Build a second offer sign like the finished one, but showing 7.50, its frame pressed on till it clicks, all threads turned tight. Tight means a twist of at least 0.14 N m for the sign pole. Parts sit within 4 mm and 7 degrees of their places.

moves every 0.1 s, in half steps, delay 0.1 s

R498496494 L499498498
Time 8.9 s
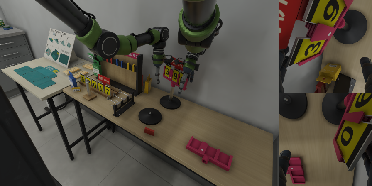C535 R567612430500600500555500583126t500425646i512574647m488574647e545526369 L541611464536588532453546425126t500575645i512426647m488426647e467548399

R501496492503498505500 L498494501
R510498490508494511500 L496486505
R529502482517492520500 L494466519
R554506469524492527500 L494440536502500499500t500499500i500501500m500501500
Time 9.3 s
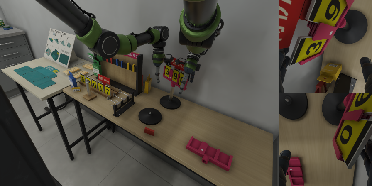C535 R568612430497600501555500584126t500425646i512574647m488574647e546526369 L541610464536588532453546425126t500575645i512426647m488426647e467548400

R582514453526500526500 L482434530506490491500t500491500i500509500m500509500
R603520438524510520500 L465444502515478480500t500488500i500512500m500512500
R614528425516520509500 L434466458517456471500t500489500i500511500m500511500
R616530414509530499500 L404478418510430466500t500489500i500511500m500511500
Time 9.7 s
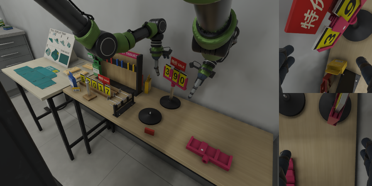C535 R582615423483597516555496583126t500425646i512574647m488574647e555530362 L538600469539584538462552424112t500565646i512436647m488436647e465549400

R613534406503538490500 L376488396495408465500t500489500i500511500m500511500
R610536403497542485500 L358494395479392463500t500489500i500511500m500511500
R608536400493546480500 L355502409468394469500t500489500i500511500m500511500
R606534401491548477500 L363510430466404475500t500489500i500511500m500511500
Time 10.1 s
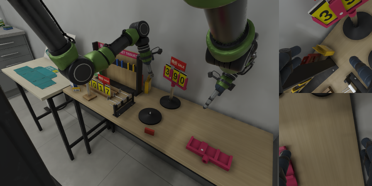C535 R599621410489597520569493572126t500425646i512574647m488574647e563535351 L522598456532578554506555417090t500554646i512447647m488447647e444567380

R599532401490546475500 L389516453470428485500t500489500i500511500m500511500
R589526408492542474500 L424518472480456492500t500489500i500511500m500511500
R573518422493534476500 L458514485489478498500t500489500i500512500m500512500
R551510440496524481500 L480508492t500488500i500512500m500512500
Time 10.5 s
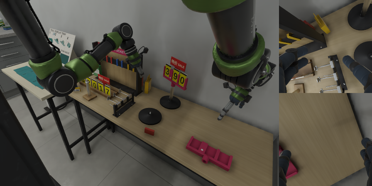C535 R617626394507598516584486552126t500425646i512574647m488574647e566541341 L502600446517584551550537422064t500541646i512460647m488460647e431571368

R531502464498514487500 Lt500488500i500512500m500512500
R513498481 Lt500495499i500504499m500504499
Lt500481494i500515496m500515496
Lt500497499i500502499m500502499
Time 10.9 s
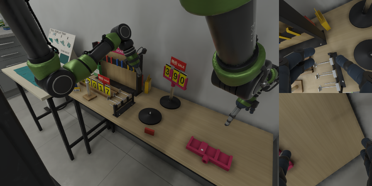C535 R625628386517598513588479543126t500425646i512574647m488574647e565546335 L500601446515585550553536423038t500528645i512473646m488473646e430572367

Lt500483495i500513497m500513497
Lt500505503i500498502m500498502
Lt500491498i500507499m500507499
Lt500508503i500496502m500496502
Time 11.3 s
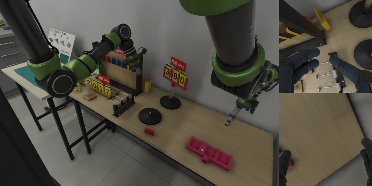C535 R625628386517598513588479543126t500425646i512574647m488574647e565546335 L500601446515585550553536423020t500518644i512481645m488481645e430572367

R496496498
R495496496 L496498498
hold
R496496498
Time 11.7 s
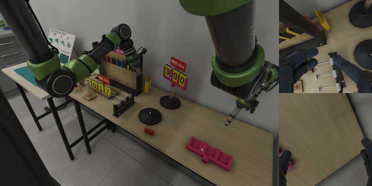C535 R625628386517598513588479543126t500425646i512574647m488574647e565546335 L499601446515585550552536423028t500523645i512478646m488478646e430572366

Li500499500m500499500
hold
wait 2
B501507499
B502520497
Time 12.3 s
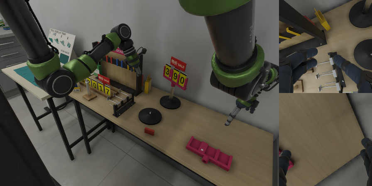C535 R625627386517598513588479543126t500425646i512574647m488574647e564546335 L499601445515585550552536423029t500524645i512477647m488477647e430572366

B503536494
L487500506 B505548493
B506556492
B506559492
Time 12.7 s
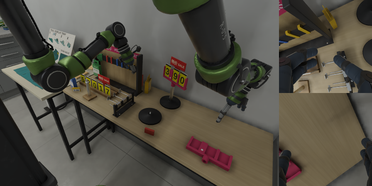C535 R617628391517598513588479542126t500425646i512574647m488574647e554546342 L492601452515585550551536422029t500524645i512477647m488477647e420572375

B506556492
B505549493
B504537494
R506502491 B502523496
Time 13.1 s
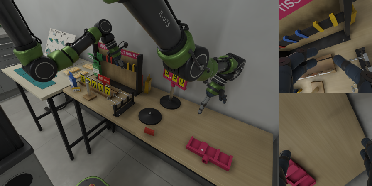C535 R598627404518598512589479540126t500425646i512574647m488574647e538546354 L475601468517586549550535421029t500524645i512477647m488477647e404572391

hold
hold
hold
hold
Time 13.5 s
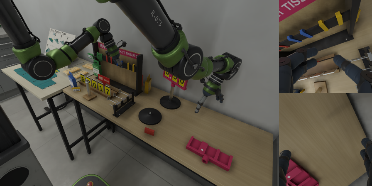C535 R596627406518598512590479539126t500425646i512574647m488574647e533546357 L473601471517585549549536421029t500524645i512477647m488477647e400572395

hold
hold
hold
hold
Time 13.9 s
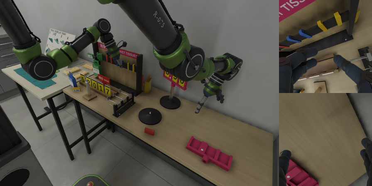C535 R596627406518598512590479539126t500425646i512574647m488574647e533546357 L473601471517585549549536421029t500524645i512477647m488477647e400572395

hold
hold
hold
hold
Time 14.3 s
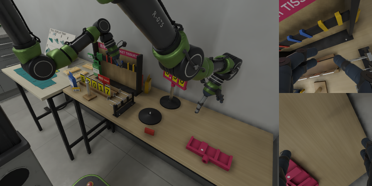C535 R595627406518598512590479539126t500425646i512574647m488574647e533546357 L473601471517585549549536421029t500524645i512477647m488477647e400572395

hold
L480500497497494500500
L461502495492486499500
L424512490483466498500
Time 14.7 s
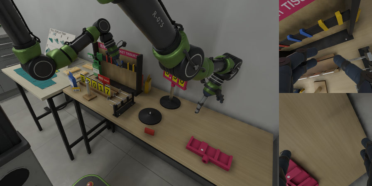C535 R595627406518598512590479539126t500425646i512574647m488574647e533546357 L472601471516586549550535421029t500524645i512477647m488477647e400572395

L391522486472446496500
L365534482462424496500
L353542482454410495500
L348546483451404495500
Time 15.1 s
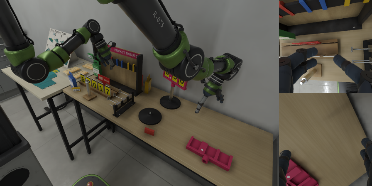C535 R596627406518598512590479539126t500425646i512574647m488574647e533546357 L457604469507592540570524432029t500524645i512477647m488477647e394572389

L349548485451406495500
L362548485456416496500
L381546486465432497500
L413538489477454500500
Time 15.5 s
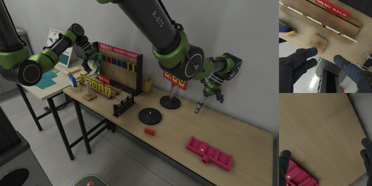C535 R595627406518598512590479539126t500425646i512574647m488574647e533546357 L430613465495599509597507478029t500524645i512477647m488477647e390573383

L447526493487474500500
L475514497
hold
hold
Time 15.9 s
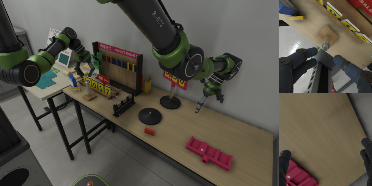C535 R595627406518598512590479539126t500425646i512574647m488574647e533546357 L421618464495600500600505494029t500524645i512477647m488477647e390573381

hold
L498512501
L500528503500500503500
L500546503
L500558503
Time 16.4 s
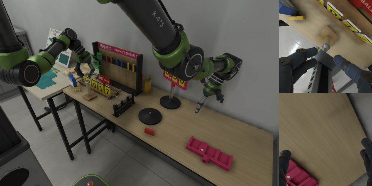C535 R595627406518598512590479539126t500425646i512574647m488574647e533546357 L421620464494600500600506494029t500524645i512477647m488477647e390573381

L498564501
L498562501
L499550498
L499536498t500496500i500504500m500504500
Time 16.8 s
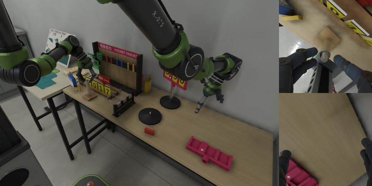C535 R595627406518598512590479539126t500425646i512574647m488574647e533546357 L421630465493600500600507494029t500524645i512477647m488477647e390573381

Lt500495500i500505500m500505500
Lt500495500
Lt500495500i500505500m500505500
L497500500t500495500i500505500m500505500
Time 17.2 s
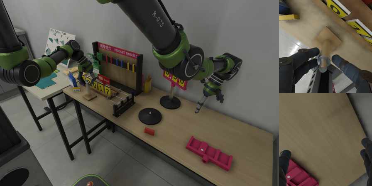C535 R595627406518598512590479539126t500425646i512574647m488574647e533546357 L421635465493600500600507494021t500519645i512481647m488481647e390573381

Lt500495500i500505500m500505500
Lt500500499i500500499m500505500
Lt500501500m500505500
L499500498m500505500
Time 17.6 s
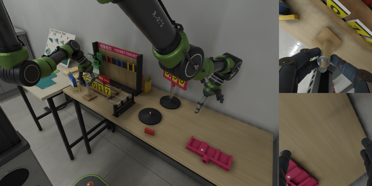C535 R595627406518598512590479539126t500425646i512574647m488574647e533546357 L421635465494600500600506494015t500516646i512483647m488486647e390573381

Lt500496499i500503499m500502499
Lt500487495i500509498m500506497
Lt500483492i500512496m500509495
L499496498t500485494i500512496
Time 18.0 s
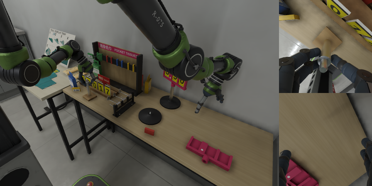C535 R595627406518598512590479539126t500425646i512574647m488574647e533546357 L421635465494600500600506494013t500516645i512483646m488489646e390573381

L499486498i500513495m500509496
L500472497i500514495
L509448495
L523426490t500486494i500515495
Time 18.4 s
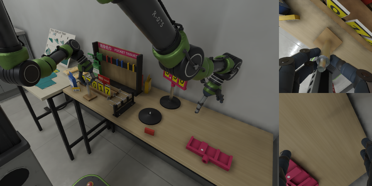C535 R595627406518598512590479539126t500425646i512574647m488574647e533546357 L421633465494600500600506494010t500514644i512483646m488490645e390573381

L556408477500498500500
L588404463500496500500t500484493i500517494m500511496
L616412451t500482492i500518493m500512495
L633424443500496500500t500482491
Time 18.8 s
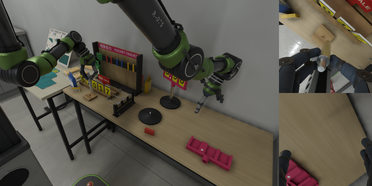C535 R595627406518598512590479539126t500425646i512574647m488574647e533546357 L429620462493600500600507495010t500514644i512483646m488490645e390573380

L645438439499494498500
L651452437500494497500i500519492
L652464436500494497500
L653476433500494497500
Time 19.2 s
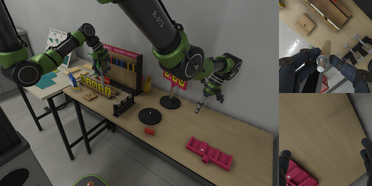C535 R595627406518598512590479539126t500425646i512574647m488574647e533546357 L449610454493600500600507497009t500514644i512483646m488491645e390573384

L654486432499494498500
L655496429499494498500
L655508429499494498500
L654520427500494497500
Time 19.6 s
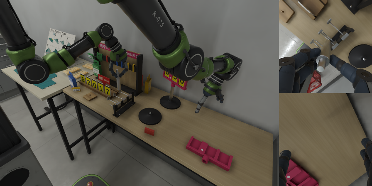C535 R595627406518598512590479539126t500425646i512574647m488574647e533546357 L478606442493600500600507501009t500514644i512483646m488491645e398572390

L649532428500494497500
L645544429500494497500
L634556432
L621566437499496498500
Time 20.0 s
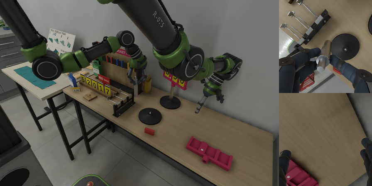C535 R596627406518598512590479539126t500425646i512574647m488574647e533546357 L503610430493600500600507504009t500514644i512483646m488491645e412570394

L589566452
L558558468
L527544486502498499500
L509530495
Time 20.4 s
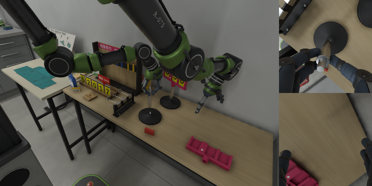C535 R596628406518598512590479539126t500425646i512574647m488574647e533546357 L520620421493600499600507506009t500514644i512483646m488491645e424566395

L500516500
hold
Lt500483492i500520491
hold
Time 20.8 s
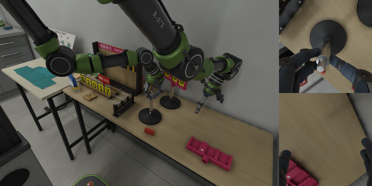C535 R595627406518598512590479539126t500425646i512574647m488574647e533547357 L522625420493600500600507507009t500514644i512483646m488491645e425566395

hold
L497500500
L499504498501500502500
L499508498501500504500
L500508497502500506500
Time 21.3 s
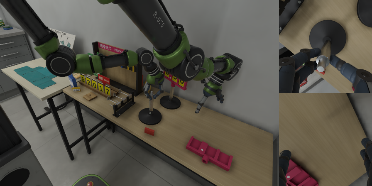C535 R596627406518598512590479539126t500425646i512574647m488574647e533546357 L522625420493600500600507507009t500514644i512483646m488491645e425566395

L500508497502500506500
L500508497502500506500
L500508500
L497510500
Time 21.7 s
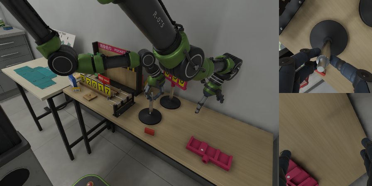C535 R596627406518598512590479539126t500425646i512574647m488574647e533546357 L523627420489599501599510507009t500514644i512483646m488491645e428565395

L497510500t500483493i500521491m500510496
L497510500
L497510500
L497510500
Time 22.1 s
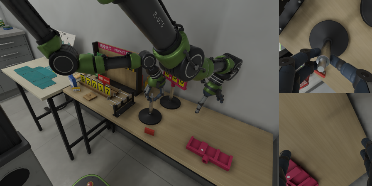C535 R596627406518598512590479539126t500425646i512574647m488574647e533546357 L523629420488599501599511507009t500514644i512484646m488491645e428564395

L497508500
hold
hold
L498498501
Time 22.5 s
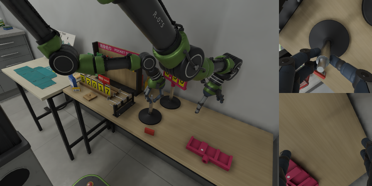C535 R596627406518598512590479539126t500425646i512574647m488574647e533546357 L523631420488599501599512507009t500514644i512483646m488491646e428564395

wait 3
Lt500484493i500522490
hold
L498498501500518500500t500485493i500521490m500509496
L497498500500546500500t500486494i500520491m500508497
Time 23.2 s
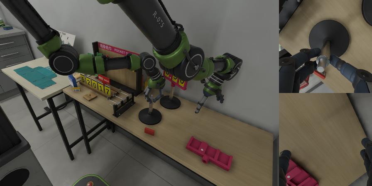C535 R595627406518598512590479539126t500425646i512574647m488574647e533546357 L523631420488599501599511507009t500514644i512483646m488491646e429564395

L496498498500582500500t500487495i500519491
L496498498500610500500m500507497
L496498498500628500500t500487495
L496498498499638498500t500488495m500506498
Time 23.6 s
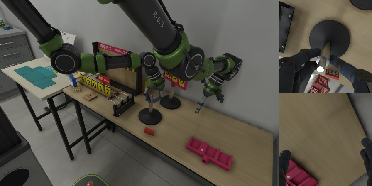C535 R596627406518598512590479539126t500425646i512574647m488574647e533546357 L522631419489599506595512471010t500514645i512484646m488491646e429564396

L496498498499640498500i500518492
L497498500497642500500
L497498500497642500500
L497498500497642500500
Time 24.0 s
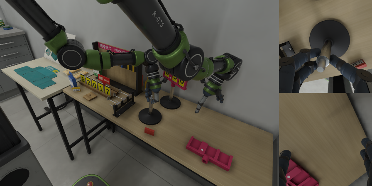C535 R595627406518598512590479539126t500425646i512574647m488574647e533546357 L521631419497599512537513408010t500514644i512483646m488490646e435560400

L498498501497640500500
L498498501498640501500
L500498500498630501500t500494498i500509496m500503499
L500498500498614501500t500499500i500500501m500499500
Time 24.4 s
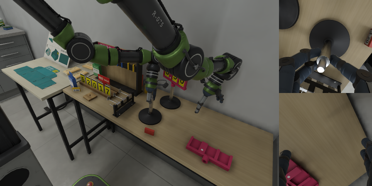C535 R595627406518598512590479539126t500425646i512574647m488574647e533546358 L521631420505599511469512406010t500514645i512484646m488491646e444554403

L502496496498568501500t500501500i500498500m500498500
L504496495498504504500t500502500i500497500m500497500
L505496494501442504500t500503499i500496499m500496500
L505500491506398501500t500504500i500495500m500491500
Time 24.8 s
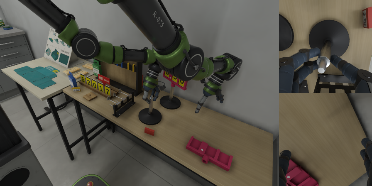C535 R595627406518598512590479539126t500425646i512574647m488574647e533546357 L521631420507599507434510426015t500517645i512481646m488488646e449550403

L503506490510374497500t500505500i500498500m500490500
L500510493515364496500m500491500
L499512496516362498500t500502501m500495501
L500510497516360501500i500501501m500500501
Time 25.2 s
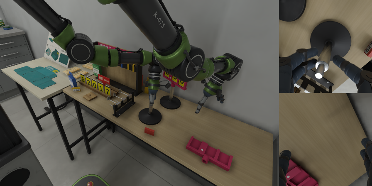C535 R596627406518598512590479539126t500425646i512574647m488574647e533547357 L523632419499599517497517401027t500522645i512478646m488478646e443555402

L502512499515360503500m500502500
L503512500513360507500
L504512502513362510500
L505512504510362513500
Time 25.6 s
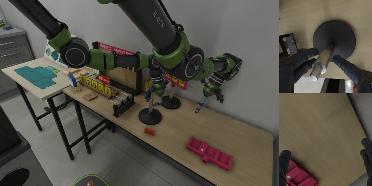C535 R595627406518598512590479539126t500425646i512574647m488574647e533546357 L523635420481596518568526431026t500522646i512479647m488479646e439558399

L504510505507372512500t500494500i500506500m500505500
L502508503505388509500
L501506502503418508500t500494499i500506499
L498502501502452503500t500494500i500501500m500502500
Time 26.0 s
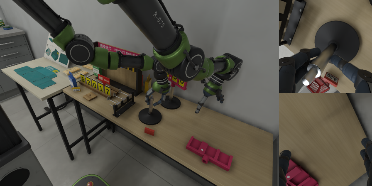C535 R596627406518598512590479539126t500425646i512574647m488574647e533546357 L523637420466594502594534493018t500518646i512483647m488482647e444555399

Lt500495500m500500499
Lt500497499i500504499m500504499
Lt500492496i500509497m500509497
Lt500487493i500514494m500514495
L496498495500506500500t500486493i500514494m500514495
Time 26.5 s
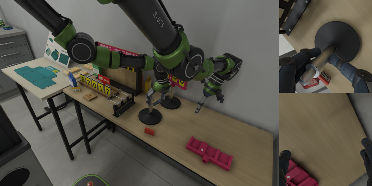C535 R596627406518598512590479539126t500425646i512574647m488574647e533547357 L523637421465594498593535507016t500515646i512483647m488481647e446554399

L496498495498532501500t500486494i500514495
L497498492498566501500
L495498491498600501500
L494498489500624500500t500488495i500511496m500510497
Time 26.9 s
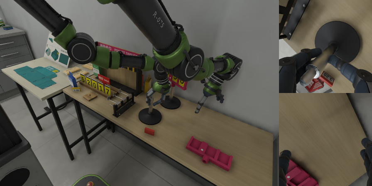C535 R596627406518598512590479539126t500425646i512574647m488574647e533547357 L523637420464593503593536493013t500514645i512485646m488483646e446554399

L491498489499636498500t500490496i500510496m500509497
L490498490499642498500i500510497
L490498493497642500500
L488498494498642501500t500488495i500511496m500510496
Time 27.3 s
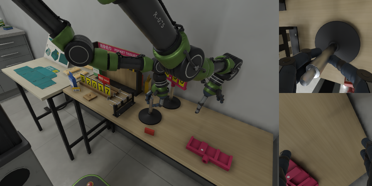C535 R596628406518598512590479539126t500425646i512574647m488574647e533547357 L523637419476593526564536432013t500515645i512485647m488483646e443556397

L488498497498642501500t500486494i500513495m500512496
L489498499500644500500
L488498501500644500500
L490498503500642500500
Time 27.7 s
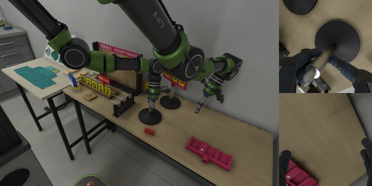C535 R596627406518598512590479539126t500425646i512574647m488574647e533547357 L522637419502594535493535407013t500515645i512485646m488484646e439559396

L491498505500642500500
L492498506500642500500
L495498509500642500500
L496498508501642502500
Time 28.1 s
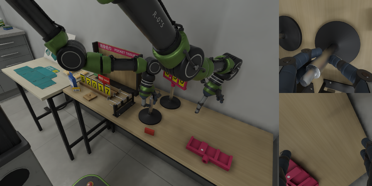C535 R595627406518598512590479539126t500425646i512574647m488574647e533546357 L521637419528593522427536441013t500515645i512485646m488484646e436560396

L499498508501644502500
L502498509501644502500
L502498509500644500500
L505498506502644499500
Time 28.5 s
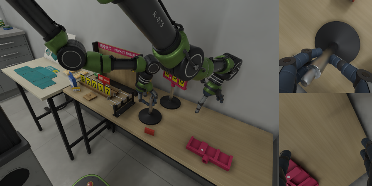C535 R595627406518598512590479539126t500425646i512574647m488574647e533546357 L521637420534594495407535513013t500515645i512486646m488484646e436560398

L506498505500644497500
L508498504500644497500
L510498503500644497500
L510498500502644499500
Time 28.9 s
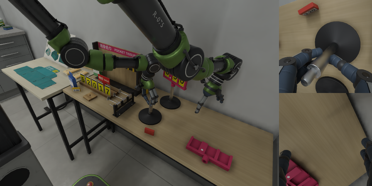C535 R596627406518598512590479539126t500425646i512574647m488574647e533546357 L521637421519593470446535577013t500515645i512486646m488485646e439558399

L509500498500644497500
L510500497500644497500
L511500494500644497500
L508498491500640497500t500489496i500509497m500508497
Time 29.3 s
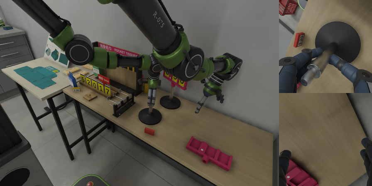C535 R596627406518598512590479539126t500425646i512574647m488574647e533547357 L522637421495593465510536593013t500515645i512486646m488485646e443555400

L507498492500624497500t500496499i500503499m500503499
L504498492498596497500t500501500i500499500m500499500
L502498496498534497500t500502500i500498500m500498500
L499496498499470498500t500503500i500497500m500497500
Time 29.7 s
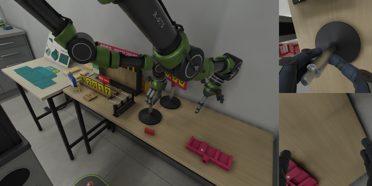C535 R596628406518598512590479539126t500425646i512574647m488574647e533547357 L523637421470593480575536555015t500516645i512485647m488484646e446554400

L494496502500412497500t500503500i500497500m500496500
L492496503502380499500t500503500m500497500
L491498505502364499500
L490498503500358500500i500498500
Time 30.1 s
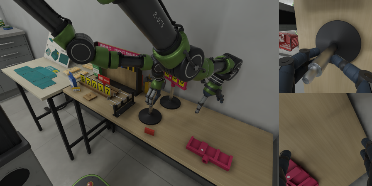C535 R596627406518598512590479539126t500425646i512574647m488574647e533547357 L523637421479593471554536576022t500520645i512482647m488480646e444555400

L490498503502356499500
L487500500502356499500
L489500499502358499500
L489498496500358500500t500501500
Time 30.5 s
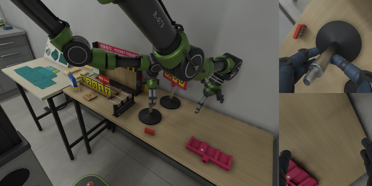C535 R596627406518598512590479539126t500425646i512574647m488574647e533547357 L522637421507594465482535592024t500521645i512480647m488480646e440557399

L491498495500358500500
L492498493500358500500
L494500492500358500500
L495498491498358501500
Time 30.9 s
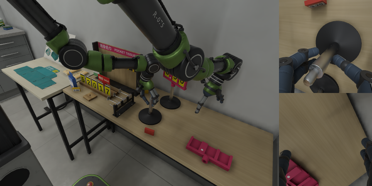C535 R596627406518598512590479539126t500425646i512574647m488574647e533546357 L521637420531593482421536549025t500522645i512480647m488480646e437560398

L497498492498358501500
L497498492498356501500
L500498493500356500500
L500498493500356500500
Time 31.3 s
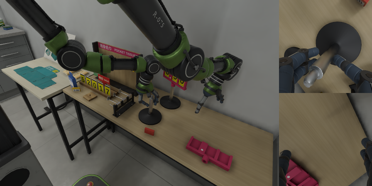C535 R596627406518598512590479539126t500425646i512574647m488574647e533546357 L521637420534593509410536475025t500522645i512480647m488480646e436560397

L502498493500358500500
L504498495498358501500
L505498496500358500500
L503498498500356500500
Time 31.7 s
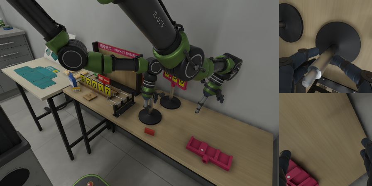C535 R596627406518598512590479539126t500425646i512574647m488574647e533546357 L522637419516593532457536417025t500522645i512480647m488480646e438559396

L504498499499356498500
L506498501499358498500
L504498502499358498500
L504498505500358500500
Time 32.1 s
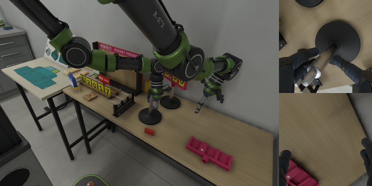C535 R596627406518598512590479539126t500425646i512574647m488574647e533546357 L523637419491593535522536409025t500522645i512480647m488480646e442557397

L502498506502358499500
L502498506502360499500t500497500i500505499m500504500
L501498504500376497500t500496500i500506499m500505500
L498498504500398497500i500505500
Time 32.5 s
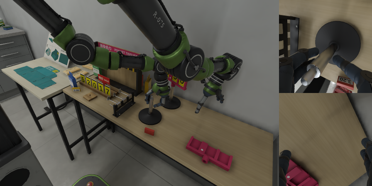C535 R596627406518598512590479539126t500425646i512574647m488574647e533546357 L523637420468593518581536454025t500522645i512480647m488480646e446554398

L498498501500434497500t500496500i500499500m500499500
Lt500496501i500499500m500499500
Lt500496501
Lt500495500
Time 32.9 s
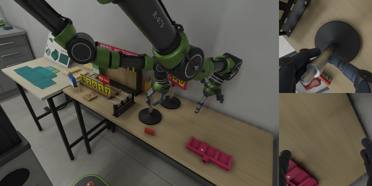C535 R595627406518598512590479539126t500425646i512574647m488574647e533547357 L523637420465594498593535505018t500517645i512482647m488481647e446554399

L496498498t500497498i500504499m500504499
Lt500492496i500510497m500509497
L495498496500516500500t500487493i500515495m500513495
L496498495500548500500t500486494
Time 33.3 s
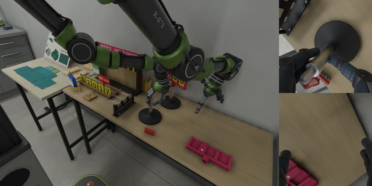C535 R596628406518598512590479539126t500425646i512574647m488574647e533547357 L523637420465594498593535506015t500515645i512482647m488482647e446554399

L494498492500584500500t500490496i500510497m500508498
L493498490500614500500t500489495i500511496
L493498490498630501500t500490496i500509497m500507498
L491498492498638501500t500489496i500510497
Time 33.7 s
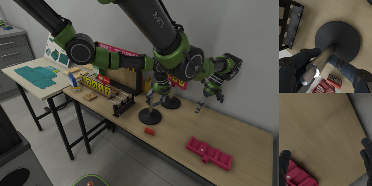C535 R596627406518598512590479539126t500425646i512574647m488574647e533547357 L523637420466594509591535478014t500514645i512483647m488484646e445555398

L490498493498642501500t500488495i500511496m500509497
L489498496500644500500t500486494i500512495m500510496
L489498496500644500500t500487495i500511496m500509497
L489498499500642500500t500486494i500512495m500510496
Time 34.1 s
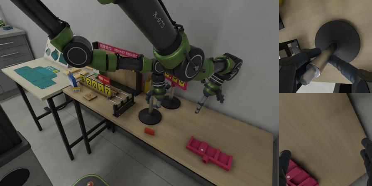C535 R596627406518598512590479539126t500425646i512574647m488574647e533547357 L523637419481593531548536420014t500515645i512484647m488484646e442557397

L490498500498642501500
L490498503498642501500t500488495i500511496m500508497
L491498505498642501500t500486495i500512496m500510497
L492498506500642500500t500485494
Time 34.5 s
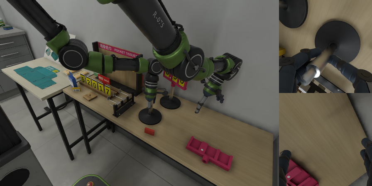C535 R595627406518598512590479539126t500425646i512574647m488574647e533546357 L521637419513594533465535413013t500514645i512484646m488484646e438559396

L493498508500642500500
L496498508500644500500i500512495m500510496
L499498508500644500500
L502498509500644500500
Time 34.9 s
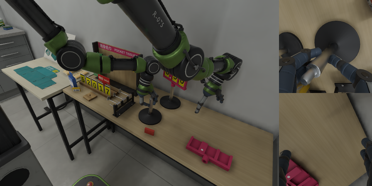C535 R595627406518598512590479539126t500425646i512574647m488574647e533546357 L521637420531594516417535457013t500514645i512484646m488484646e436560397

L503498508502644499500
L505498506502644499500
L506498505502644499500
L508498504502644499500
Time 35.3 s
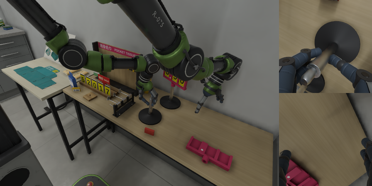C535 R595627406518598512590479539126t500425646i512574647m488574647e533546357 L521637421531594484415535540013t500514645i512485646m488484646e437560398

L510498503502644499500
L510498500500644497500
L509498498500644497500
L509498495500644497500
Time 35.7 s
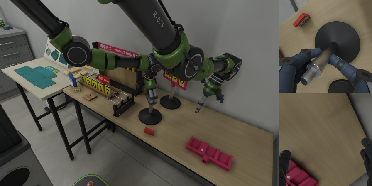C535 R596627406518598512590479539126t500425646i512574647m488574647e533547357 L521637422512594467463535586013t500515645i512485646m488485646e441557400

L508498494500644497500
L508498491500644497500
L507498492499634498500t500492497i500506498m500505498
L505498491499616498500t500499500i500501500m500501500
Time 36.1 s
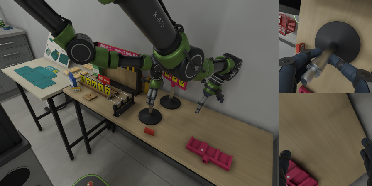C535 R596628406518598512590479539126t500425646i512574647m488574647e533547357 L522637421481593470546536581013t500515645i512485646m488485646e444554400

L502498493498568497500t500501500i500498500m500498500
L499496498499500496500t500502500i500497500m500497500
L496496501500436497500t500503500i500496500m500496500
L492496503499392498500
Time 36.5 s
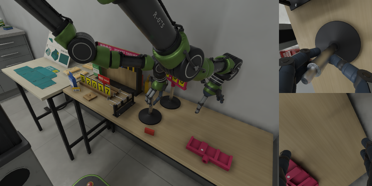C535 R596627406518598512590479539126t500425646i512574647m488574647e533547357 L523637421470593481578536551018t500517645i512482647m488483646e446554400

L491498505500370500500i500499500m500499500
L489498506500362500500t500501500
L490498503502358499500t500500499
L490498500502358499500t500500499
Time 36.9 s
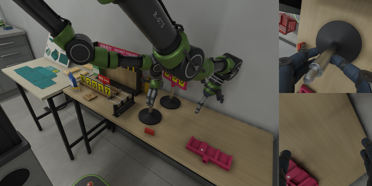C535 R596628406518598512590479539126t500425646i512574647m488574647e533547357 L522637421488593466529536589023t500520645i512480647m488480646e443555400

L489498499502356499500
L490498497501356502500
L489500496501358502500
L492498493501358502500
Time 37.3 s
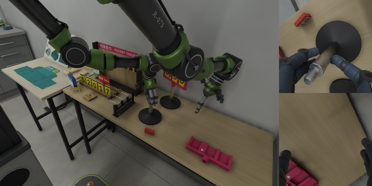C535 R595627406518598512590479539126t500425646i512574647m488574647e533547357 L521637421517593469455536582023t500520645i512480647m488480646e439558399

L491498492500358500500
L494498492500358500500
L495498491500358500500
L498498491500358500500
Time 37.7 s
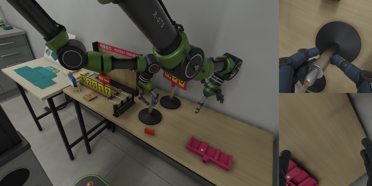C535 R596628406518598512590479539126t500425646i512574647m488574647e533546357 L521637420533594488412535532023t500520644i512480647m488480646e436560397

L498500491500356500500
L500500493500356500500
L501498494500356500500
L504498495500358500500t500501501i500499500m500499500
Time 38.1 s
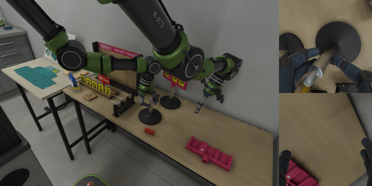C535 R596627406518598512590479539126t500425646i512574647m488574647e533546357 L521637419530593520422536449023t500520644i512480647m488480646e437560396

L505498496499358498500
L505498496499358498500t500501501
L503498498499356498500t500501500
L504498499499356498500
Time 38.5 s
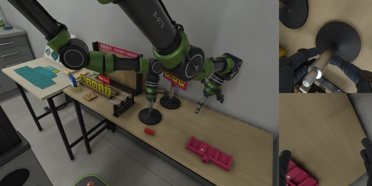C535 R596627406518598512590479539126t500425646i512574647m488574647e533546357 L522637419506593535484536408025t500521645i512479647m488480646e440558396

L504498502499358498500
L502498503499358498500
L504496505500358500500
L502498506500358500500
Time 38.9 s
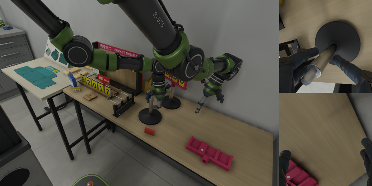C535 R596627406518598512590479539126t500425646i512574647m488574647e533546357 L523637419481593530549536420025t500522645i512479647m488480646e443556397

L502498506502368499500t500496500i500505500m500504500
L499498506500384497500
L500498503500416497500t500496500i500505500m500504500
L498498501500450497500t500496500i500505500m500499500
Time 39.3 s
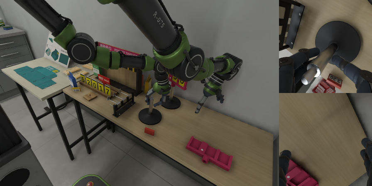C535 R596627406518598512590479539126t500425646i512574647m488574647e533547357 L523637420465593508591536479022t500520645i512481647m488481646e446554399

Lt500496500i500500499m500499500
Lt500496500i500500499
L498498497500500500500t500499500i500503499m500501500
Lt500495498i500508498m500506498
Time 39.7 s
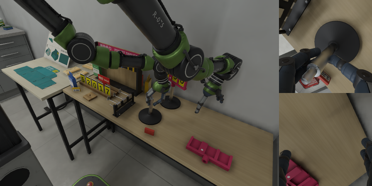C535 R595627406518598512590479539126t500425646i512574647m488574647e533547357 L523637421465594498593535507017t500516645i512482647m488481647e446554399

L495498496500506500500t500489495i500513496m500511496
L496498495500532500500t500486493i500516494m500513495
L497498492500566500500i500515495
L495498491500600500500
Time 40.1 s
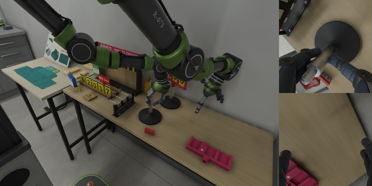C535 R596627406518598512590479539126t500425646i512574647m488574647e533547357 L523637420465594499594535502013t500514645i512484647m488483646e446554399

L494498489500624500500t500489496i500512496m500509498
L491498489498636501500t500491497i500511497m500508498
L490498490498642501500
L490498493498642501500t500488496i500512496m500509497
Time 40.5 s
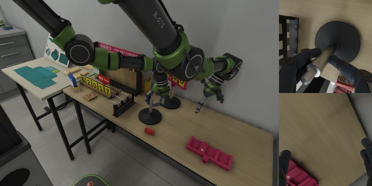C535 R596628406518598512590479539126t500425646i512574647m488574647e533547357 L523637420471593521576536446013t500515644i512485647m488484646e444555397

L488498494498642501500t500487494i500513494m500510496
L488498497498642501500t500486494
L489498499500644500500t500487495i500512495m500509497
L488498501500644500500t500486494i500513495m500510496
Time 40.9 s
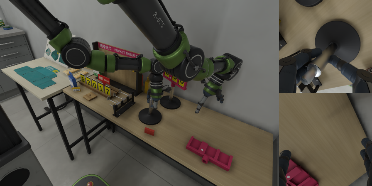C535 R596627406518598512590479539126t500425646i512574647m488574647e533547357 L522637419495593535513536407013t500515644i512485647m488484646e441558396

L490498503500642500500
L491498505498642501500
L492498506498642501500
L495498509498642501500
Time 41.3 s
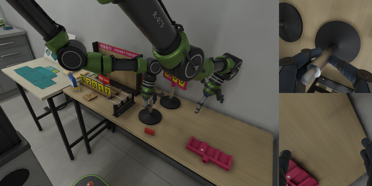C535 R595627406518598512590479539126t500425646i512574647m488574647e533546357 L521637419522593528441536428013t500514644i512485647m488484646e437560396

L496498508500642500500
L499498508500642500500
L502498509502644499500
L503498508502644499500
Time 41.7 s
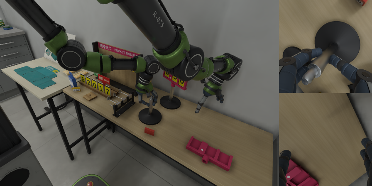C535 R595627406518598512590479539126t500425646i512574647m488574647e533546357 L521637420535594502407535493013t500515644i512485647m488484646e436560397

L505498506502644499500
L506498505502644499500
L508498504502644499500
L510498503500644497500
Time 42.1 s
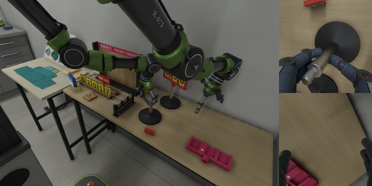C535 R595627406518598512590479539126t500425646i512574647m488574647e533546357 L521637421525594475432535564013t500515644i512486646m488484646e438559399

L510498500500644497500
L510498497500644497500
L509498495500644497500
L510498493500644497500
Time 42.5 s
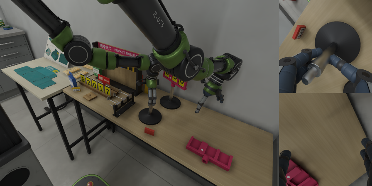C535 R596627406518598512590479539126t500425646i512574647m488574647e533547357 L522637422498593464500536593013t500515644i512486646m488484646e442556400

L508498491500640497500t500489496i500509497m500507498
L507498492499626498500t500496499i500503499m500502499
L504498492498598497500t500501500i500499500m500499500
L501496494498534497500t500502500i500498500m500498500
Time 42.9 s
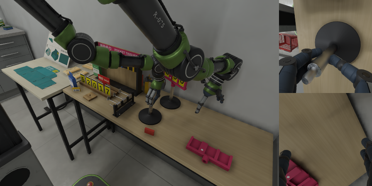C535 R596628406518598512590479539126t500425646i512574647m488574647e533547357 L523637421473593476567536565014t500516645i512485647m488484646e445554400

L499496498499468496500t500503500i500497500m500497500
L494496502500412497500t500503500i500497500m500497500
L491498505500380500500m500499500
L491498505500364500500
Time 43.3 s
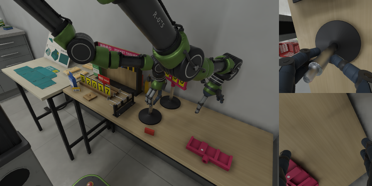C535 R596627406518598512590479539126t500425646i512574647m488574647e533547357 L523637421474593476567535565020t500519645i512482647m488481646e445554400

L490498503500358500500
L491498502502356499500
L487500500503358500500
L489498499503358500500
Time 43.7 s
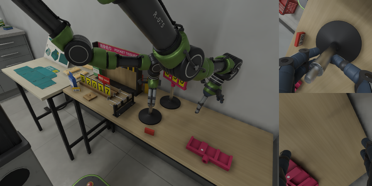C535 R596628406518598512590479539126t500425646i512574647m488574647e533546357 L522637421496593464511536593022t500520645i512481647m488481646e441557400

L489498496500358500500
L491498495500358500500
L492498493500358500500
L494498492500358500500
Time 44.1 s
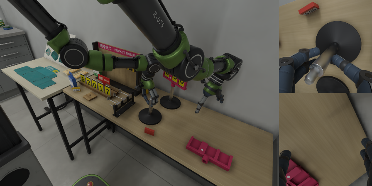C535 R595627406518598512590479539126t500425646i512574647m488574647e533546357 L521637421523594473439535571022t500521645i512481647m488481646e438559398

L495498491500356500500
L497498492500356500500
L497500492498356501500
L500500493498358501500
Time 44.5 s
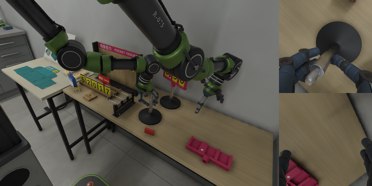C535 R596627406518598512590479539126t500425646i512574647m488574647e533546357 L521637420536593499407536504022t500521645i512481647m488481646e436560397

L501498492498358501500
L502498493500358500500i500498499m500499500
L504498495500356500500t500501500
L503498498500356500500
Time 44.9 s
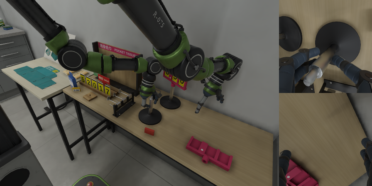C535 R596627406518598512590479539126t500425646i512574647m488574647e533546357 L522637419525594525433535434022t500521645i512481647m488481646e437560396

L503498498500356500500i500499500m500499500
L504498499499358498500
L506498501499358498500
L504498502499358498500
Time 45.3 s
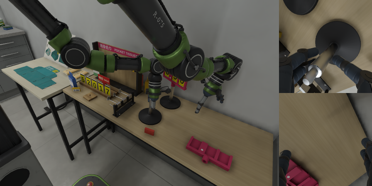C535 R596627406518598512590479539126t500425646i512574647m488574647e533546357 L523637419494593535513536408025t500521645i512479646m488480646e441557396

L504498505502358499500
L502498506502358499500
L502498506502360499500t500497500i500503500m500503500
L501496504500376497500t500496500i500504500m500504500
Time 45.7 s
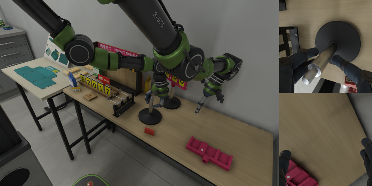C535 R596627406518598512590479539126t500425646i512574647m488574647e533546357 L523637420470593521576536446025t500521645i512479646m488480646e445555398

L498498504499398498500i500504500
L498498501500434497500t500496500i500504500m500501500
Lt500496500i500499500m500499500
Lt500496500
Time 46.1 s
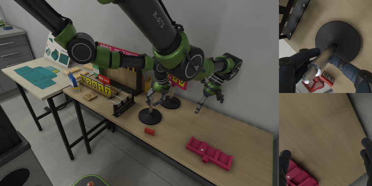C535 R596627406518598512590479539126t500425646i512574647m488574647e533547357 L523637420464593501593536498019t500518645i512482646m488482646e446554399

L498498497500498500500t500499499i500502499m500502499
L496498498t500494497i500509497m500507498
Lt500488495i500514496m500512497
L496498498500516500500t500486494i500515495m500512496
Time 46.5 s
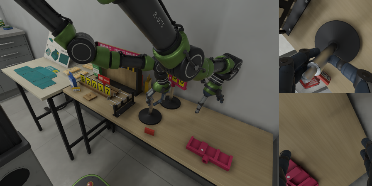C535 R596628406518598512590479539126t500425646i512574647m488574647e533547357 L523637420465594498593535506015t500515644i512482646m488483646e446554399

L496498495500548500500t500489495i500512496m500508497
L495498494500584500500t500492497i500509497m500505498
L494498492500614500500
L493498490500630500500
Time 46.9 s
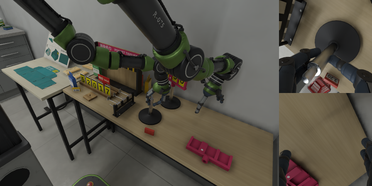C535 R596627406518598512590479539126t500425646i512574647m488574647e533547357 L523637420465593508591536479014t500515644i512483646m488484646e446554398

L491498492500640500500
L491498495498642501500
L491498495498644501500
L490498497498642501500t500490496i500511496m500507498
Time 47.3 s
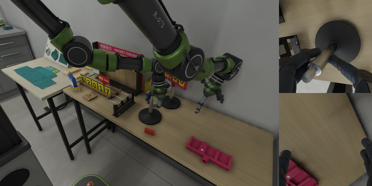C535 R596627406518598512590479539126t500425646i512574647m488574647e533547357 L523637419478593529556536426014t500515644i512483646m488484646e443556397

L489498499497642500500t500488495i500512495m500508497
L490498500500642500500t500487495i500513495m500509497
L491498502500644500500
L492498503500644500500
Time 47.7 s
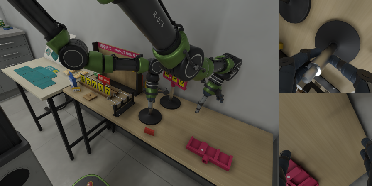C535 R595627406518598512590479539126t500425646i512574647m488574647e533546357 L521637419510593534475535410013t500514644i512484646m488484646e439559396

L492498506500644500500
L495498506500642500500
L496498508501642502500
L499498508501642502500
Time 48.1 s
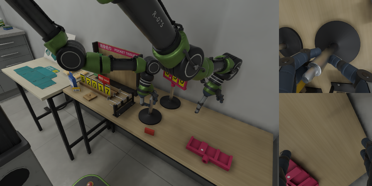C535 R595627406518598512590479539126t500425646i512574647m488574647e533546357 L521637420532594516417535457013t500514644i512484646m488484646e436560396

L500498507501644502500
L503498508500644500500
L505498506502644499500
L506498505502644499500
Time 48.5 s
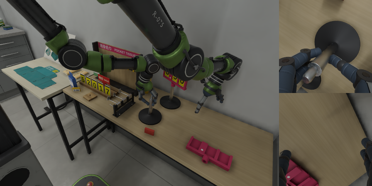C535 R595627406518598512590479539126t500425646i512574647m488574647e533546357 L521637421533594487412535531013t500515644i512484646m488485646e437560398

L507498502502644499500
L507498502502644499500
L508498501502644499500
L509498498500644497500
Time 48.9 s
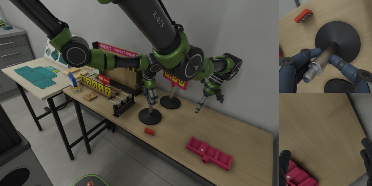C535 R596627406518598512590479539126t500425646i512574647m488574647e533547357 L521637421516594469454535582013t500515644i512485646m488485646e440558399

L508498497500644497500
L508498494500644497500
L507500492500644497500
L507498492500634497500t500493498i500506498m500504499
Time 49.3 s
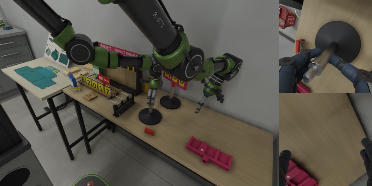C535 R596628406518598512590479539126t500425646i512574647m488574647e533547357 L522637421488593466529536589013t500515644i512485646m488486646e444555400

L504498492499616498500t500499500i500501500m500499500
L501498494499570498500t500502500i500499500m500498500
L497498500499506498500t500503499i500498499m500496500
L495498504500444497500t500503499i500498499m500496500
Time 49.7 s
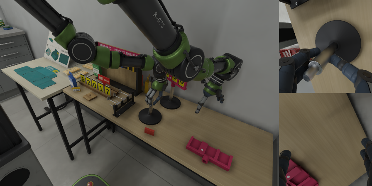C535 R596627406518598512590479539126t500425646i512574647m488574647e533547357 L523637420469593481579536550017t500518645i512482647m488485646e446554400

L492498506500402497500t500502500
L490498507502380499500
L491498505500372500500m500499500
L491496502500370500500
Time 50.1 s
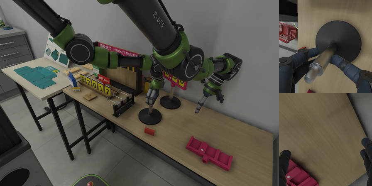C535 R595627406518598512590479539126t500425646i512574647m488574647e533547357 L522637421484593468543536583022t500520645i512480646m488482646e444555400

L490498500500370500500m500499500
L489498499500368500500t500501500i500499500
L489498499501368502500
L490498497501368502500
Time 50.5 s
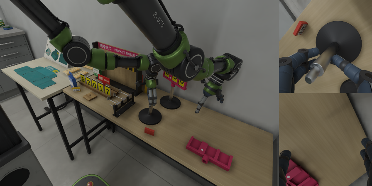C535 R596627406518598512590479539126t500425646i512574647m488574647e533547357 L522637421506593465483536592023t500521645i512480646m488481646e440557400

L491500495501370502500
L494498495500370500500m500499501
L492498493500370500500t500501501
L492498493500378500500t500497501i500504501m500503501
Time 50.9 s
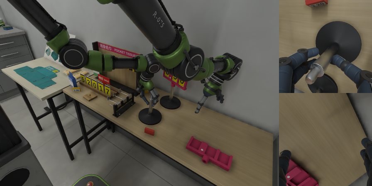C535 R596627406518598512590479539126t500425646i512574647m488574647e533546357 L521637420530594482420535548024t500521645i512479646m488480646e437559398

L495498494501394502500m500505500
L496498495501422502500t500495500i500504500m500505500
L496498498500456500500t500499500i500506500m500505500
Li500506500m500501500
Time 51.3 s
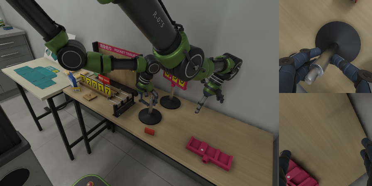C535 R596627406518598512590479539126t500425646i512574647m488574647e533546357 L521637420535594502406535496018t500519646i512483647m488483647e436560397

hold
L497500500500498500500t500498499i500501499m500503499
Lt500492497i500504498m500507498
Lt500487495i500508496m500511496
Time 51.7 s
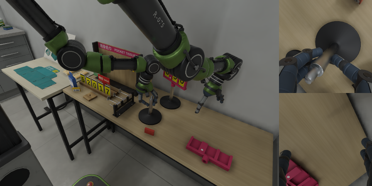C535 R596627406518598512590479539126t500425646i512574647m488574647e533546357 L521637420535594503407535492017t500519646i512486647m488484647e436560397

Li500509497
L497498500500504500500t500488496i500509497m500511496
L497498502500518500500i500510497m500512496
L497498502500536500500t500487495i500510496
L498500504500554500500m500512495
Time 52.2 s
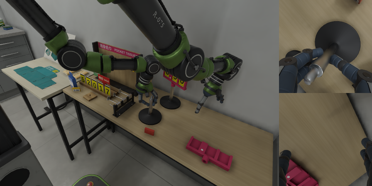C535 R596627406518598512590479539126t500425646i512574647m488574647e533546357 L521637420535594502406535494013t500516645i512487646m488485647e436560397

L498500504499566498500t500486494i500511495m500512495
L499500506499574498500t500485494i500512495m500514495
L497498500500486500500t500484493i500513494
Li500514494
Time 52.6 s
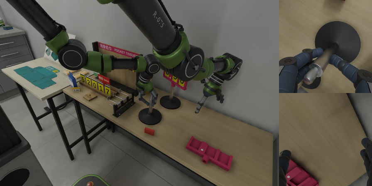C535 R595627406518598512590479539126t500425646i512574647m488574647e533546357 L521637421533594490410535525012t500516644i512487647m488486646e437560398

hold
hold
hold
L497500500500516500500t500481491i500517492m500518492
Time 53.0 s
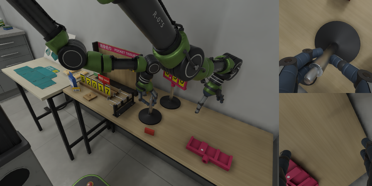C535 R596627406518598512590479539126t500425646i512574647m488574647e533546357 L521637420534594496407534511012t500516644i512487646m488486647e437560397

L498502501500534500500t500476488i500520490m500521490
L500502503500552500500i500521489m500522489
L500502503499564498500i500522489
L501502502499570498500m500521490
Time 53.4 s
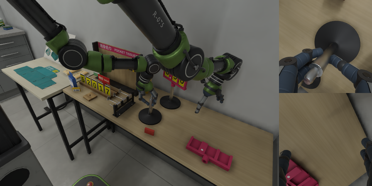C535 R595627406518598512590479539126t500425646i512574647m488574647e533546357 L521637421533594491409534524011t500515644i512487646m488487646e437559398

L501502502502572499500
L501502502502566499500
L501502502502556499500
L499502498500536500500i500524488m500518492
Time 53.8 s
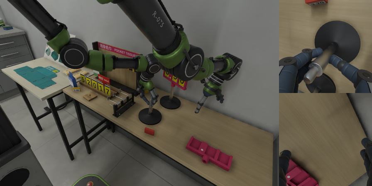C535 R595627406518598512590479539126t500425646i512574647m488574647e533546357 L521637421528594480422534553011t500515644i512486647m488488646e438559399

L498502497500520500500
Li500526487
hold
hold
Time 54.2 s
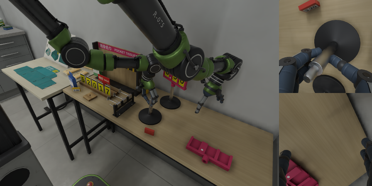C535 R596627406518598512590479539126t500425646i512574647m488574647e533546357 L521637421523594475434534567010t500515643i512485647m488490645e439558399

L496500495t500482493i500521491m500512495
Lt500494498i500507498m500504499
L496498495t500501500i500499500m500499500
Lt500502500i500498500m500498500
Lt500503500i500497500m500496500
Lt500503500i500496499m500496500
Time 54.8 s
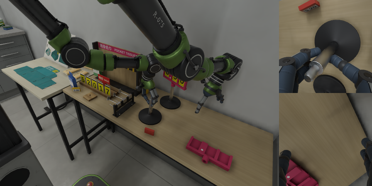C535 R596628406518598512590479539126t500425646i512574647m488574647e533547357 L522637421523594475435534568015t500517644i512482648m488488645e439558399

Lt500507500i500494499m500490500
Lt500508501m500489500
Lt500506501i500497500m500492501
Lt500501501m500497501
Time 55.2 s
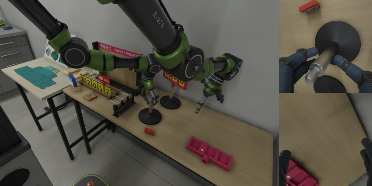C535 R596627406518598512590479539126t500425646i512574647m488574647e533547357 L521637421523594475435534568030t500525644i512477647m488478646e439558399

L497498500
Rt500504500i500496500m500496500 L497496500
R495498496504500495500t500512500i500488500m500488500 L496488498
R491500489507498490500 L496476498
R483508465511494481500t500511499i500490499m500490499 L496446498
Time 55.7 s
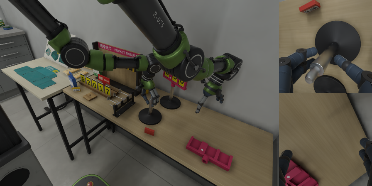C535 R596627406518598512589478539122t500430646i512569647m488569647e533547357 L521637421523594475435534568031t500525645i512477647m488477646e439558399

R474516434516484475500t500511499i500490499m500490499 L492420496500500497500
R463530400513470475500t500504501i500497501m500497501 L467418487504500489500
R455542373507456477500t500521501i500484501m500484501 L435432474505502481500
R451548361499446486500t500504500i500497500m500497500 L391458457508502474500
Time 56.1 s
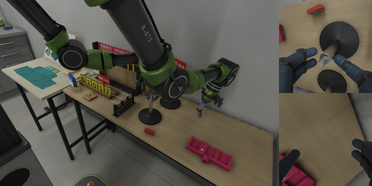C535 R594629400527594520585467542097t500443645i512557646m488557646e520560346 L521628421524594475435534568031t500525645i512477647m488477646e435561397

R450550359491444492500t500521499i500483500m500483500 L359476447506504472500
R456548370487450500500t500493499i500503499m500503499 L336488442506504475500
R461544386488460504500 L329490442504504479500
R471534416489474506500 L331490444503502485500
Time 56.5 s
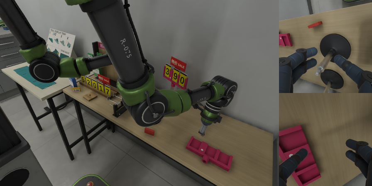C535 R586637378527592528566461564072t500457646i512546647m488546647e505568332 L504621414537591479442540571031t500525645i512477647m488477646e407571389

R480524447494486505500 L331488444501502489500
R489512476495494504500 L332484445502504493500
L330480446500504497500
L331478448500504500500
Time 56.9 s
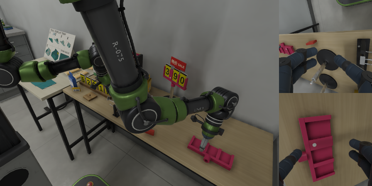C535 R582643364520594527556466576088t500446646i512552647m488552647e502570329 L477619405544587480446544572031t500525645i512477647m488477646e374571380

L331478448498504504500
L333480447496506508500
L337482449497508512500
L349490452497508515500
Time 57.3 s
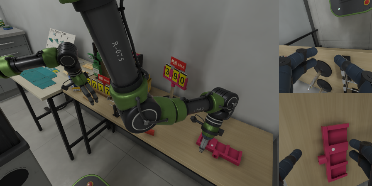C535 R581644363519595526556467576089t500446646i512552647m488552647e502570329 L445615395543588479448543574031t500525645i512477647m488477646e346561375

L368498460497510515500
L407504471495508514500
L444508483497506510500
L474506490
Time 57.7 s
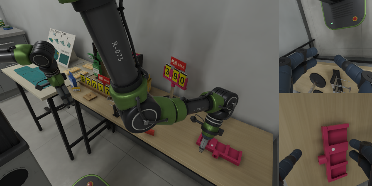C535 R581644364519595526556467576089t500446646i512552647m488552647e502569329 L422614388534590475448541575031t500525645i512477647m488477646e328547374

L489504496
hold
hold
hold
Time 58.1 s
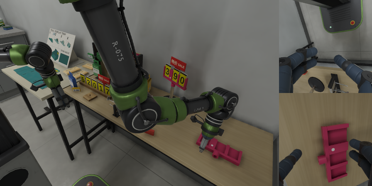C535 R581644364519595526556467576089t500446646i512552647m488552647e502569329 L419615387532591474448540576031t500525645i512477647m488477646e326546375

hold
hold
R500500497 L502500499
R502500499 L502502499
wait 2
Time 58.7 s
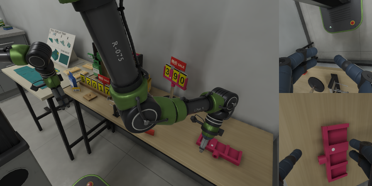C535 R581644363519595526556467576089t500446646i512552647m488552647e502569329 L419615387532591474448540576031t500525645i512477647m488477646e326546375

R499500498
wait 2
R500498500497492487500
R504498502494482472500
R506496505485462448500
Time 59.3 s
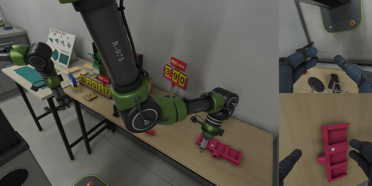C535 R582644363520594526555467577089t500446646i512552647m488552647e502570329 L419616387532591474448540576031t500525645i512477647m488477646e326546375

R509492505478442429500
R510492507469424418500
R512490506464410414500
R515490506458402419500
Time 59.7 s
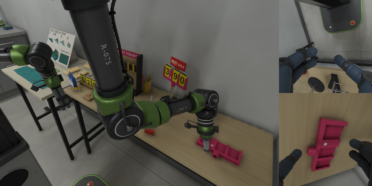C535 R584643364544586526519463591089t500446646i512552647m488552647e489572324 L419616387532591474448540576031t500525645i512477647m488477646e326546375

R516490505453396423500
R518490507449394431500
R516494508446394440500
R515496509447398450500
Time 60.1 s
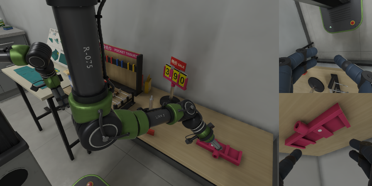C535 R587641365561571535461488591089t500446646i512552647m488552647e476573317 L419615387532591474448540576031t500525645i512477647m488477646e326546375

R515496506448406462500
R514498505451418472500
R512498503456428479500
R512498503457434483500
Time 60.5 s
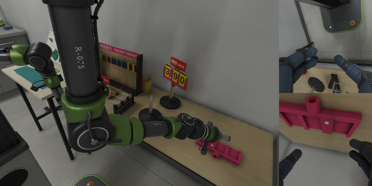C535 R590640367555567549420528553089t500446646i512552647m488552647e473572316 L419615387532591474448540576031t500525645i512477647m488477646e326546375

R514498505457436487500
R515500506454434493500
R515504506448430495500
R516506508437420500500
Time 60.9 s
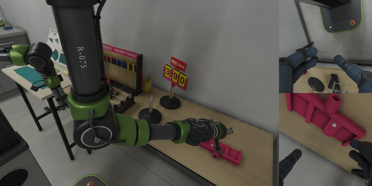C535 R592640368543575550411544510089t500446646i512552647m488552647e477573318 L419615387532591474448540576031t500525645i512477647m488477646e326546375

R517510509430412504500
R517510509427412510500
R517512509431420515500
R513508507445438514500
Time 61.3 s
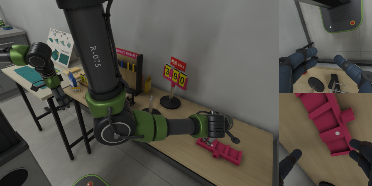C535 R594642369523591535420538454089t500446646i512552647m488552647e489572322 L419615387532591474448540576031t500525645i512477647m488477646e326546375

R509506505461458512500
R504502502
R500498500491490505500
hold
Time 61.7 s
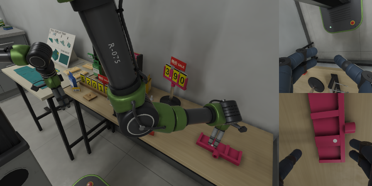C535 R596644370507599510440512421089t500446646i512552647m488552647e501570326 L419616387532591474448540576031t500525645i512477647m488477646e326546375

hold
hold
hold
R500518500497500502500
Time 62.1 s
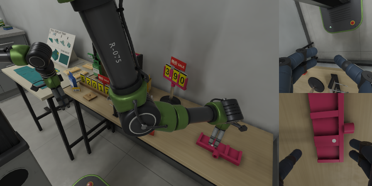C535 R596644370506599509441511420089t500446646i512552647m488552647e502570326 L419615387532591474448540576031t500525645i512477647m488477646e326546375

R501538502491500505500
R501558502488500507500
R501566502486502508500
R500560500
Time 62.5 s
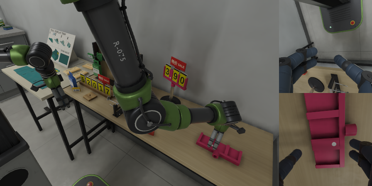C535 R596650370503600504441505419089t500446646i512552647m488552647e505569328 L419615387532591474448540576031t500525645i512477647m488477646e326546375

R500544500t500504500i500496500m500496500
R497524500498500501500i500495500m500495500
R499510498t500505500i500495500m500495500
Rt500505500i500495500m500495500
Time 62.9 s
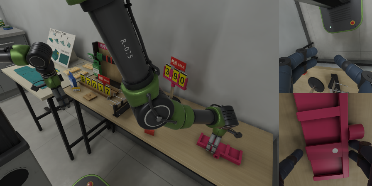C535 R596658370501600500440501420083t500449646i512549646m488549646e510567330 L419616387532591474448540576031t500525645i512477647m488477646e326546375

R499500498t500505500i500495500m500495500
Rt500505500i500495500m500495500
Rt500505500i500495500m500495500
Rt500499500i500499500m500500501
Rt500517498i500487499m500487499
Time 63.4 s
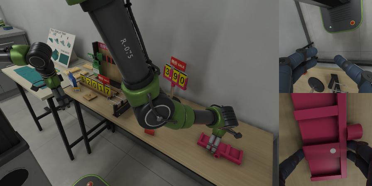C535 R596658370501600500441501420073t500454646i512544646m488545646e511567330 L419616387532591474448540576031t500525645i512477647m488477646e326546375

Rt500534492i500474496m500474496
R499496498t500546484i500464492m500464491
R499484498503500500500
R498468501507506502500t500544485i500462491m500461491
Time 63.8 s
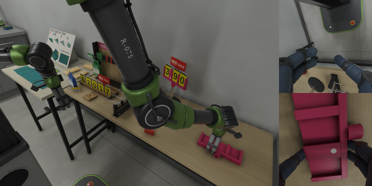C535 R596658370501600500441501420069t500458645i512543646m488544647e511567330 L419616387532591474448540576031t500525645i512477647m488477646e326546375

R495440506529524508500m500461490
R488416514552546518500i500461490
R483404521570558532500
R477406525579562543500
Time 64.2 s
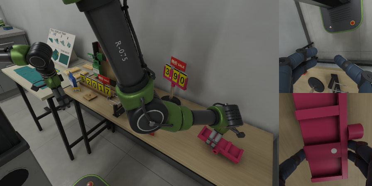C535 R595648372496598519428510431069t500458644i512543646m488544646e507568327 L419616387532591474448540576031t500525645i512477647m488477646e326546375

R476416528580558552500
R476426528578554559500
R478432530576548563500
R475438529575542568500
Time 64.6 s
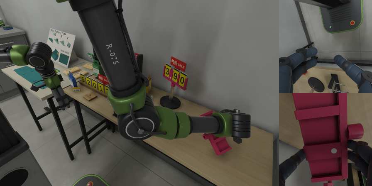C535 R591634378484576563407509465069t500458644i512543646m488544646e502570323 L419615387532591474448540576031t500525645i512477647m488477646e326546375

R472444529575538571500
R470448530576534576500
R468450530574532580500
R468452530573528582500
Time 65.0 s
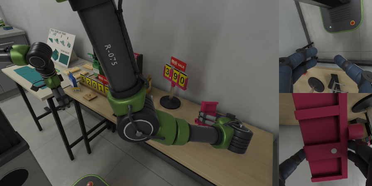C535 R586624384478533592403480484069t500458644i512543646m488544646e502570322 L419615387532591474448540576031t500525645i512477647m488477646e326546375

R466454531573524585500
R463456534575518588500
R458456537576512593500
R455454540578508594500
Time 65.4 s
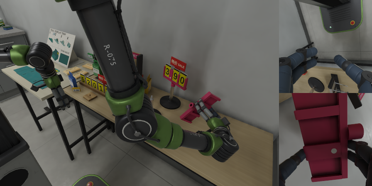C535 R581615390488482598421442479069t500458644i512543646m488544646e501570322 L419615387532591474448540576031t500525645i512477647m488477646e326546375

R450452541578502599500
R447452543578496601500
R441452545579486603500
R437452546580480605500
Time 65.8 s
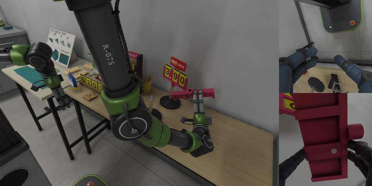C535 R573606397512440579461424448069t500458644i512543646m488544646e497571324 L419615387532591474448540576031t500525645i512477647m488477646e326546375

R434452546579472603500
R431456545579464603500
R429458545577458600500
R426462544574452600500
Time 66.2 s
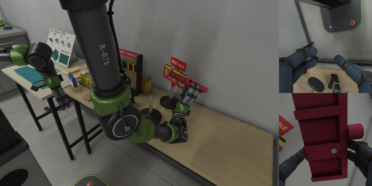C535 R563598404543426552514448415069t500458644i512543646m488544646e489572325 L419616387532591474448540576031t500525645i512477647m488477646e326546375

R423464544571446599500
R419468542570442598500
R416474539570438598500
R415482537567436597500
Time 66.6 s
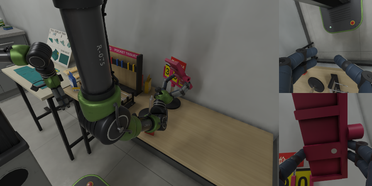C535 R551592412569441541554506416069t500458644i512543646m488544646e482573322 L419616387532591474448540576031t500525645i512477647m488477646e326546375

R411490535564434597500
R409498532562434596500
R405512530557432597500
R402524527554432600500
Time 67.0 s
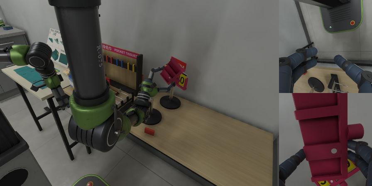C535 R538591417579464549560560447069t500458644i512544646m488544646e478573315 L419616387532591474448540576031t500525645i512477647m488477646e326546375

R404542523548436599500
R408554518542440597500
R427560510531454580500
R449554506519468558500
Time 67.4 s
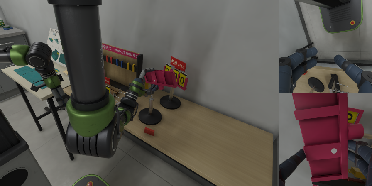C535 R520599423567493574520598491069t500458644i512544646m488544646e479572309 L419616387532591474448540576031t500525645i512477647m488477646e326546375

R474542502511482534500
R488528501
R497516500
hold
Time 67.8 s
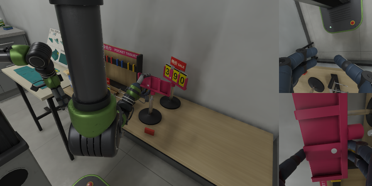C535 R515606423559501581500600499069t500458644i512544646m488544646e480572309 L419616387532591474448540576031t500525645i512477647m488477646e326546375

hold
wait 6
R500502500
R500504500500502503500
R498508501
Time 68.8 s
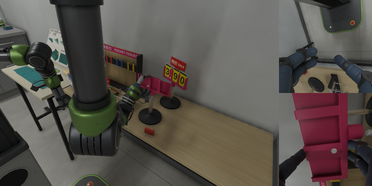C535 R515607423559501581500600499069t500458644i512544646m488544646e480572310 L419616387532591474448540576031t500525645i512477647m488477646e326546375

R497508500499504506500
R497512500
R499512498
R499514498
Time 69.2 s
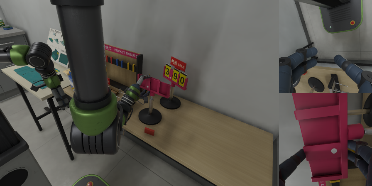C535 R515609424561502580498600499069t500458644i512544646m488544646e480572311 L419616387532591474448540576031t500525645i512477647m488477646e326546375

R500514497
R500514500
R500514500
R500514500
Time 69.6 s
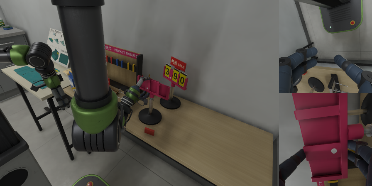C535 R515611424561503579497600499069t500458644i512544646m488544646e480572313 L419616387532591474448540576031t500525645i512477647m488477646e326546375

R500514497
R500514497
R502514499
R502512499
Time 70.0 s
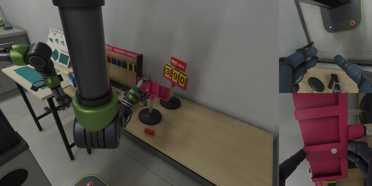C535 R515614424561503579497600499069t500458644i512544646m488544646e480573315 L419616387532591474448540576031t500525645i512477647m488477646e326546375

hold
R502498499
hold
hold
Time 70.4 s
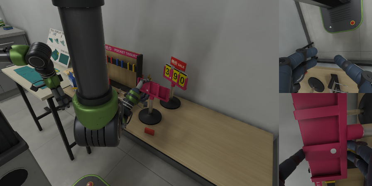C535 R515614424561502579497600499069t500457644i512543646m488543646e480573316 L419615387532591474448540576031t500525645i512477647m488477646e326546375

hold
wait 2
R500500497
R500504497
R502510499
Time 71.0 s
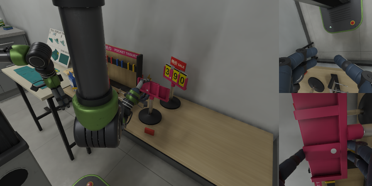C535 R515614424561503579497600499069t500457644i512543646m488543646e480573315 L419616387532591474448540576031t500525645i512477647m488477646e326546375

R500514500
R502518499
R502520499t500546486i500464491m500464491
R502524499
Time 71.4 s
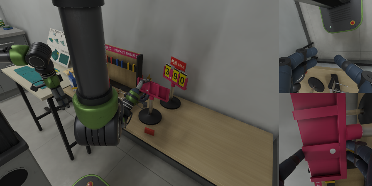C535 R515615424561502579497600500069t500456644i512541646m488542646e480573317 L419615387532591474448540576031t500525645i512477647m488477646e326546375

R502526499
R502528499t500549485i500468491m500468491
R502530499t500550484i500468492m500468492
R503500500498500501500
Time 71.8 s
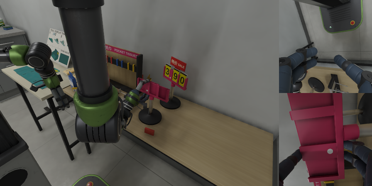C535 R515616424561501579498600500069t500451645i512537646m488538646e480573319 L419615386532591474448540576031t500525645i512477647m488477646e326546375

hold
R502496499
hold
Rt500550485i500468491m500468491
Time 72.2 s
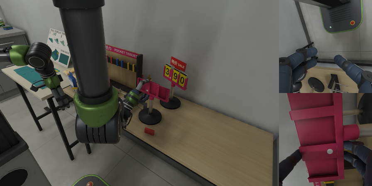C535 R515616424561501579498600500069t500451644i512537646m488537646e480573318 L419616387532591474448540576031t500525645i512477647m488477646e326546375

hold
R502502499498500501500
R502498499
R502494499
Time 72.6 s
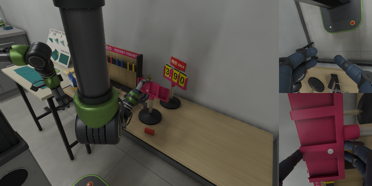C535 R515616424561502579497600499069t500452644i512537646m488538646e480573318 L419615387532591474448540576031t500525645i512477647m488477646e326546375

R502492499
R502490499t500548486i500465490m500465490
hold
hold
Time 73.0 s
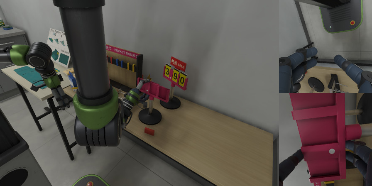C535 R515615424561503579497600499069t500454644i512540646m488541646e480573316 L419616387532591474448540576031t500525645i512477647m488477646e326546375

hold
hold
R500500497
Rt500545487i500461489m500461489
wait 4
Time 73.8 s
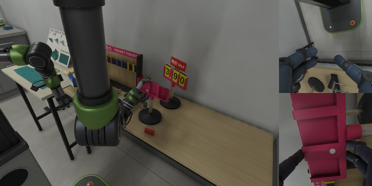C535 R515615424561503579497600499069t500455644i512541646m488541646e480573316 L419615387532591474448540576031t500525645i512477647m488477646e326546375

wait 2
Rt500533493i500472494m500472494
R502498499t500510499i500492499m500492499
R502496499t500499500i500501500m500501500
Rt500498500i500502500m500502500
Rt500497500i500502500m500502500
Rt500496500i500504500m500503500
Rt500490501i500511500m500511500
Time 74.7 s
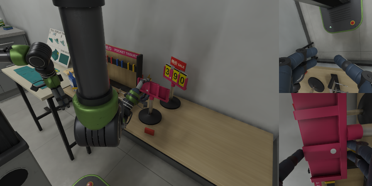C535 R515615424561503579497600499075t500453644i512544646m488545646e480573316 L419616387532591474448540576031t500525645i512477647m488477646e326546375

Rt500493501i500512500m500511500
Ri500512500m500507500
Rt500499501m500501500
R498500497 L501500502t500496500i500506500m500505500
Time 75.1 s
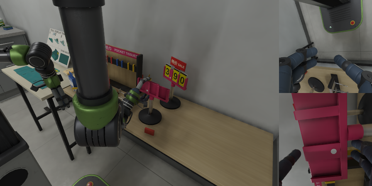C535 R515615424561503579497600499094t500445645i512557647m488555646e480573316 L419616387532591474448540576031t500525645i512477647m488477646e326546375

R493500490 L506498511501504502500
R487500477i500501500 L515498529502510506500t500496500i500506500m500505500
R482498453i500497500 L534502564507524515500t500496500m500504500
R481498423498502501500i500495500 L552510601513540523500t500493498i500506498m500505498
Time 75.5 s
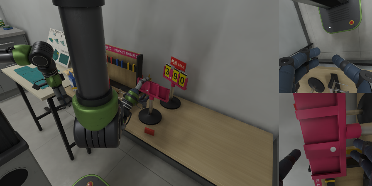C535 R513615422561503579497600499095t500444645i512559647m488554646e480573315 L420615390530592474450538578021t500520645i512482647m488482647e328547371

R497498384494506502500 L567518633517556532500t500498500i500501500m500501500
R517498351490510500500 L573524651519570541500t500492497i500507497m500507498
R536498331486512501500 L575530660522580549500t500501501i500499500m500499501
R544496327486514501500 L574530662525586552500i500498501
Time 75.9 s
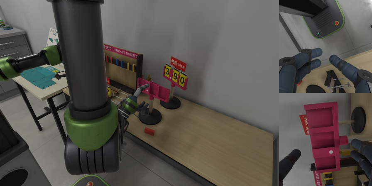C535 R513614406563505577496600496093t500444645i512555646m488554646e482570299 L429618408509597475468526591013t500516644i512486646m488485646e354563365

R544494340488514501500 L572532662525588552500t500504502
R537494361491512502500 L570532660525588552500
R526496396 L569534659523586550500i500499500
R514500433497504500500 L567536656523582546500
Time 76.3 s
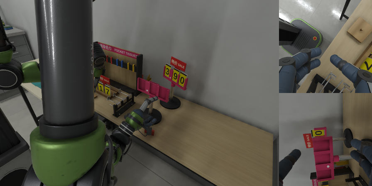C535 R521614376569512571494599488093t500444645i512554646m488554646e479563277 L441624438468594496516510598016t500517645i512484647m488484646e380572378

R507500467 L562536644519570538500
L554536623516556531500
L540530588512538519500
L525522552507524510500
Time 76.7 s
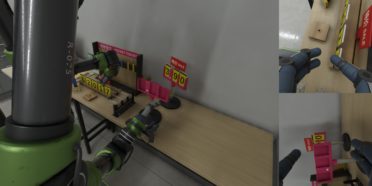C535 R522614370570513571494599488093t500444645i512554646m488554646e470560273 L451630463450584520550508586017t500518645i512484647m488484646e396572388

L511512524
L502506506503506500500
hold
hold
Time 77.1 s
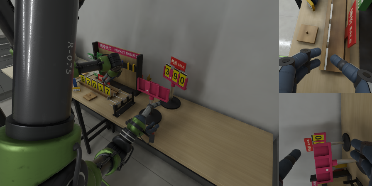C535 R522614370570513571494599488093t500444645i512554646m488554646e469560273 L453632468449582526556508583017t500518645i512484647m488484646e400572391

L499500498500500500500
hold
hold
R497500500
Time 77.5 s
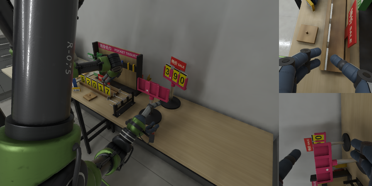C535 R522614370570513571494599488093t500444645i512554646m488554646e469560273 L453632468449582526556508582017t500518645i512484647m488484646e400572391

hold
L499498498
hold
hold
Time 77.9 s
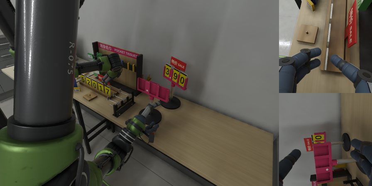C535 R522614370570513571494599488093t500444645i512554646m488554646e470560273 L453632467449582526556508582017t500518645i512484647m488484646e400572391

L500502500
L498512501
L498526504
L497540502
L497548502
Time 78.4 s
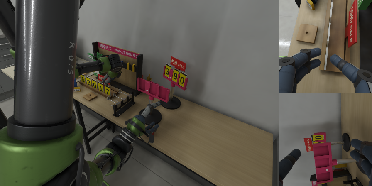C535 R522614370570513571494599488093t500444645i512554646m488554646e470560273 L453634468449582526556508582017t500518645i512484647m488484646e401572391

L497544500
L499534498t500496500i500504500m500504500
Lt500495500i500505500m500505500
L499508498t500495500i500505500
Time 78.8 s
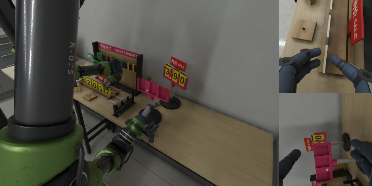C535 R522614370570513571494599488093t500444645i512554646m488554646e470560273 L453641468449582526556508583016t500517645i512484647m488484647e402572392

Lt500495500i500505500m500505500
Lt500495500i500505500m500505500
Lt500495500i500505500m500505500
Lt500495500i500505500m500505500
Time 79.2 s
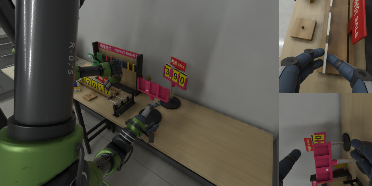C535 R522614370570513571494599488093t500444645i512554646m488554646e470560273 L453642468449582526556508582003t500511646i512490647m488490647e402572392

Lt500498499i500502499m500502499
Lt500494496i500505497m500505497
Lt500490494i500508496m500507496
L498498501m500508496
L500488500t500490496
L500474500
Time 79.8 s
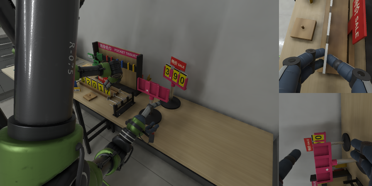C535 R522614370570513571494599488093t500444645i512554646m488554646e470560273 L453642468449582526556508582000t500509645i512492646m488492646e402572392

L502450499
L508426497
R497498500 L520394490502500499500
L537370482503500500500
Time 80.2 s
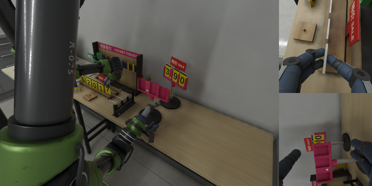C535 R522614370570513571494599488093t500444645i512554646m488554646e470560273 L453636468450582526556508582000t500508645i512492646m488492646e401572391

L555358470504498499500
L570358459
L579366449504498499500
L587372443503500500500
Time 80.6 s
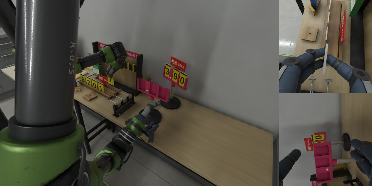C535 R522614370570513571494599488093t500444645i512554646m488554646e471560273 L461614464450582528556506583000t500508645i512492646m488492646e404571392

L596382434503500500500
L601392428503500500500
L607404420
L612412416
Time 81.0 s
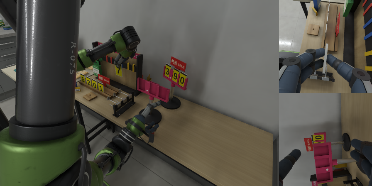C535 R522614370570513571494599488093t500444645i512554646m488554646e471560273 L477593454450582530556504583000t500508645i512492646m488492646e416569394

L616424411498500501500
L617438410496500501500
L608464414494500499500
L594488425494498499500
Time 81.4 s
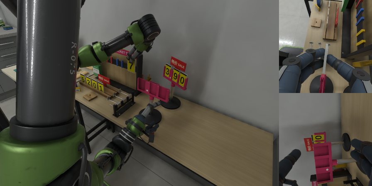C535 R522614370570513571494599488093t500444645i512554646m488554646e471560273 L494581442450581530556504583000t500508645i512492646m488492646e434562393

L562514450494498499500
L534528472
L510530490
L500522497
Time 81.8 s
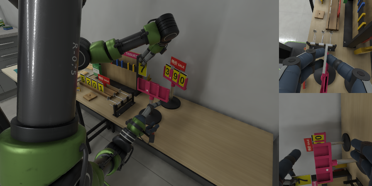C535 R523614370570513571494599488093t500444645i512554646m488554646e471560273 L509580430449582527555506583000t500508645i512492646m488492646e445556391

L497512500
hold
hold
hold
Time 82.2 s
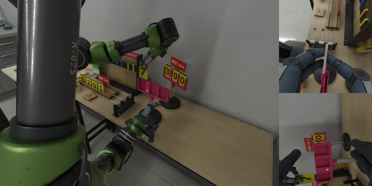C535 R522614370570513571494599488093t500444645i512554646m488554646e471560273 L510584429450582527555507583000t500508645i512492646m488492646e445556390

hold
hold
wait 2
L496498501
hold
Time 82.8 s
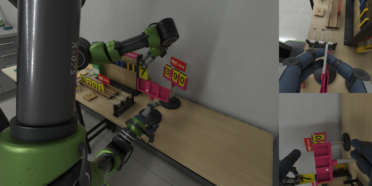C535 R522614370570513571494599488093t500444645i512554646m488554646e471560273 L510584429450582527555507583000t500508645i512492646m488492646e445556390

L496498501
L494498499
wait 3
L497500500
L497506500500502497500
L498510497
L498512497
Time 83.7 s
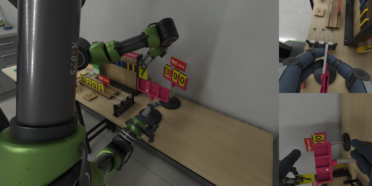C535 R522614370570513571494599488093t500444645i512554646m488554646e471560273 L510584429450582527555507583000t500508645i512492646m488492646e444556390

L498510497502500499500
L497510500t500491496i500508496m500507497
L497510500
L497510500
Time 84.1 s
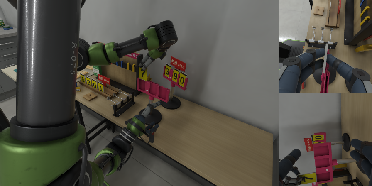C535 R522614370570513571494599488093t500444645i512554646m488554646e471560273 L510586429451583528556506583000t500508645i512492646m488492646e443557390

L497510500
hold
hold
hold
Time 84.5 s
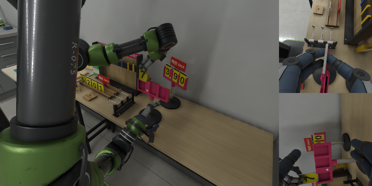C535 R522614370570513571494599488093t500444645i512554646m488554646e471560273 L510588429451582528556506583000t500508645i512492646m488492646e443557390

L497500500
L497508500
L497520500
L496532501
L496542501
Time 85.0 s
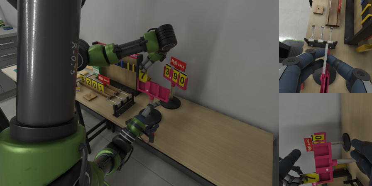C535 R522614370570513571494599488093t500444645i512554646m488554646e471560273 L510589429451582528556506583000t500508645i512492646m488492646e443557390

L497544500
L496544498
L496536498
L496526498
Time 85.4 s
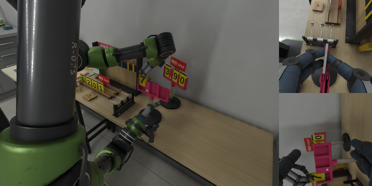C535 R522614370570513571494599488093t500444645i512554646m488554646e471560273 L510597429451582528556506583000t500508645i512492646m488492646e442557390

L497514500
hold
hold
hold
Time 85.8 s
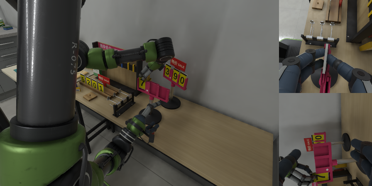C535 R522614370570513571494599488093t500444645i512554646m488554646e471560273 L510600429451582528556506583000t500508645i512492646m488492646e442558390

Lt500493497i500506498m500506498
Lt500498499i500502499m500502499
Lt500501500i500499500m500499500
Lt500502500i500498500m500498500
Lt500503500i500497500m500497500
Lt500504500i500496500m500496500
Lt500506500i500494500m500494500
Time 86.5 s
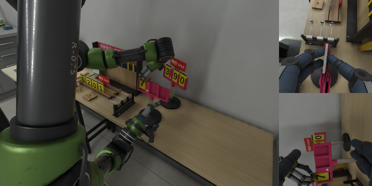C535 R522614370570513571494599488093t500444645i512554646m488554646e471560273 L510600429451582528556506583003t500511645i512490646m488490646e442558390

Lt500505500
hold
hold
L497496500t500501500i500499500m500499500
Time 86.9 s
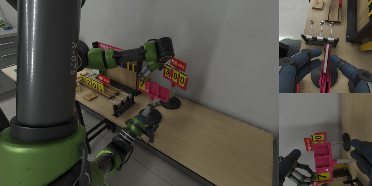C535 R522614370570513571494599488093t500444645i512554646m488554646e471560273 L510600429451582528556506583015t500517645i512484646m488484646e442558390

L499490498
L499478498500500497500
L498462501499496486500
L487450510498488471500
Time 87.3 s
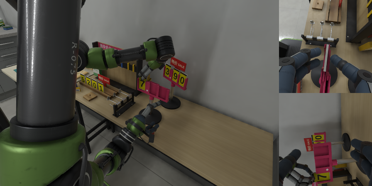C535 R522614370570513571494599488093t500444645i512554646m488554646e471560273 L510598429451583528556505583017t500517645i512484646m488484646e442558390

L457452533496468445500
L422464560493448425500
L391484581489428410500
L374498592487414407500
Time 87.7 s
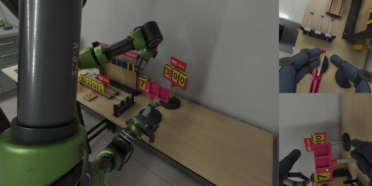C535 R523614370570513571494599488093t500444645i512554646m488554646e471560273 L506592433470593520543494590017t500518645i512484646m488484646e432563392

L367506592483404409500
L367512590481398413500
L371516584479394417500
L374520579479390420500
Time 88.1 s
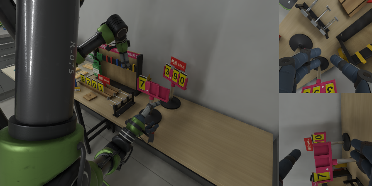C535 R522614371570513571494599488093t500444645i512554646m488554646e471560273 L486593448516598507488495599017t500518645i512484646m488484646e407571392

L379522575479386423500
L382524573480384427500
L385524571479384430500
L387526569480382432500
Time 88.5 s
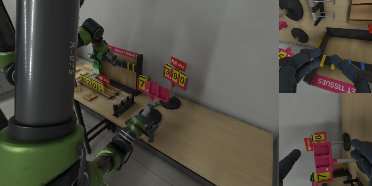C535 R522614370570513571494599488093t500444645i512554646m488554646e471560273 L466596462552584518435525571017t500518645i512484646m488484646e389573383

L390526567480382432500
L393528564482380433500
L395528563482380433500
L396528562482380433500
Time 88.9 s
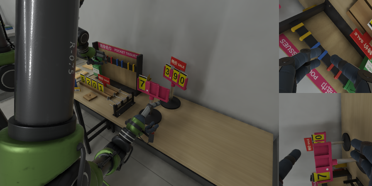C535 R522614370570513571494599488093t500444645i512554646m488554646e471560273 L448600474559565548422561515017t500518645i512484646m488484646e384572373

L395528563483380435500
R500500500 L398528564483378435500
L399530565483378435500
L399530565483378435500
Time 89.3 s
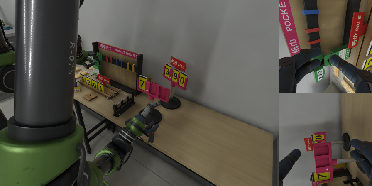C535 R522614370570513571494599488093t500444645i512554646m488554646e471560273 L431605485537552577459583463017t500518645i512484646m488484646e385571370

L398530568483378435500
L398530568481378436500
L400530567480380435500
L398530568478380436500
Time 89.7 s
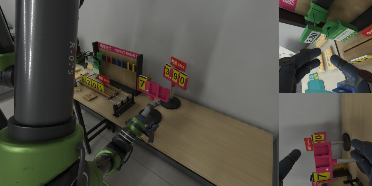C535 R522614370570513571494599488093t500444645i512554646m488554646e471560273 L411610498493555583533580450017t500518645i512484646m488484646e389572375

L398532568478380436500
L397534569476380435500
L395536570471380436500
L394538569468382436500
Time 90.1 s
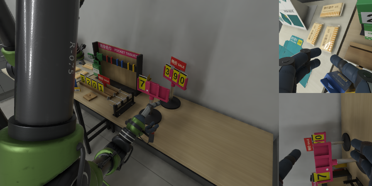C535 R522614371570513571494599488093t500444645i512554646m488554646e471560273 L393616509466573560583553483017t500518645i512484646m488484646e392572391

L394542569462384438500
L402548563456390440500
L433550544453408448500
L476550518455426454500
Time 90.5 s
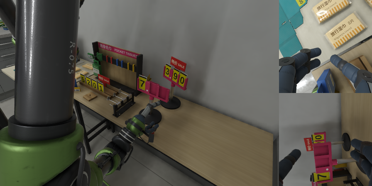C535 R522614371570513571494599488093t500444645i512554646m488554646e471560273 L378624519468592523592525529017t500518645i512484646m488484646e388568415

L537542482457434454500
L585530453462434454500
L611516435466438453500
L613508433471446459500
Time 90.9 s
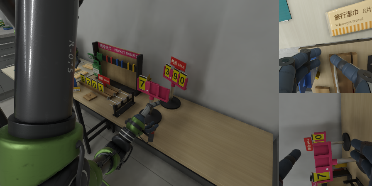C535 R522614371570513571494599487093t500444645i512554646m488554646e471560273 L380632519492599489578513561017t500518645i512484646m488484646e384561429

L588502447478460469500
L559502465486476478500
L531500481493488488500
hold
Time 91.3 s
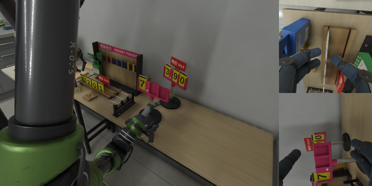C535 R522614371570513571494599488093t500444645i512554646m488554646e471560273 L397633509517596476561509579017t500518645i512484646m488484646e386564424

L505498496499498498500
L500498497
hold
hold
hold
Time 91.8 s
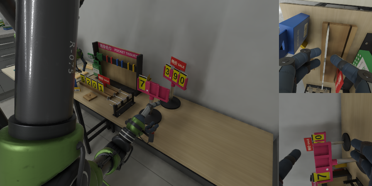C535 R522614371570513571494599488093t500444645i512554646m488554646e471560273 L398633508519595475560509579017t500518645i512484646m488484646e387564423

L500498497
L502498496
hold
L502498496
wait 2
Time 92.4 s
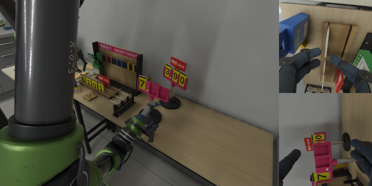C535 R522614371570513571494599488093t500444645i512554646m488554646e471560273 L398633508519595475560509579017t500518645i512484646m488484646e387564423

L500510497
L499522496500502500500
L499534496
L499540496
L500536497500500503500
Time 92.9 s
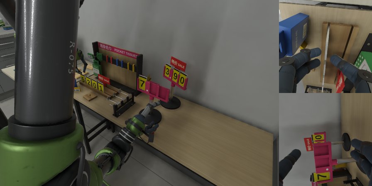C535 R522614371570513571494599488093t500444645i512554646m488554646e471560273 L399636508519595475561509579017t500518645i512484646m488484646e387564424

L499526498
hold
hold
L500500497
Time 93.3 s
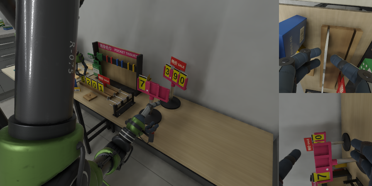C535 R522614371570513571494599488093t500444645i512554646m488554646e471560273 L398641508518595474561510579017t500518645i512484646m488484646e387563425

Lt500496500i500504500m500504500
Lm500505500
Lt500496500i500505500
Lt500496500i500505500m500505500
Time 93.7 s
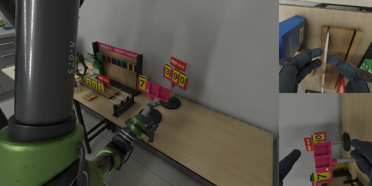C535 R522614371570513571494599488093t500444645i512554646m488554646e471560273 L398641508518595475560510579012t500515645i512486646m488486647e387563425

Lt500496500i500505500m500505500
Lt500496500i500505500m500505500
Lt500496500i500505500m500505500
Lt500499500i500501500m500501500
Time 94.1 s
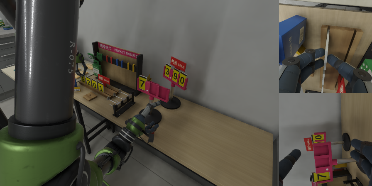C535 R522614371570513571494599488093t500444645i512554646m488554646e471560273 L398641508518595475560510579001t500511646i512492647m488492647e387563425

Lt500496498i500503498m500503498
Lt500492496i500506497m500506497
Lt500490495i500508496m500508496
hold
Lt500491496
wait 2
L500486497
L498474501503504500500
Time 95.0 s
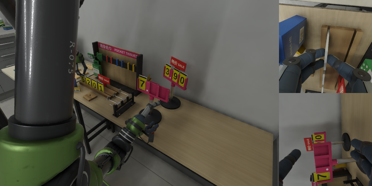C535 R522614371570513571494599488093t500444645i512554646m488554646e471560273 L398641508518595475560510579000t500509645i512493646m488493646e387563425

L492462519515522513500
L483458541529542528500
L469454564541560544500
L457452579547570555500
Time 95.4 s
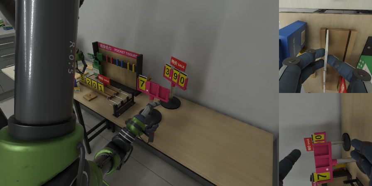C535 R522614371570513571494599488093t500444645i512554646m488554646e471560273 L397637510509597480567509573000t500509645i512492646m488493646e387564424

L450446589548572559500
L451438591546572560500
L455428590544568560500
L463420586539566561500
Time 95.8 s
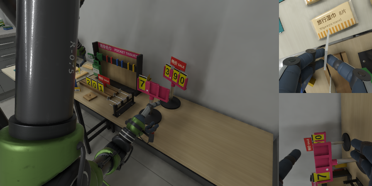C535 R522614371570513571494599488093t500444645i512554646m488554646e471560273 L389629525475596510588518545000t500509645i512492646m488493646e390563426

L472414582536564560500
L481408580534564560500
L489404577531562560500
L495400572528560562500
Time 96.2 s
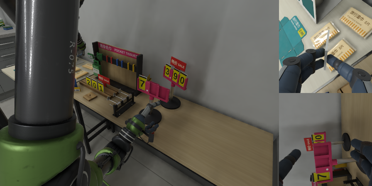C535 R522614371570513571494599488093t500444645i512554646m488554646e471560273 L383615540455578543589542517000t500509645i512492646m488493646e392562427

L501396567526560563500
L510394563524560565500
L518392557523558566500
L526390553521556567500
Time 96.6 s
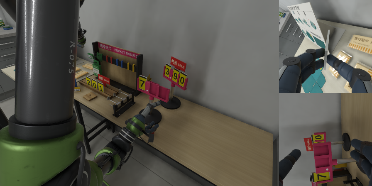C535 R522614371570513571494599488093t500444645i512554646m488554646e471560273 L383597553451552570571571497000t500509645i512492646m488493646e393562429

L534388547519556571500
L539388544516556573500
L545388536514556577500
L552390531512556581500
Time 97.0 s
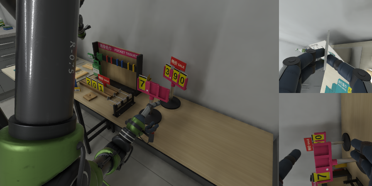C535 R522614371570513571494599488093t500444645i512554646m488554646e471560273 L388579563462525589535593488000t500509645i512492646m488493646e395561430

L558390523510556585500
L562392518508554592500
L569392510505554602500
L571396504503554612500
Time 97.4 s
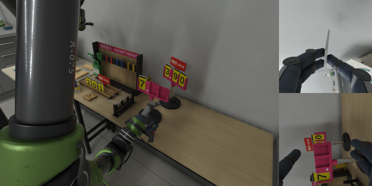C535 R522614371570513571494599488093t500444645i512554646m488554646e471560273 L397560568486507599483598491000t500509645i512492646m488493646e397560431

L569400495497552618500
L566408484492548624500
L562420475488542628500
L563432464483540629500
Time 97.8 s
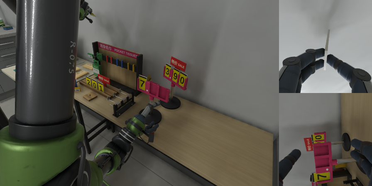C535 R522614371570513571494599488093t500444645i512554646m488554646e471560273 L410543568513507599426567505000t500509645i512492646m488493646e400559433

L575452450477540618500
L589470439475540605500
L600490430472540585500
L606502428474540568500
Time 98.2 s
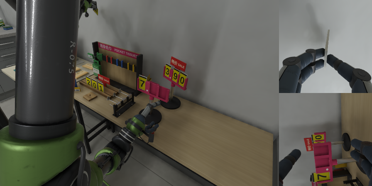C535 R522614371570513571494599488093t500444645i512554646m488554646e471560273 L422535561523532592403506522000t500509645i512492646m488493646e405558433

L606512428475540552500
L606518428476538541500
L604522428478538530500
L604524428480536523500
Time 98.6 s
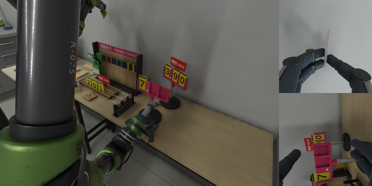C535 R522614371570513571494599488093t500444645i512554646m488554646e471560273 L440537549527554580413478545000t500509645i512492646m488493646e411558431

L602528429481536517500
L601528428482536516500
L600530426483536513500
L597530423484534512500
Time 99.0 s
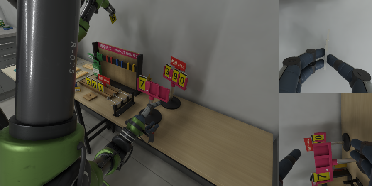C535 R522614371570513571494599488093t500444645i512554646m488554646e471560273 L456541539534565568426474562000t500509645i512492646m488493646e416559428

L595532420484534512500
L592532417485534514500
L590532413485536514500
L587532413487536513500
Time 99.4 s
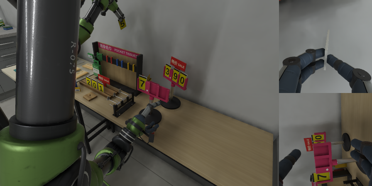C535 R522614371570513571494599488093t500444645i512554646m488554646e471560273 L472546526541573554441475577000t500509645i512492646m488493646e419559424

L585532410486536511500
L581532408487536513500
L577532403487536513500
L573530401487536513500
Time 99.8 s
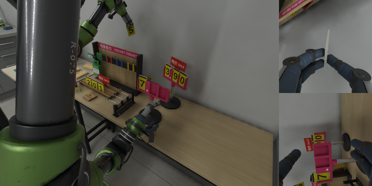C535 R522614371570513571494599488093t500444645i512554646m488554646e471560273 L489553509545581538463479590000t500509645i512492646m488493646e423560419

L570530398489536511500
L566532396489536511500
L564532393489538511500
L560532391489538511500
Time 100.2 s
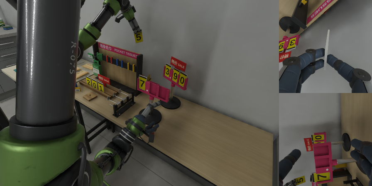C535 R522614371570513571494599488093t500444645i512554646m488554646e471560273 L500558495545586525481482597000t500509645i512492646m488493646e425561415

L556530389489538511500
L552532387490538513500
L548532385490538513500
L542532384490538513500
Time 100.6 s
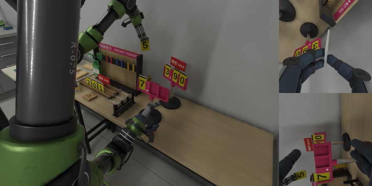C535 R522614370570513571494599488093t500444645i512554646m488554646e471560273 L512564474542591508506489599000t500509645i512492646m488493646e427562410

L538532382489538511500
L534532380490538510500
L530532378490538510500
L525530378490538510500
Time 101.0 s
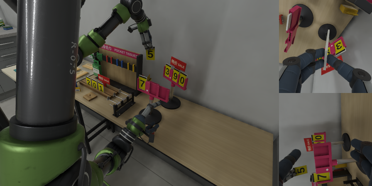C535 R522614370570513571494599488093t500444645i512554646m488554646e471560273 L519570454535594494528495596000t500509645i512492646m488493646e429562405

L520530379490538510500
L514530381491536512500
L510528389493534510500
L506524402492530509500
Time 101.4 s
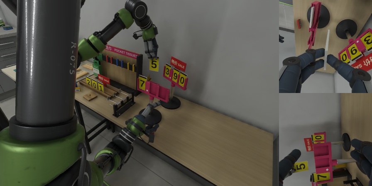C535 R522614370570513571494599488093t500444645i512554646m488554646e471560273 L522575436528595484546502589000t500509645i512492646m488493646e429563400

L502526430495522506500
L499528456495514504500
L497526480
L497520492
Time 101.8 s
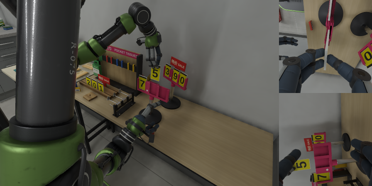C535 R522614370570513571494599488093t500444645i512554646m488554646e471560273 L524580421519595477559507580000t500509645i512492646m488493646e429564396

hold
hold
Li500509496
hold
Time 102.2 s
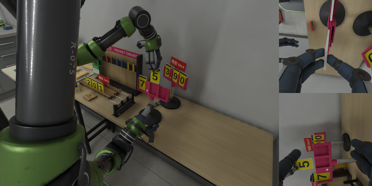C535 R522614370570513571494599488093t500444645i512554646m488554646e471560273 L524583419519595476561508579000t500509645i512493646m488493646e428565396

hold
hold
hold
L496500501
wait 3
L494498499
L493500500502502499500
L493504500503502498500
L494508502
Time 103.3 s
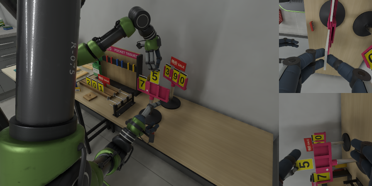C535 R522614370570513571494599488093t500444645i512554646m488554646e471560273 L523583419519595476561508579000t500509645i512493646m488493646e427565396

L496510501
L497510500
L497510500
L497510500
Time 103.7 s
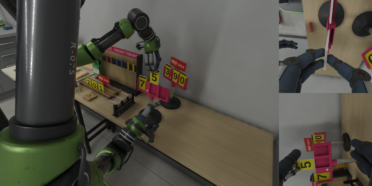C535 R522614370570513571494599488093t500444645i512554646m488554646e471560273 L523585419519595477562507578000t500509645i512493646m488493646e426565395

L497510500
hold
hold
hold
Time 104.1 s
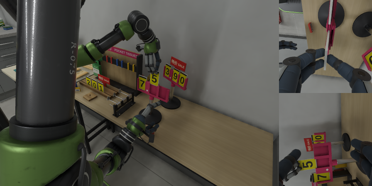C535 R522614370570513571494599488093t500444645i512554646m488554646e471560273 L523587419519595477562507578000t500509645i512493646m488493646e425566395

hold
L496510498
L496522498
L496538498
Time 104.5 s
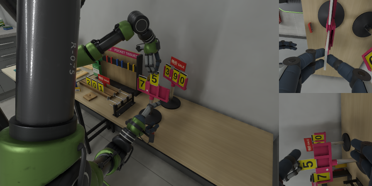C535 R522614370570513571494599488093t500444645i512554646m488554646e471560273 L523587419519595477562507578000t500509645i512493646m488493646e425566395

L497546500
L497552500
L497550500
L497540500
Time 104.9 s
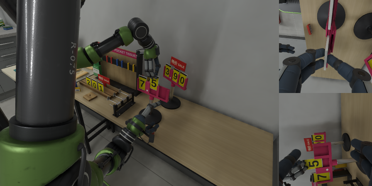C535 R522614370570513571494599488093t500444645i512554646m488554646e471560273 L523593419519595477562507578000t500509645i512493646m488493646e423567394

L497528500
L497514500
L496506501
hold
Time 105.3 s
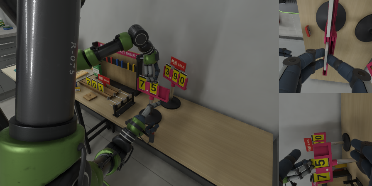C535 R522614370570513571494599488093t500444645i512554646m488554646e471560273 L523600419519595477562507578000t500509645i512493646m488493646e421567394

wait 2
Lt500496498i500504498m500504498
Lt500499500i500501500m500501500
Lt500501500i500498500m500498500
Lt500503500i500497500m500497500
Lt500504500i500496500m500496500
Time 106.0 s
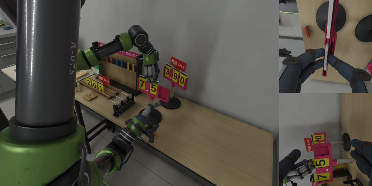C535 R522614370570513571494599488093t500444645i512554646m488554646e471560273 L523600419519595477562507578001t500510645i512492646m488492646e421567394

Lt500506500i500494500m500493500
Li500494500
hold
hold
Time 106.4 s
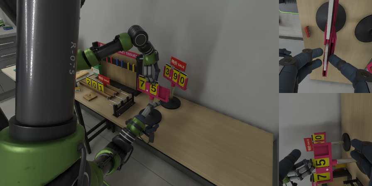C535 R522614370570513571494599488093t500444645i512554646m488554646e471560273 L523600420519595477562507579013t500516645i512486646m488486646e421567394

hold
R502498496500502500500 L497494500t500501500
R507496490500506500500 L497486500
R520494480500514500500 L494472502
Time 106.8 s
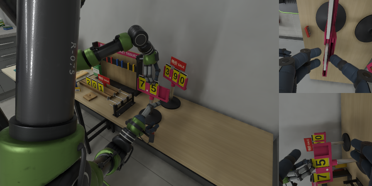C535 R522614370570513570494599488093t500444645i512554646m488554646e470560273 L523600420519595477562507578016t500517645i512484646m488484646e421567394

R531496468500522500500 L488456504
R534498469500524500500 L469450512501498502500
R526500475500518500500 L436460522503494500500
R515502486500512500500 L400478531504490502500
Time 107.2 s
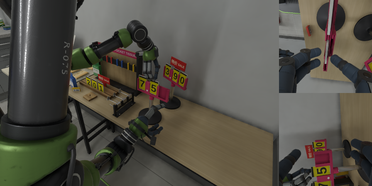C535 R526614367575513565493599488093t500444645i512554646m488554646e467560274 L522596420519595477562507579017t500518645i512484646m488484646e421567394

L374494539504486502500
L357504544504482502500
L353514545507478502500
L352524543507478502500
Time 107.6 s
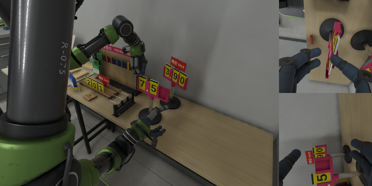C535 R529614364579513559492599489093t500444645i512554646m488554646e466560274 L503592427520596481555505583017t500518645i512484646m488484646e409571392

R499498498 L356534542508478504500
L366546540507480502500
L383556532505482504500
L408556525504486502500
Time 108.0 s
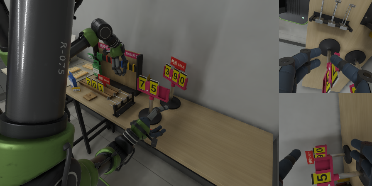C535 R529614364580513559492599489093t500444645i512554646m488554646e466560274 L479597434521597487544502590017t500518645i512484646m488484646e390573384

L437546516
L465532510
L484516505501498502500
L494506502
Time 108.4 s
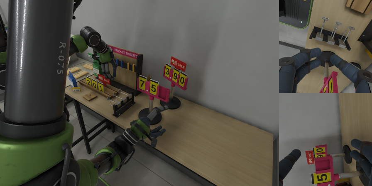C535 R529614364580513559492599489093t500444645i512554646m488554646e466560274 L467605437521597490539501592017t500518645i512484646m488484646e381572377

hold
hold
hold
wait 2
L502500499
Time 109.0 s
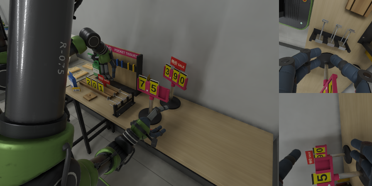C535 R529614364580513559492599489093t500444645i512554646m488554646e466560274 L466606438521597490538501592017t500518645i512484646m488484646e381572377

hold
hold
L500500500
L500500500
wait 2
B501503498
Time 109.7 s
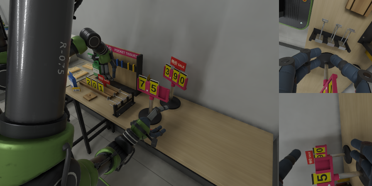C535 R529614364580513559492599489093t500444645i512554646m488554646e466560274 L466606438521597490538501592017t500518645i512484646m488484646e381572377

B504513492
B508527483
B512541475
B515551469
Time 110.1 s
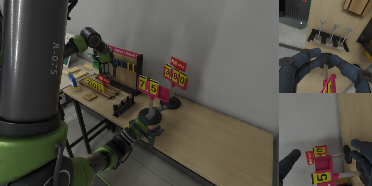C535 R527614365581513557491599489093t500444645i512554646m488554646e461560278 L466606441520597490541501591017t500518645i512484646m488484646e378572382

B517558465
B518560464
B518557465
B516549469
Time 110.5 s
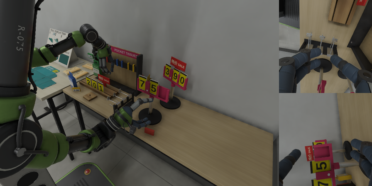C535 R514614376586513549491599490093t500444645i512554646m488554646e442560294 L461606456520597488549501587017t500518645i512484646m488484646e369572406

B512539475
B508527483
B503513491
hold
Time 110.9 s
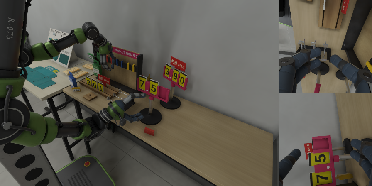C535 R506614385590513542490599490093t500444645i512554646m488554646e427560308 L459607469519597486556501583017t500518645i512484646m488484646e364572425

hold
hold
hold
hold
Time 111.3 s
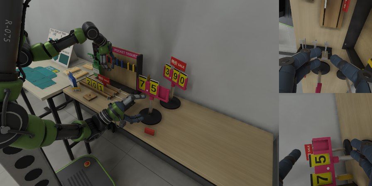C535 R507614382590513542490599491093t500444645i512554646m488554646e426560308 L460606467518597486556501583017t500518645i512484646m488484646e364572425

hold
hold
hold
hold
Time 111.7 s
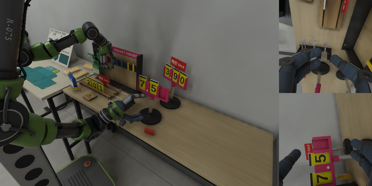C535 R506614384590513542490599490093t500444645i512554646m488554646e426560308 L460607468519597486556501583017t500518645i512484646m488484646e363572425

L485504505502500504500
L464514517505500510500
L429534533515502526500
L400556545521504540500
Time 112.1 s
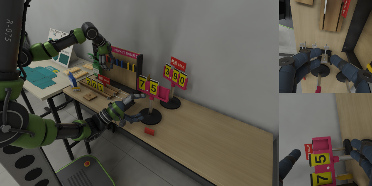C535 R506614383590513542490599491093t500444645i512554646m488554646e426560308 L456608469515598488556502583017t500518645i512484646m488484646e363572425

L382578554523506547500
L379594560520506544500
L391598562514504533500
L408590560507504522500
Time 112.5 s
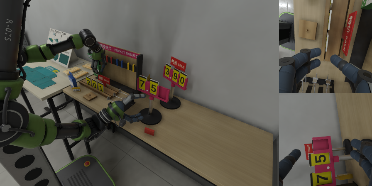C535 R506614383590513542490599490093t500444645i512554646m488554646e426560308 L437621479491600499558506581017t500518645i512484646m488484646e359571421

L434568549504502514500
L457546534
L479524519
hold
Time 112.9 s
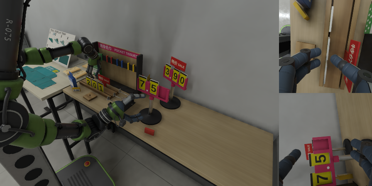C535 R506614383590513542490599490093t500444645i512554646m488554646e426560308 L426632487483599501558509581017t500518645i512484646m488484646e359570418

hold
hold
L499512502
L499524504
L499536504
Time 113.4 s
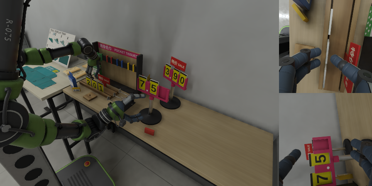C535 R506614383590513542490599490093t500444645i512554646m488554646e426560308 L426633487483599502558509581017t500518645i512484646m488484646e359570417

L500540503
L499536502
L498528499t500497500i500503500m500504500
Lt500496500i500504500
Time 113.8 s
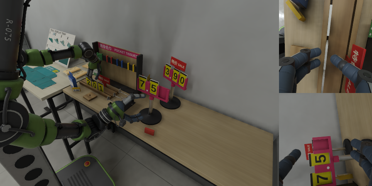C535 R506614383590513542490599490093t500444645i512554646m488554646e426560308 L426639488483598502558509581017t500518645i512484646m488484646e360570418

L498508499i500504500m500504500
Lt500496500i500504500m500505500
Lt500496500i500504500
Lt500496500i500504500m500505500
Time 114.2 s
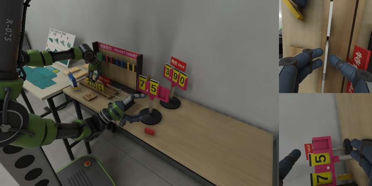C535 R506614383590513542490599490093t500444645i512554646m488554646e426560308 L425641488483598502558509581008t500514645i512488646m488488646e360570418

Lt500496500i500504500m500505500
Lt500496500i500505500m500505500
Lt500501500i500505500m500500499
Lt500498499i500501499m500503499
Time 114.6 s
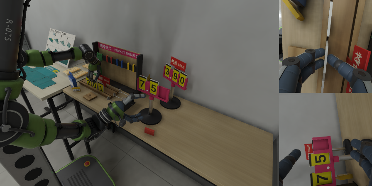C535 R506614383590513542490599490093t500444645i512554646m488554646e426560308 L425641488483599502558509581002t500510645i512491647m488492647e360570418

Lt500493497i500503498m500505498
Lt500488495i500505497m500508497
L500498500i500507497
L500488500m500509496
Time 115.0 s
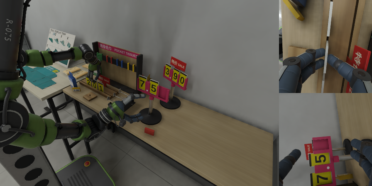C535 R506614383590513542490599490093t500444645i512554646m488554646e426560308 L425641488483599502558509581000t500509645i512492646m488493647e360570418

L502474501i500508497
L508450499503500497500
L523426498507502492500
L550400491510504485500
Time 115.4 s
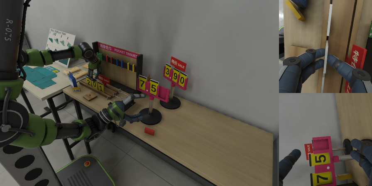C535 R506614383590513542490599490093t500444645i512554646m488554646e426560308 L426638488483599502558508581000t500509645i512493646m488493647e359570418

L578384483513508479500
L602380474511510475500
L615382468509510474500
L625390460505508473500
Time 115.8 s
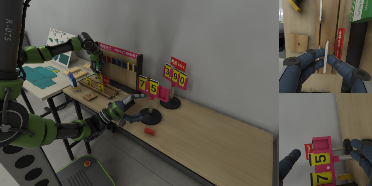C535 R506614383590513542490599490093t500444645i512554646m488554646e426560308 L437620486493599509561497579000t500509645i512492646m488493647e358570420

L628398453503506476500
L631406444500506476500
L633414438497504479500
L634422431493502481500
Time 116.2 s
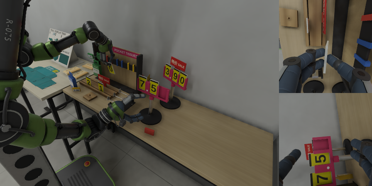C535 R506614383590513542490599490093t500444645i512554646m488554646e426560308 L458603479508599512563486576000t500509645i512492646m488493647e366572427

L634428425490500484500
L633434417489500485500
L631440410488498490500
L631448401488498492500
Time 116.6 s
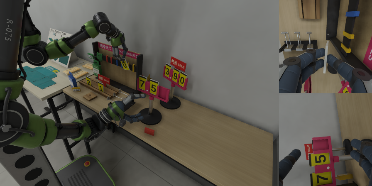C535 R506614383590513542490599490093t500444645i512554646m488554646e426560308 L481590467518598508562483576000t500509645i512492646m488493647e383572432

L629454397487496497500
L625460389489496501500
L622464384489496506500
L617468377491496511500
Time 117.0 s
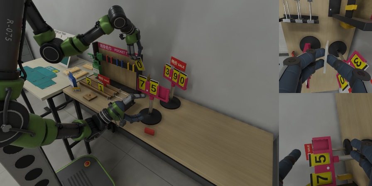C535 R507614383590513542490599490093t500444645i512554646m488554646e426560308 L503583450520598502560486579000t500509645i512492646m488493647e404568432

L614474374493496515500
L607480370496496523500
L598486368499498531500
L580496384504498538500
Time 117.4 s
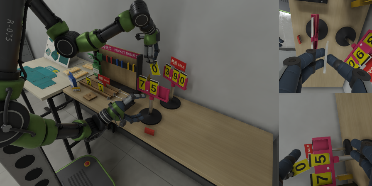C535 R507614383590513542490599490093t500444645i512554646m488554646e426560308 L521579431514599498559494580000t500509645i512492646m488493647e427557425

L560506406507500543500
L533518441507500538500
L513526469505500525500
L499528492502500513500
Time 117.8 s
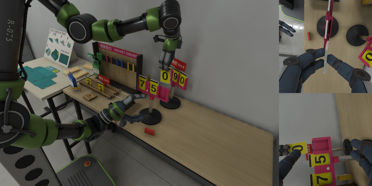C535 R507614383590513542490599491093t500444645i512554646m488554646e427560308 L535579412488599501558506581000t500509645i512492646m488493647e448537415

L496522499
hold
L497506500
hold
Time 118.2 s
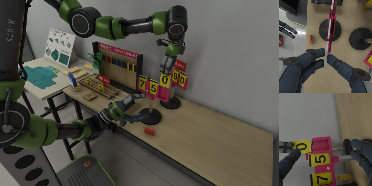C535 R507614383590513542490599490093t500444645i512554646m488554646e427560308 L535583411483598502558508581000t500509645i512492646m488493647e450533414

hold
hold
hold
hold
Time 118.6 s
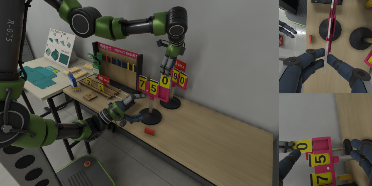C535 R507614383590513542490599490093t500444645i512554646m488554646e427560308 L536584410483598502558508581000t500509645i512492646m488493647e450532414

L494498500
L493496502
hold
hold
hold
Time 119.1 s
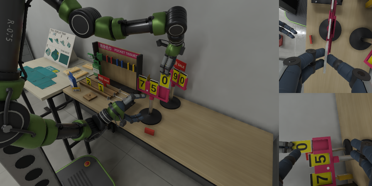C535 R507614383590513542490599490093t500444645i512554646m488554646e427560308 L535583411483598502558508581000t500509645i512492646m488493647e450533414

hold
L494502500500502500500
L496504499500504500500
L496508499
L496508499
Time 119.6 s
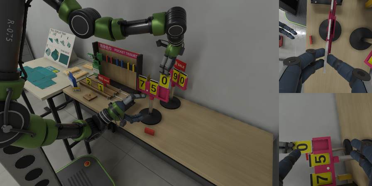C535 R507614383590513542490599490093t500444645i512554646m488554646e427560308 L535584411483598502559508580000t500509645i512492646m488493647e450533414

L496510502
L497510500
L497510500
L497508500
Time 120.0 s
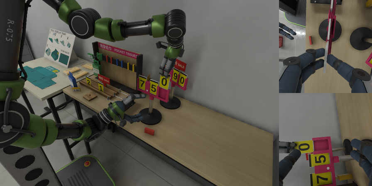C535 R507614383590513542490599490093t500444645i512554646m488554646e427560308 L535586411483598503559508580000t500509645i512492646m488493647e450534414

L497506500
Li500509496
hold
hold
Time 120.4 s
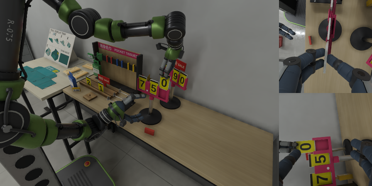C535 R507614383590513542490599490093t500444645i512554646m488554646e427560308 L535587411483598503559508580000t500509645i512493646m488493647e450534414

L496508499
L494522500
L494538500
L497546500
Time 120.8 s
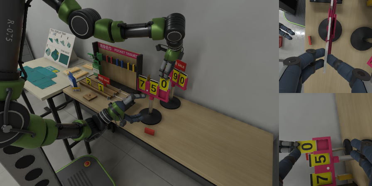C535 R507614383590513542490599490093t500444645i512554646m488554646e427560308 L535589411483598503559508580000t500509645i512493646m488493647e449534414

L497550500
L497548500
L497540500
L497528500
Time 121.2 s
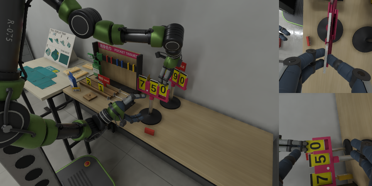C535 R507614383590513542490599490093t500444645i512554646m488554646e427560308 L535598411483598503559508580000t500509645i512493646m488493647e450533414

hold
hold
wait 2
Lt500495498i500504498m500504498
Lt500501500i500501500m500501500
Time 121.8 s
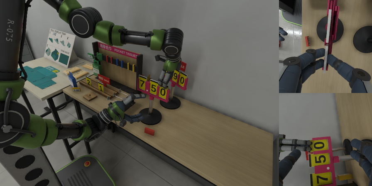C535 R507614383590513542490599490093t500444645i512554646m488554646e427560308 L535601411483598503559508580000t500509645i512492646m488493647e450533414

Lt500502500i500498500m500498500
Lt500503500i500497500m500497500
Lt500503500i500496500m500496500
Lt500506500i500493500m500492500
hold
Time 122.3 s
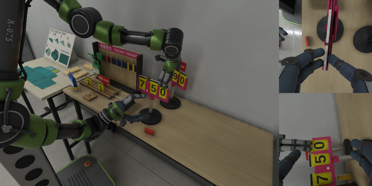C535 R507614383590513542490599490093t500444645i512554646m488554646e427560308 L535601411483598503559508580007t500513645i512489647m488489647e450533414

hold
Lm500498500
Li500499500
L497494500
L497486500
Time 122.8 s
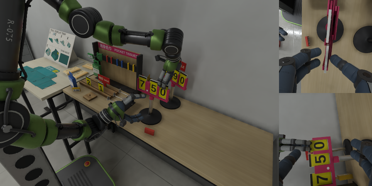C535 R507614383590513542490599490093t500444645i512554646m488554646e427560308 L535601411483598503559508580016t500517645i512484647m488484647e450533414

L496470502
L490452505
L473444519
L445448542502500501500
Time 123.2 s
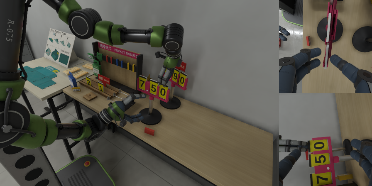C535 R507614383590513542490599490093t500444645i512554646m488554646e427560308 L534596411483598502559508580017t500517645i512484647m488484647e449534414

L414466566
L387486585503500503500
L371504594503500505500
L365516597
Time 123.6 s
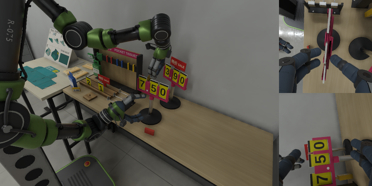C535 R507614383590513542490599490093t500444645i512554646m488554646e427560308 L521590421483598503559508580017t500517645i512484647m488484647e439547419

L365524597505500507500
L368532597505498507500
L369536599505498507500
L372542598503498508500
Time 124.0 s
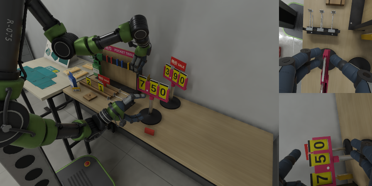C535 R507614383590513542490599490093t500444645i512554646m488554646e426560308 L502594436480598505559508580017t500517645i512484647m488484647e420561427

L375544601503500508500
L377548602505500507500
L381552603505500507500
L383556605505500507500
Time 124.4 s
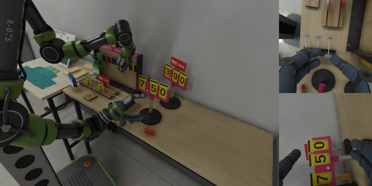C535 R507614383590513542490599490093t500444645i512554646m488554646e426560308 L479602455476597507558509581017t500517645i512484647m488484647e401569432

L390560606
L391562607505500504500
L396566608505500504500
L400570609505500504500
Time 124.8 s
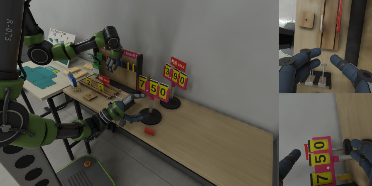C535 R506614383590513542490599490093t500444645i512554646m488554646e426560308 L463611470473596508558509581017t500517645i512484647m488484647e385572433

L407572604505500504500
L417570595
L436560574
L455546549502500501500
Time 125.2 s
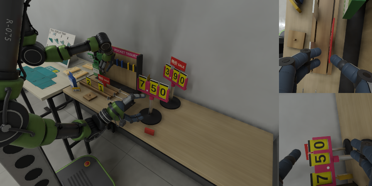C535 R506614383590513542490599490093t500444645i512554646m488554646e426560308 L445624490471595510557509581017t500517645i512484647m488484647e375573431

L475530526
hold
L496506505
hold
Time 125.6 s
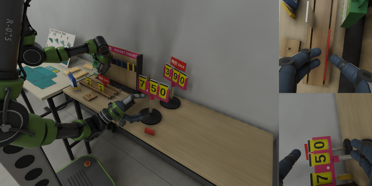C535 R506614383590513542490599490093t500444645i512554646m488554646e426560308 L441629495471595510557509581017t500517645i512484647m488484647e374573430

hold
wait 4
L501500498
hold
L501500498
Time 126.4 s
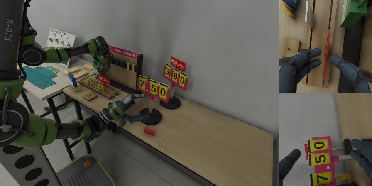C535 R506614383590513542490599490093t500444645i512554646m488554646e426560308 L441629495471595510557509581017t500517645i512484647m488484647e374573430

hold
hold
L499512502
L499524502
L499540502
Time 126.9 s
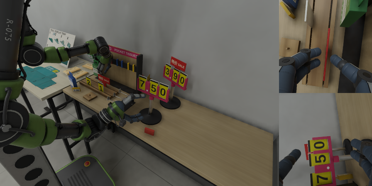C535 R506614383590513542490599490093t500444645i512554646m488554646e426560308 L442630495471595510557509581017t500517645i512484647m488484647e374573430

L497546500
L497542500
L498532499t500496500i500504500m500505500
L498518499501500498500i500505500
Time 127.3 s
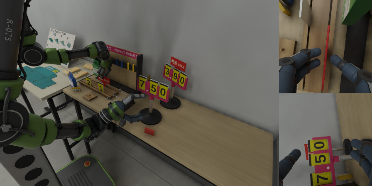C535 R506614383590513542490599490093t500444645i512554646m488554646e426560308 L441637495471595510557509581016t500517645i512484647m488484647e374573430

Lt500496500i500505500m500505500
Lt500495500i500505500m500506500
Li500505500m500505500
Lt500495500i500505500m500506500
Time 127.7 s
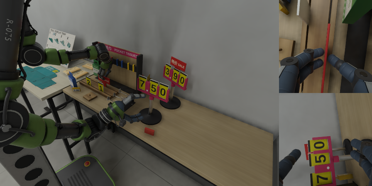C535 R506614383590513542490599490093t500444645i512554646m488554646e426560308 L441639495471595510557508581005t500512645i512490647m488490647e374573430

Lt500495500i500505500m500505500
Lt500498499i500502499m500503499
Lt500494497i500504498m500505497
Lt500490495i500507496m500508496
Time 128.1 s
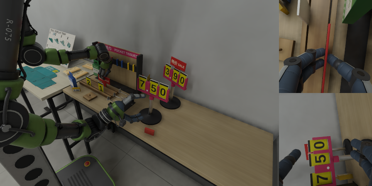C535 R506614383590513542490599490093t500444645i512554646m488554646e426560308 L441639495471595511557508581001t500510646i512492647m488492648e374573430

L500498500t500490495m500508496
L500488500t500489495i500508496m500509496
L500474500i500508497
L504452493t500490496
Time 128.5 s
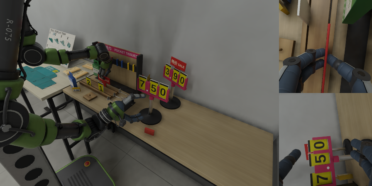C535 R506614383590513542490599490093t500444645i512554646m488554646e426560308 L441639495471595510557509581000t500509645i512493646m488493647e374573430

L509430481
L528412453
L547400424
L570398404
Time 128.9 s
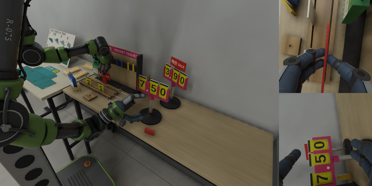C535 R506614383590513542490599490093t500444645i512554646m488554646e426560308 L443629492471595511557508581000t500509645i512492647m488493647e374573430

L588400399500500500500
L605406400
L615412404498500499500
L623416410
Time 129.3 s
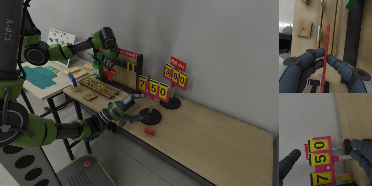C535 R506614383590513542490599490093t500444645i512554646m488554646e426560308 L456612476472595511558507581000t500509645i512492647m488493647e380572432

L629418416
L630420420
L630422420
L630422417500498500500
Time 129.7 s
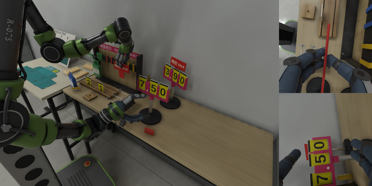C535 R507614383590513542490599490093t500444645i512554646m488554646e426560308 L478599462472595511558508581000t500509645i512492647m488493647e401569433

L627422414
L624424409
L619426402
L613430394
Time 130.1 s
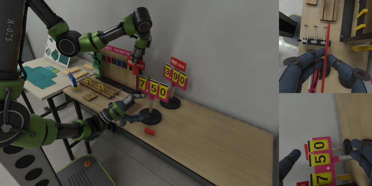C535 R507614383590513542490599490093t500444645i512554646m488554646e426560308 L500586448471595511557508582000t500509645i512492647m488493647e424559430

L607438389
L592458394
L571480408
L542508439
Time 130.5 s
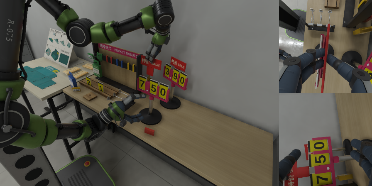C535 R507614383590513542490599490093t500444645i512554646m488554646e427560308 L520576428471595511557508582000t500509645i512492647m488493647e442544421

L520524467498500499500
L504530490
L498522499
hold
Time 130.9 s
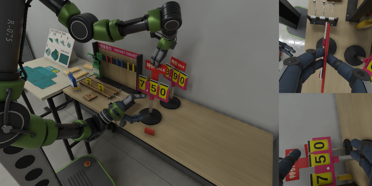C535 R507614383590513542490599490093t500444645i512554646m488554646e427560308 L524579422471595511557508582000t500509645i512492647m488493647e446538417

hold
hold
hold
hold
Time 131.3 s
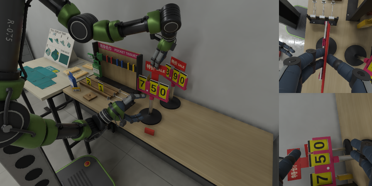C535 R507614383590513542490599490093t500444645i512554646m488554646e427560308 L524580422471595511557508582000t500509645i512492647m488493647e446539418

hold
L493498502
hold
hold
hold
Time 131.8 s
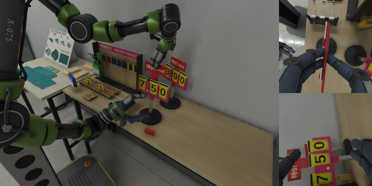C535 R507614383590513542490599490093t500444645i512554646m488554646e427560308 L524580422471595511557508582000t500509645i512492647m488493647e446539418

hold
L496500499
L494504498498502499500
L494508495497502500500
L493510496
L494512498
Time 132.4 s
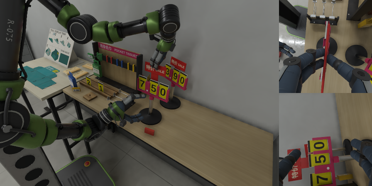C535 R507614383590513542490599490093t500444645i512554646m488554646e427560308 L524581422472595510558508581000t500509645i512492647m488493647e445540418

L497512500
L497512500
L497512500
L497514500
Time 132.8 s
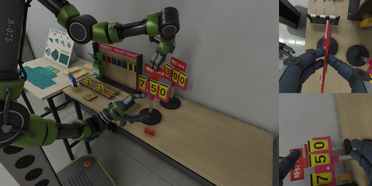C535 R507614383590513542490599490093t500444645i512554646m488554646e427560308 L524583422471595510558509581000t500509645i512492647m488493647e445540418

L497514500
L497514500
L496512502
L496512502
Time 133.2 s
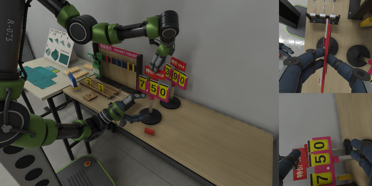C535 R507614383590513542490599490093t500444645i512554646m488554646e427560308 L524586422471595510558509581000t500509645i512492647m488493647e445540418

L497512500
L497512500
L496512499
L496510499
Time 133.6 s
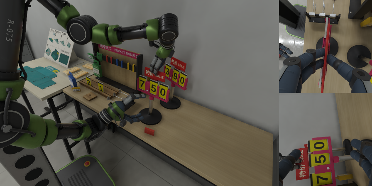C535 R507614383590513542490599490093t500444645i512554646m488554646e427560308 L524588422471595510558509581000t500509645i512492647m488493647e445541418

L497498500
hold
hold
hold
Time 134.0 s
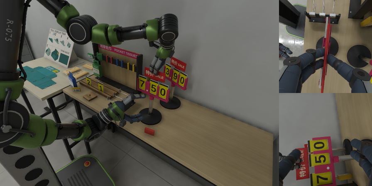C535 R506614383590513542490599490093t500444645i512554646m488554646e427560308 L524589422471595510558509581000t500509645i512492647m488493647e445540418

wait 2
Lt500492497m500508497
L494498500t500496499i500504499m500504499
Lt500501500i500499500m500499500
Lt500502500i500498500m500498500
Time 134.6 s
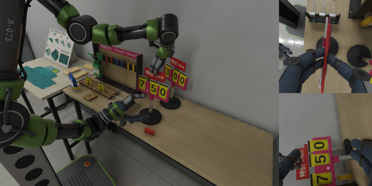C535 R507614383590513542490599490093t500444645i512554646m488554646e427560308 L524588422471595510558509581000t500509645i512492647m488493647e445541418

Lt500503500i500497500m500497500
Lt500504500i500496500m500496500
Lt500507500i500493500m500493500
Lt500505500
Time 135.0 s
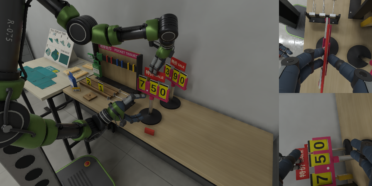C535 R507614383590513542490599490093t500444645i512554646m488554646e427560308 L524589422471595510558509581007t500513645i512489647m488489647e445541418

hold
hold
hold
L497492500
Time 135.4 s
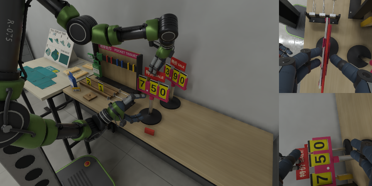C535 R507614383590513542490599490093t500444645i512554646m488554646e427560308 L524588422471595510558509581016t500517645i512484647m488484647e445541418

L498484499t500501500i500499500m500499500
L501464496500502497500t500510500i500491500m500490500
L502442491t500512500i500489500m500488500
L500426466496508489500i500490500
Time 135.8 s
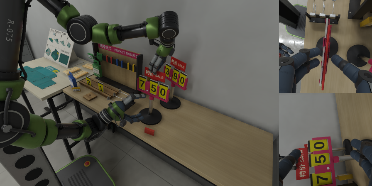C535 R507614383590513542490599490093t500444645i512554646m488554646e427560308 L524586422471595510558509581020t500520646i512482647m488482647e445540418

L496420431493516478500
L492424393489526464500
L489430369487532454500
L486440363486530456500
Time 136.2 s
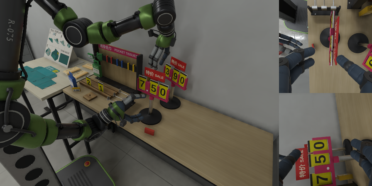C535 R507614383590513542490599490093t500444645i512554646m488554646e427560308 L525574412483598508565505576040t500529645i512472647m488472647e442543414

L485450371488524465500
L487464399491514479500
L491478431
L495488464
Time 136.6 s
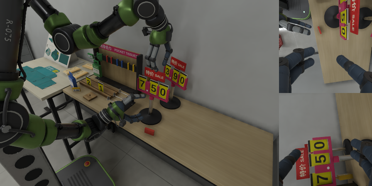C535 R506614383590513542490599491093t500444645i512554646m488554646e427560308 L523565391505600503575494566040t500529645i512472647m488472647e435547407

L497494485
hold
hold
hold
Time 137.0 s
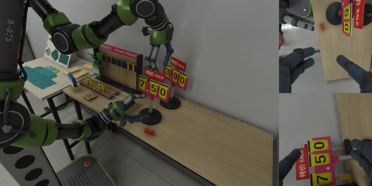C535 R507614383590513542490599490093t500444645i512554646m488554646e427560308 L523564386506600502576494565040t500529645i512472647m488472647e435547405

hold
hold
hold
hold
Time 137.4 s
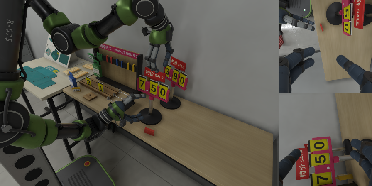C535 R507614383590513542490599490093t500444645i512554646m488554646e427560308 L523564386506600502576494565040t500529645i512472647m488472647e435547405

hold
hold
hold
hold
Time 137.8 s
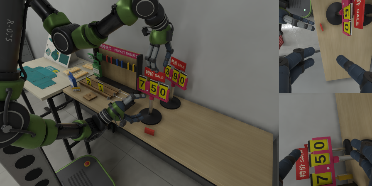C535 R507614383590513542490599490093t500444645i512554646m488554646e427560308 L523564386506600502576494565040t500529645i512472647m488472647e435547405

done
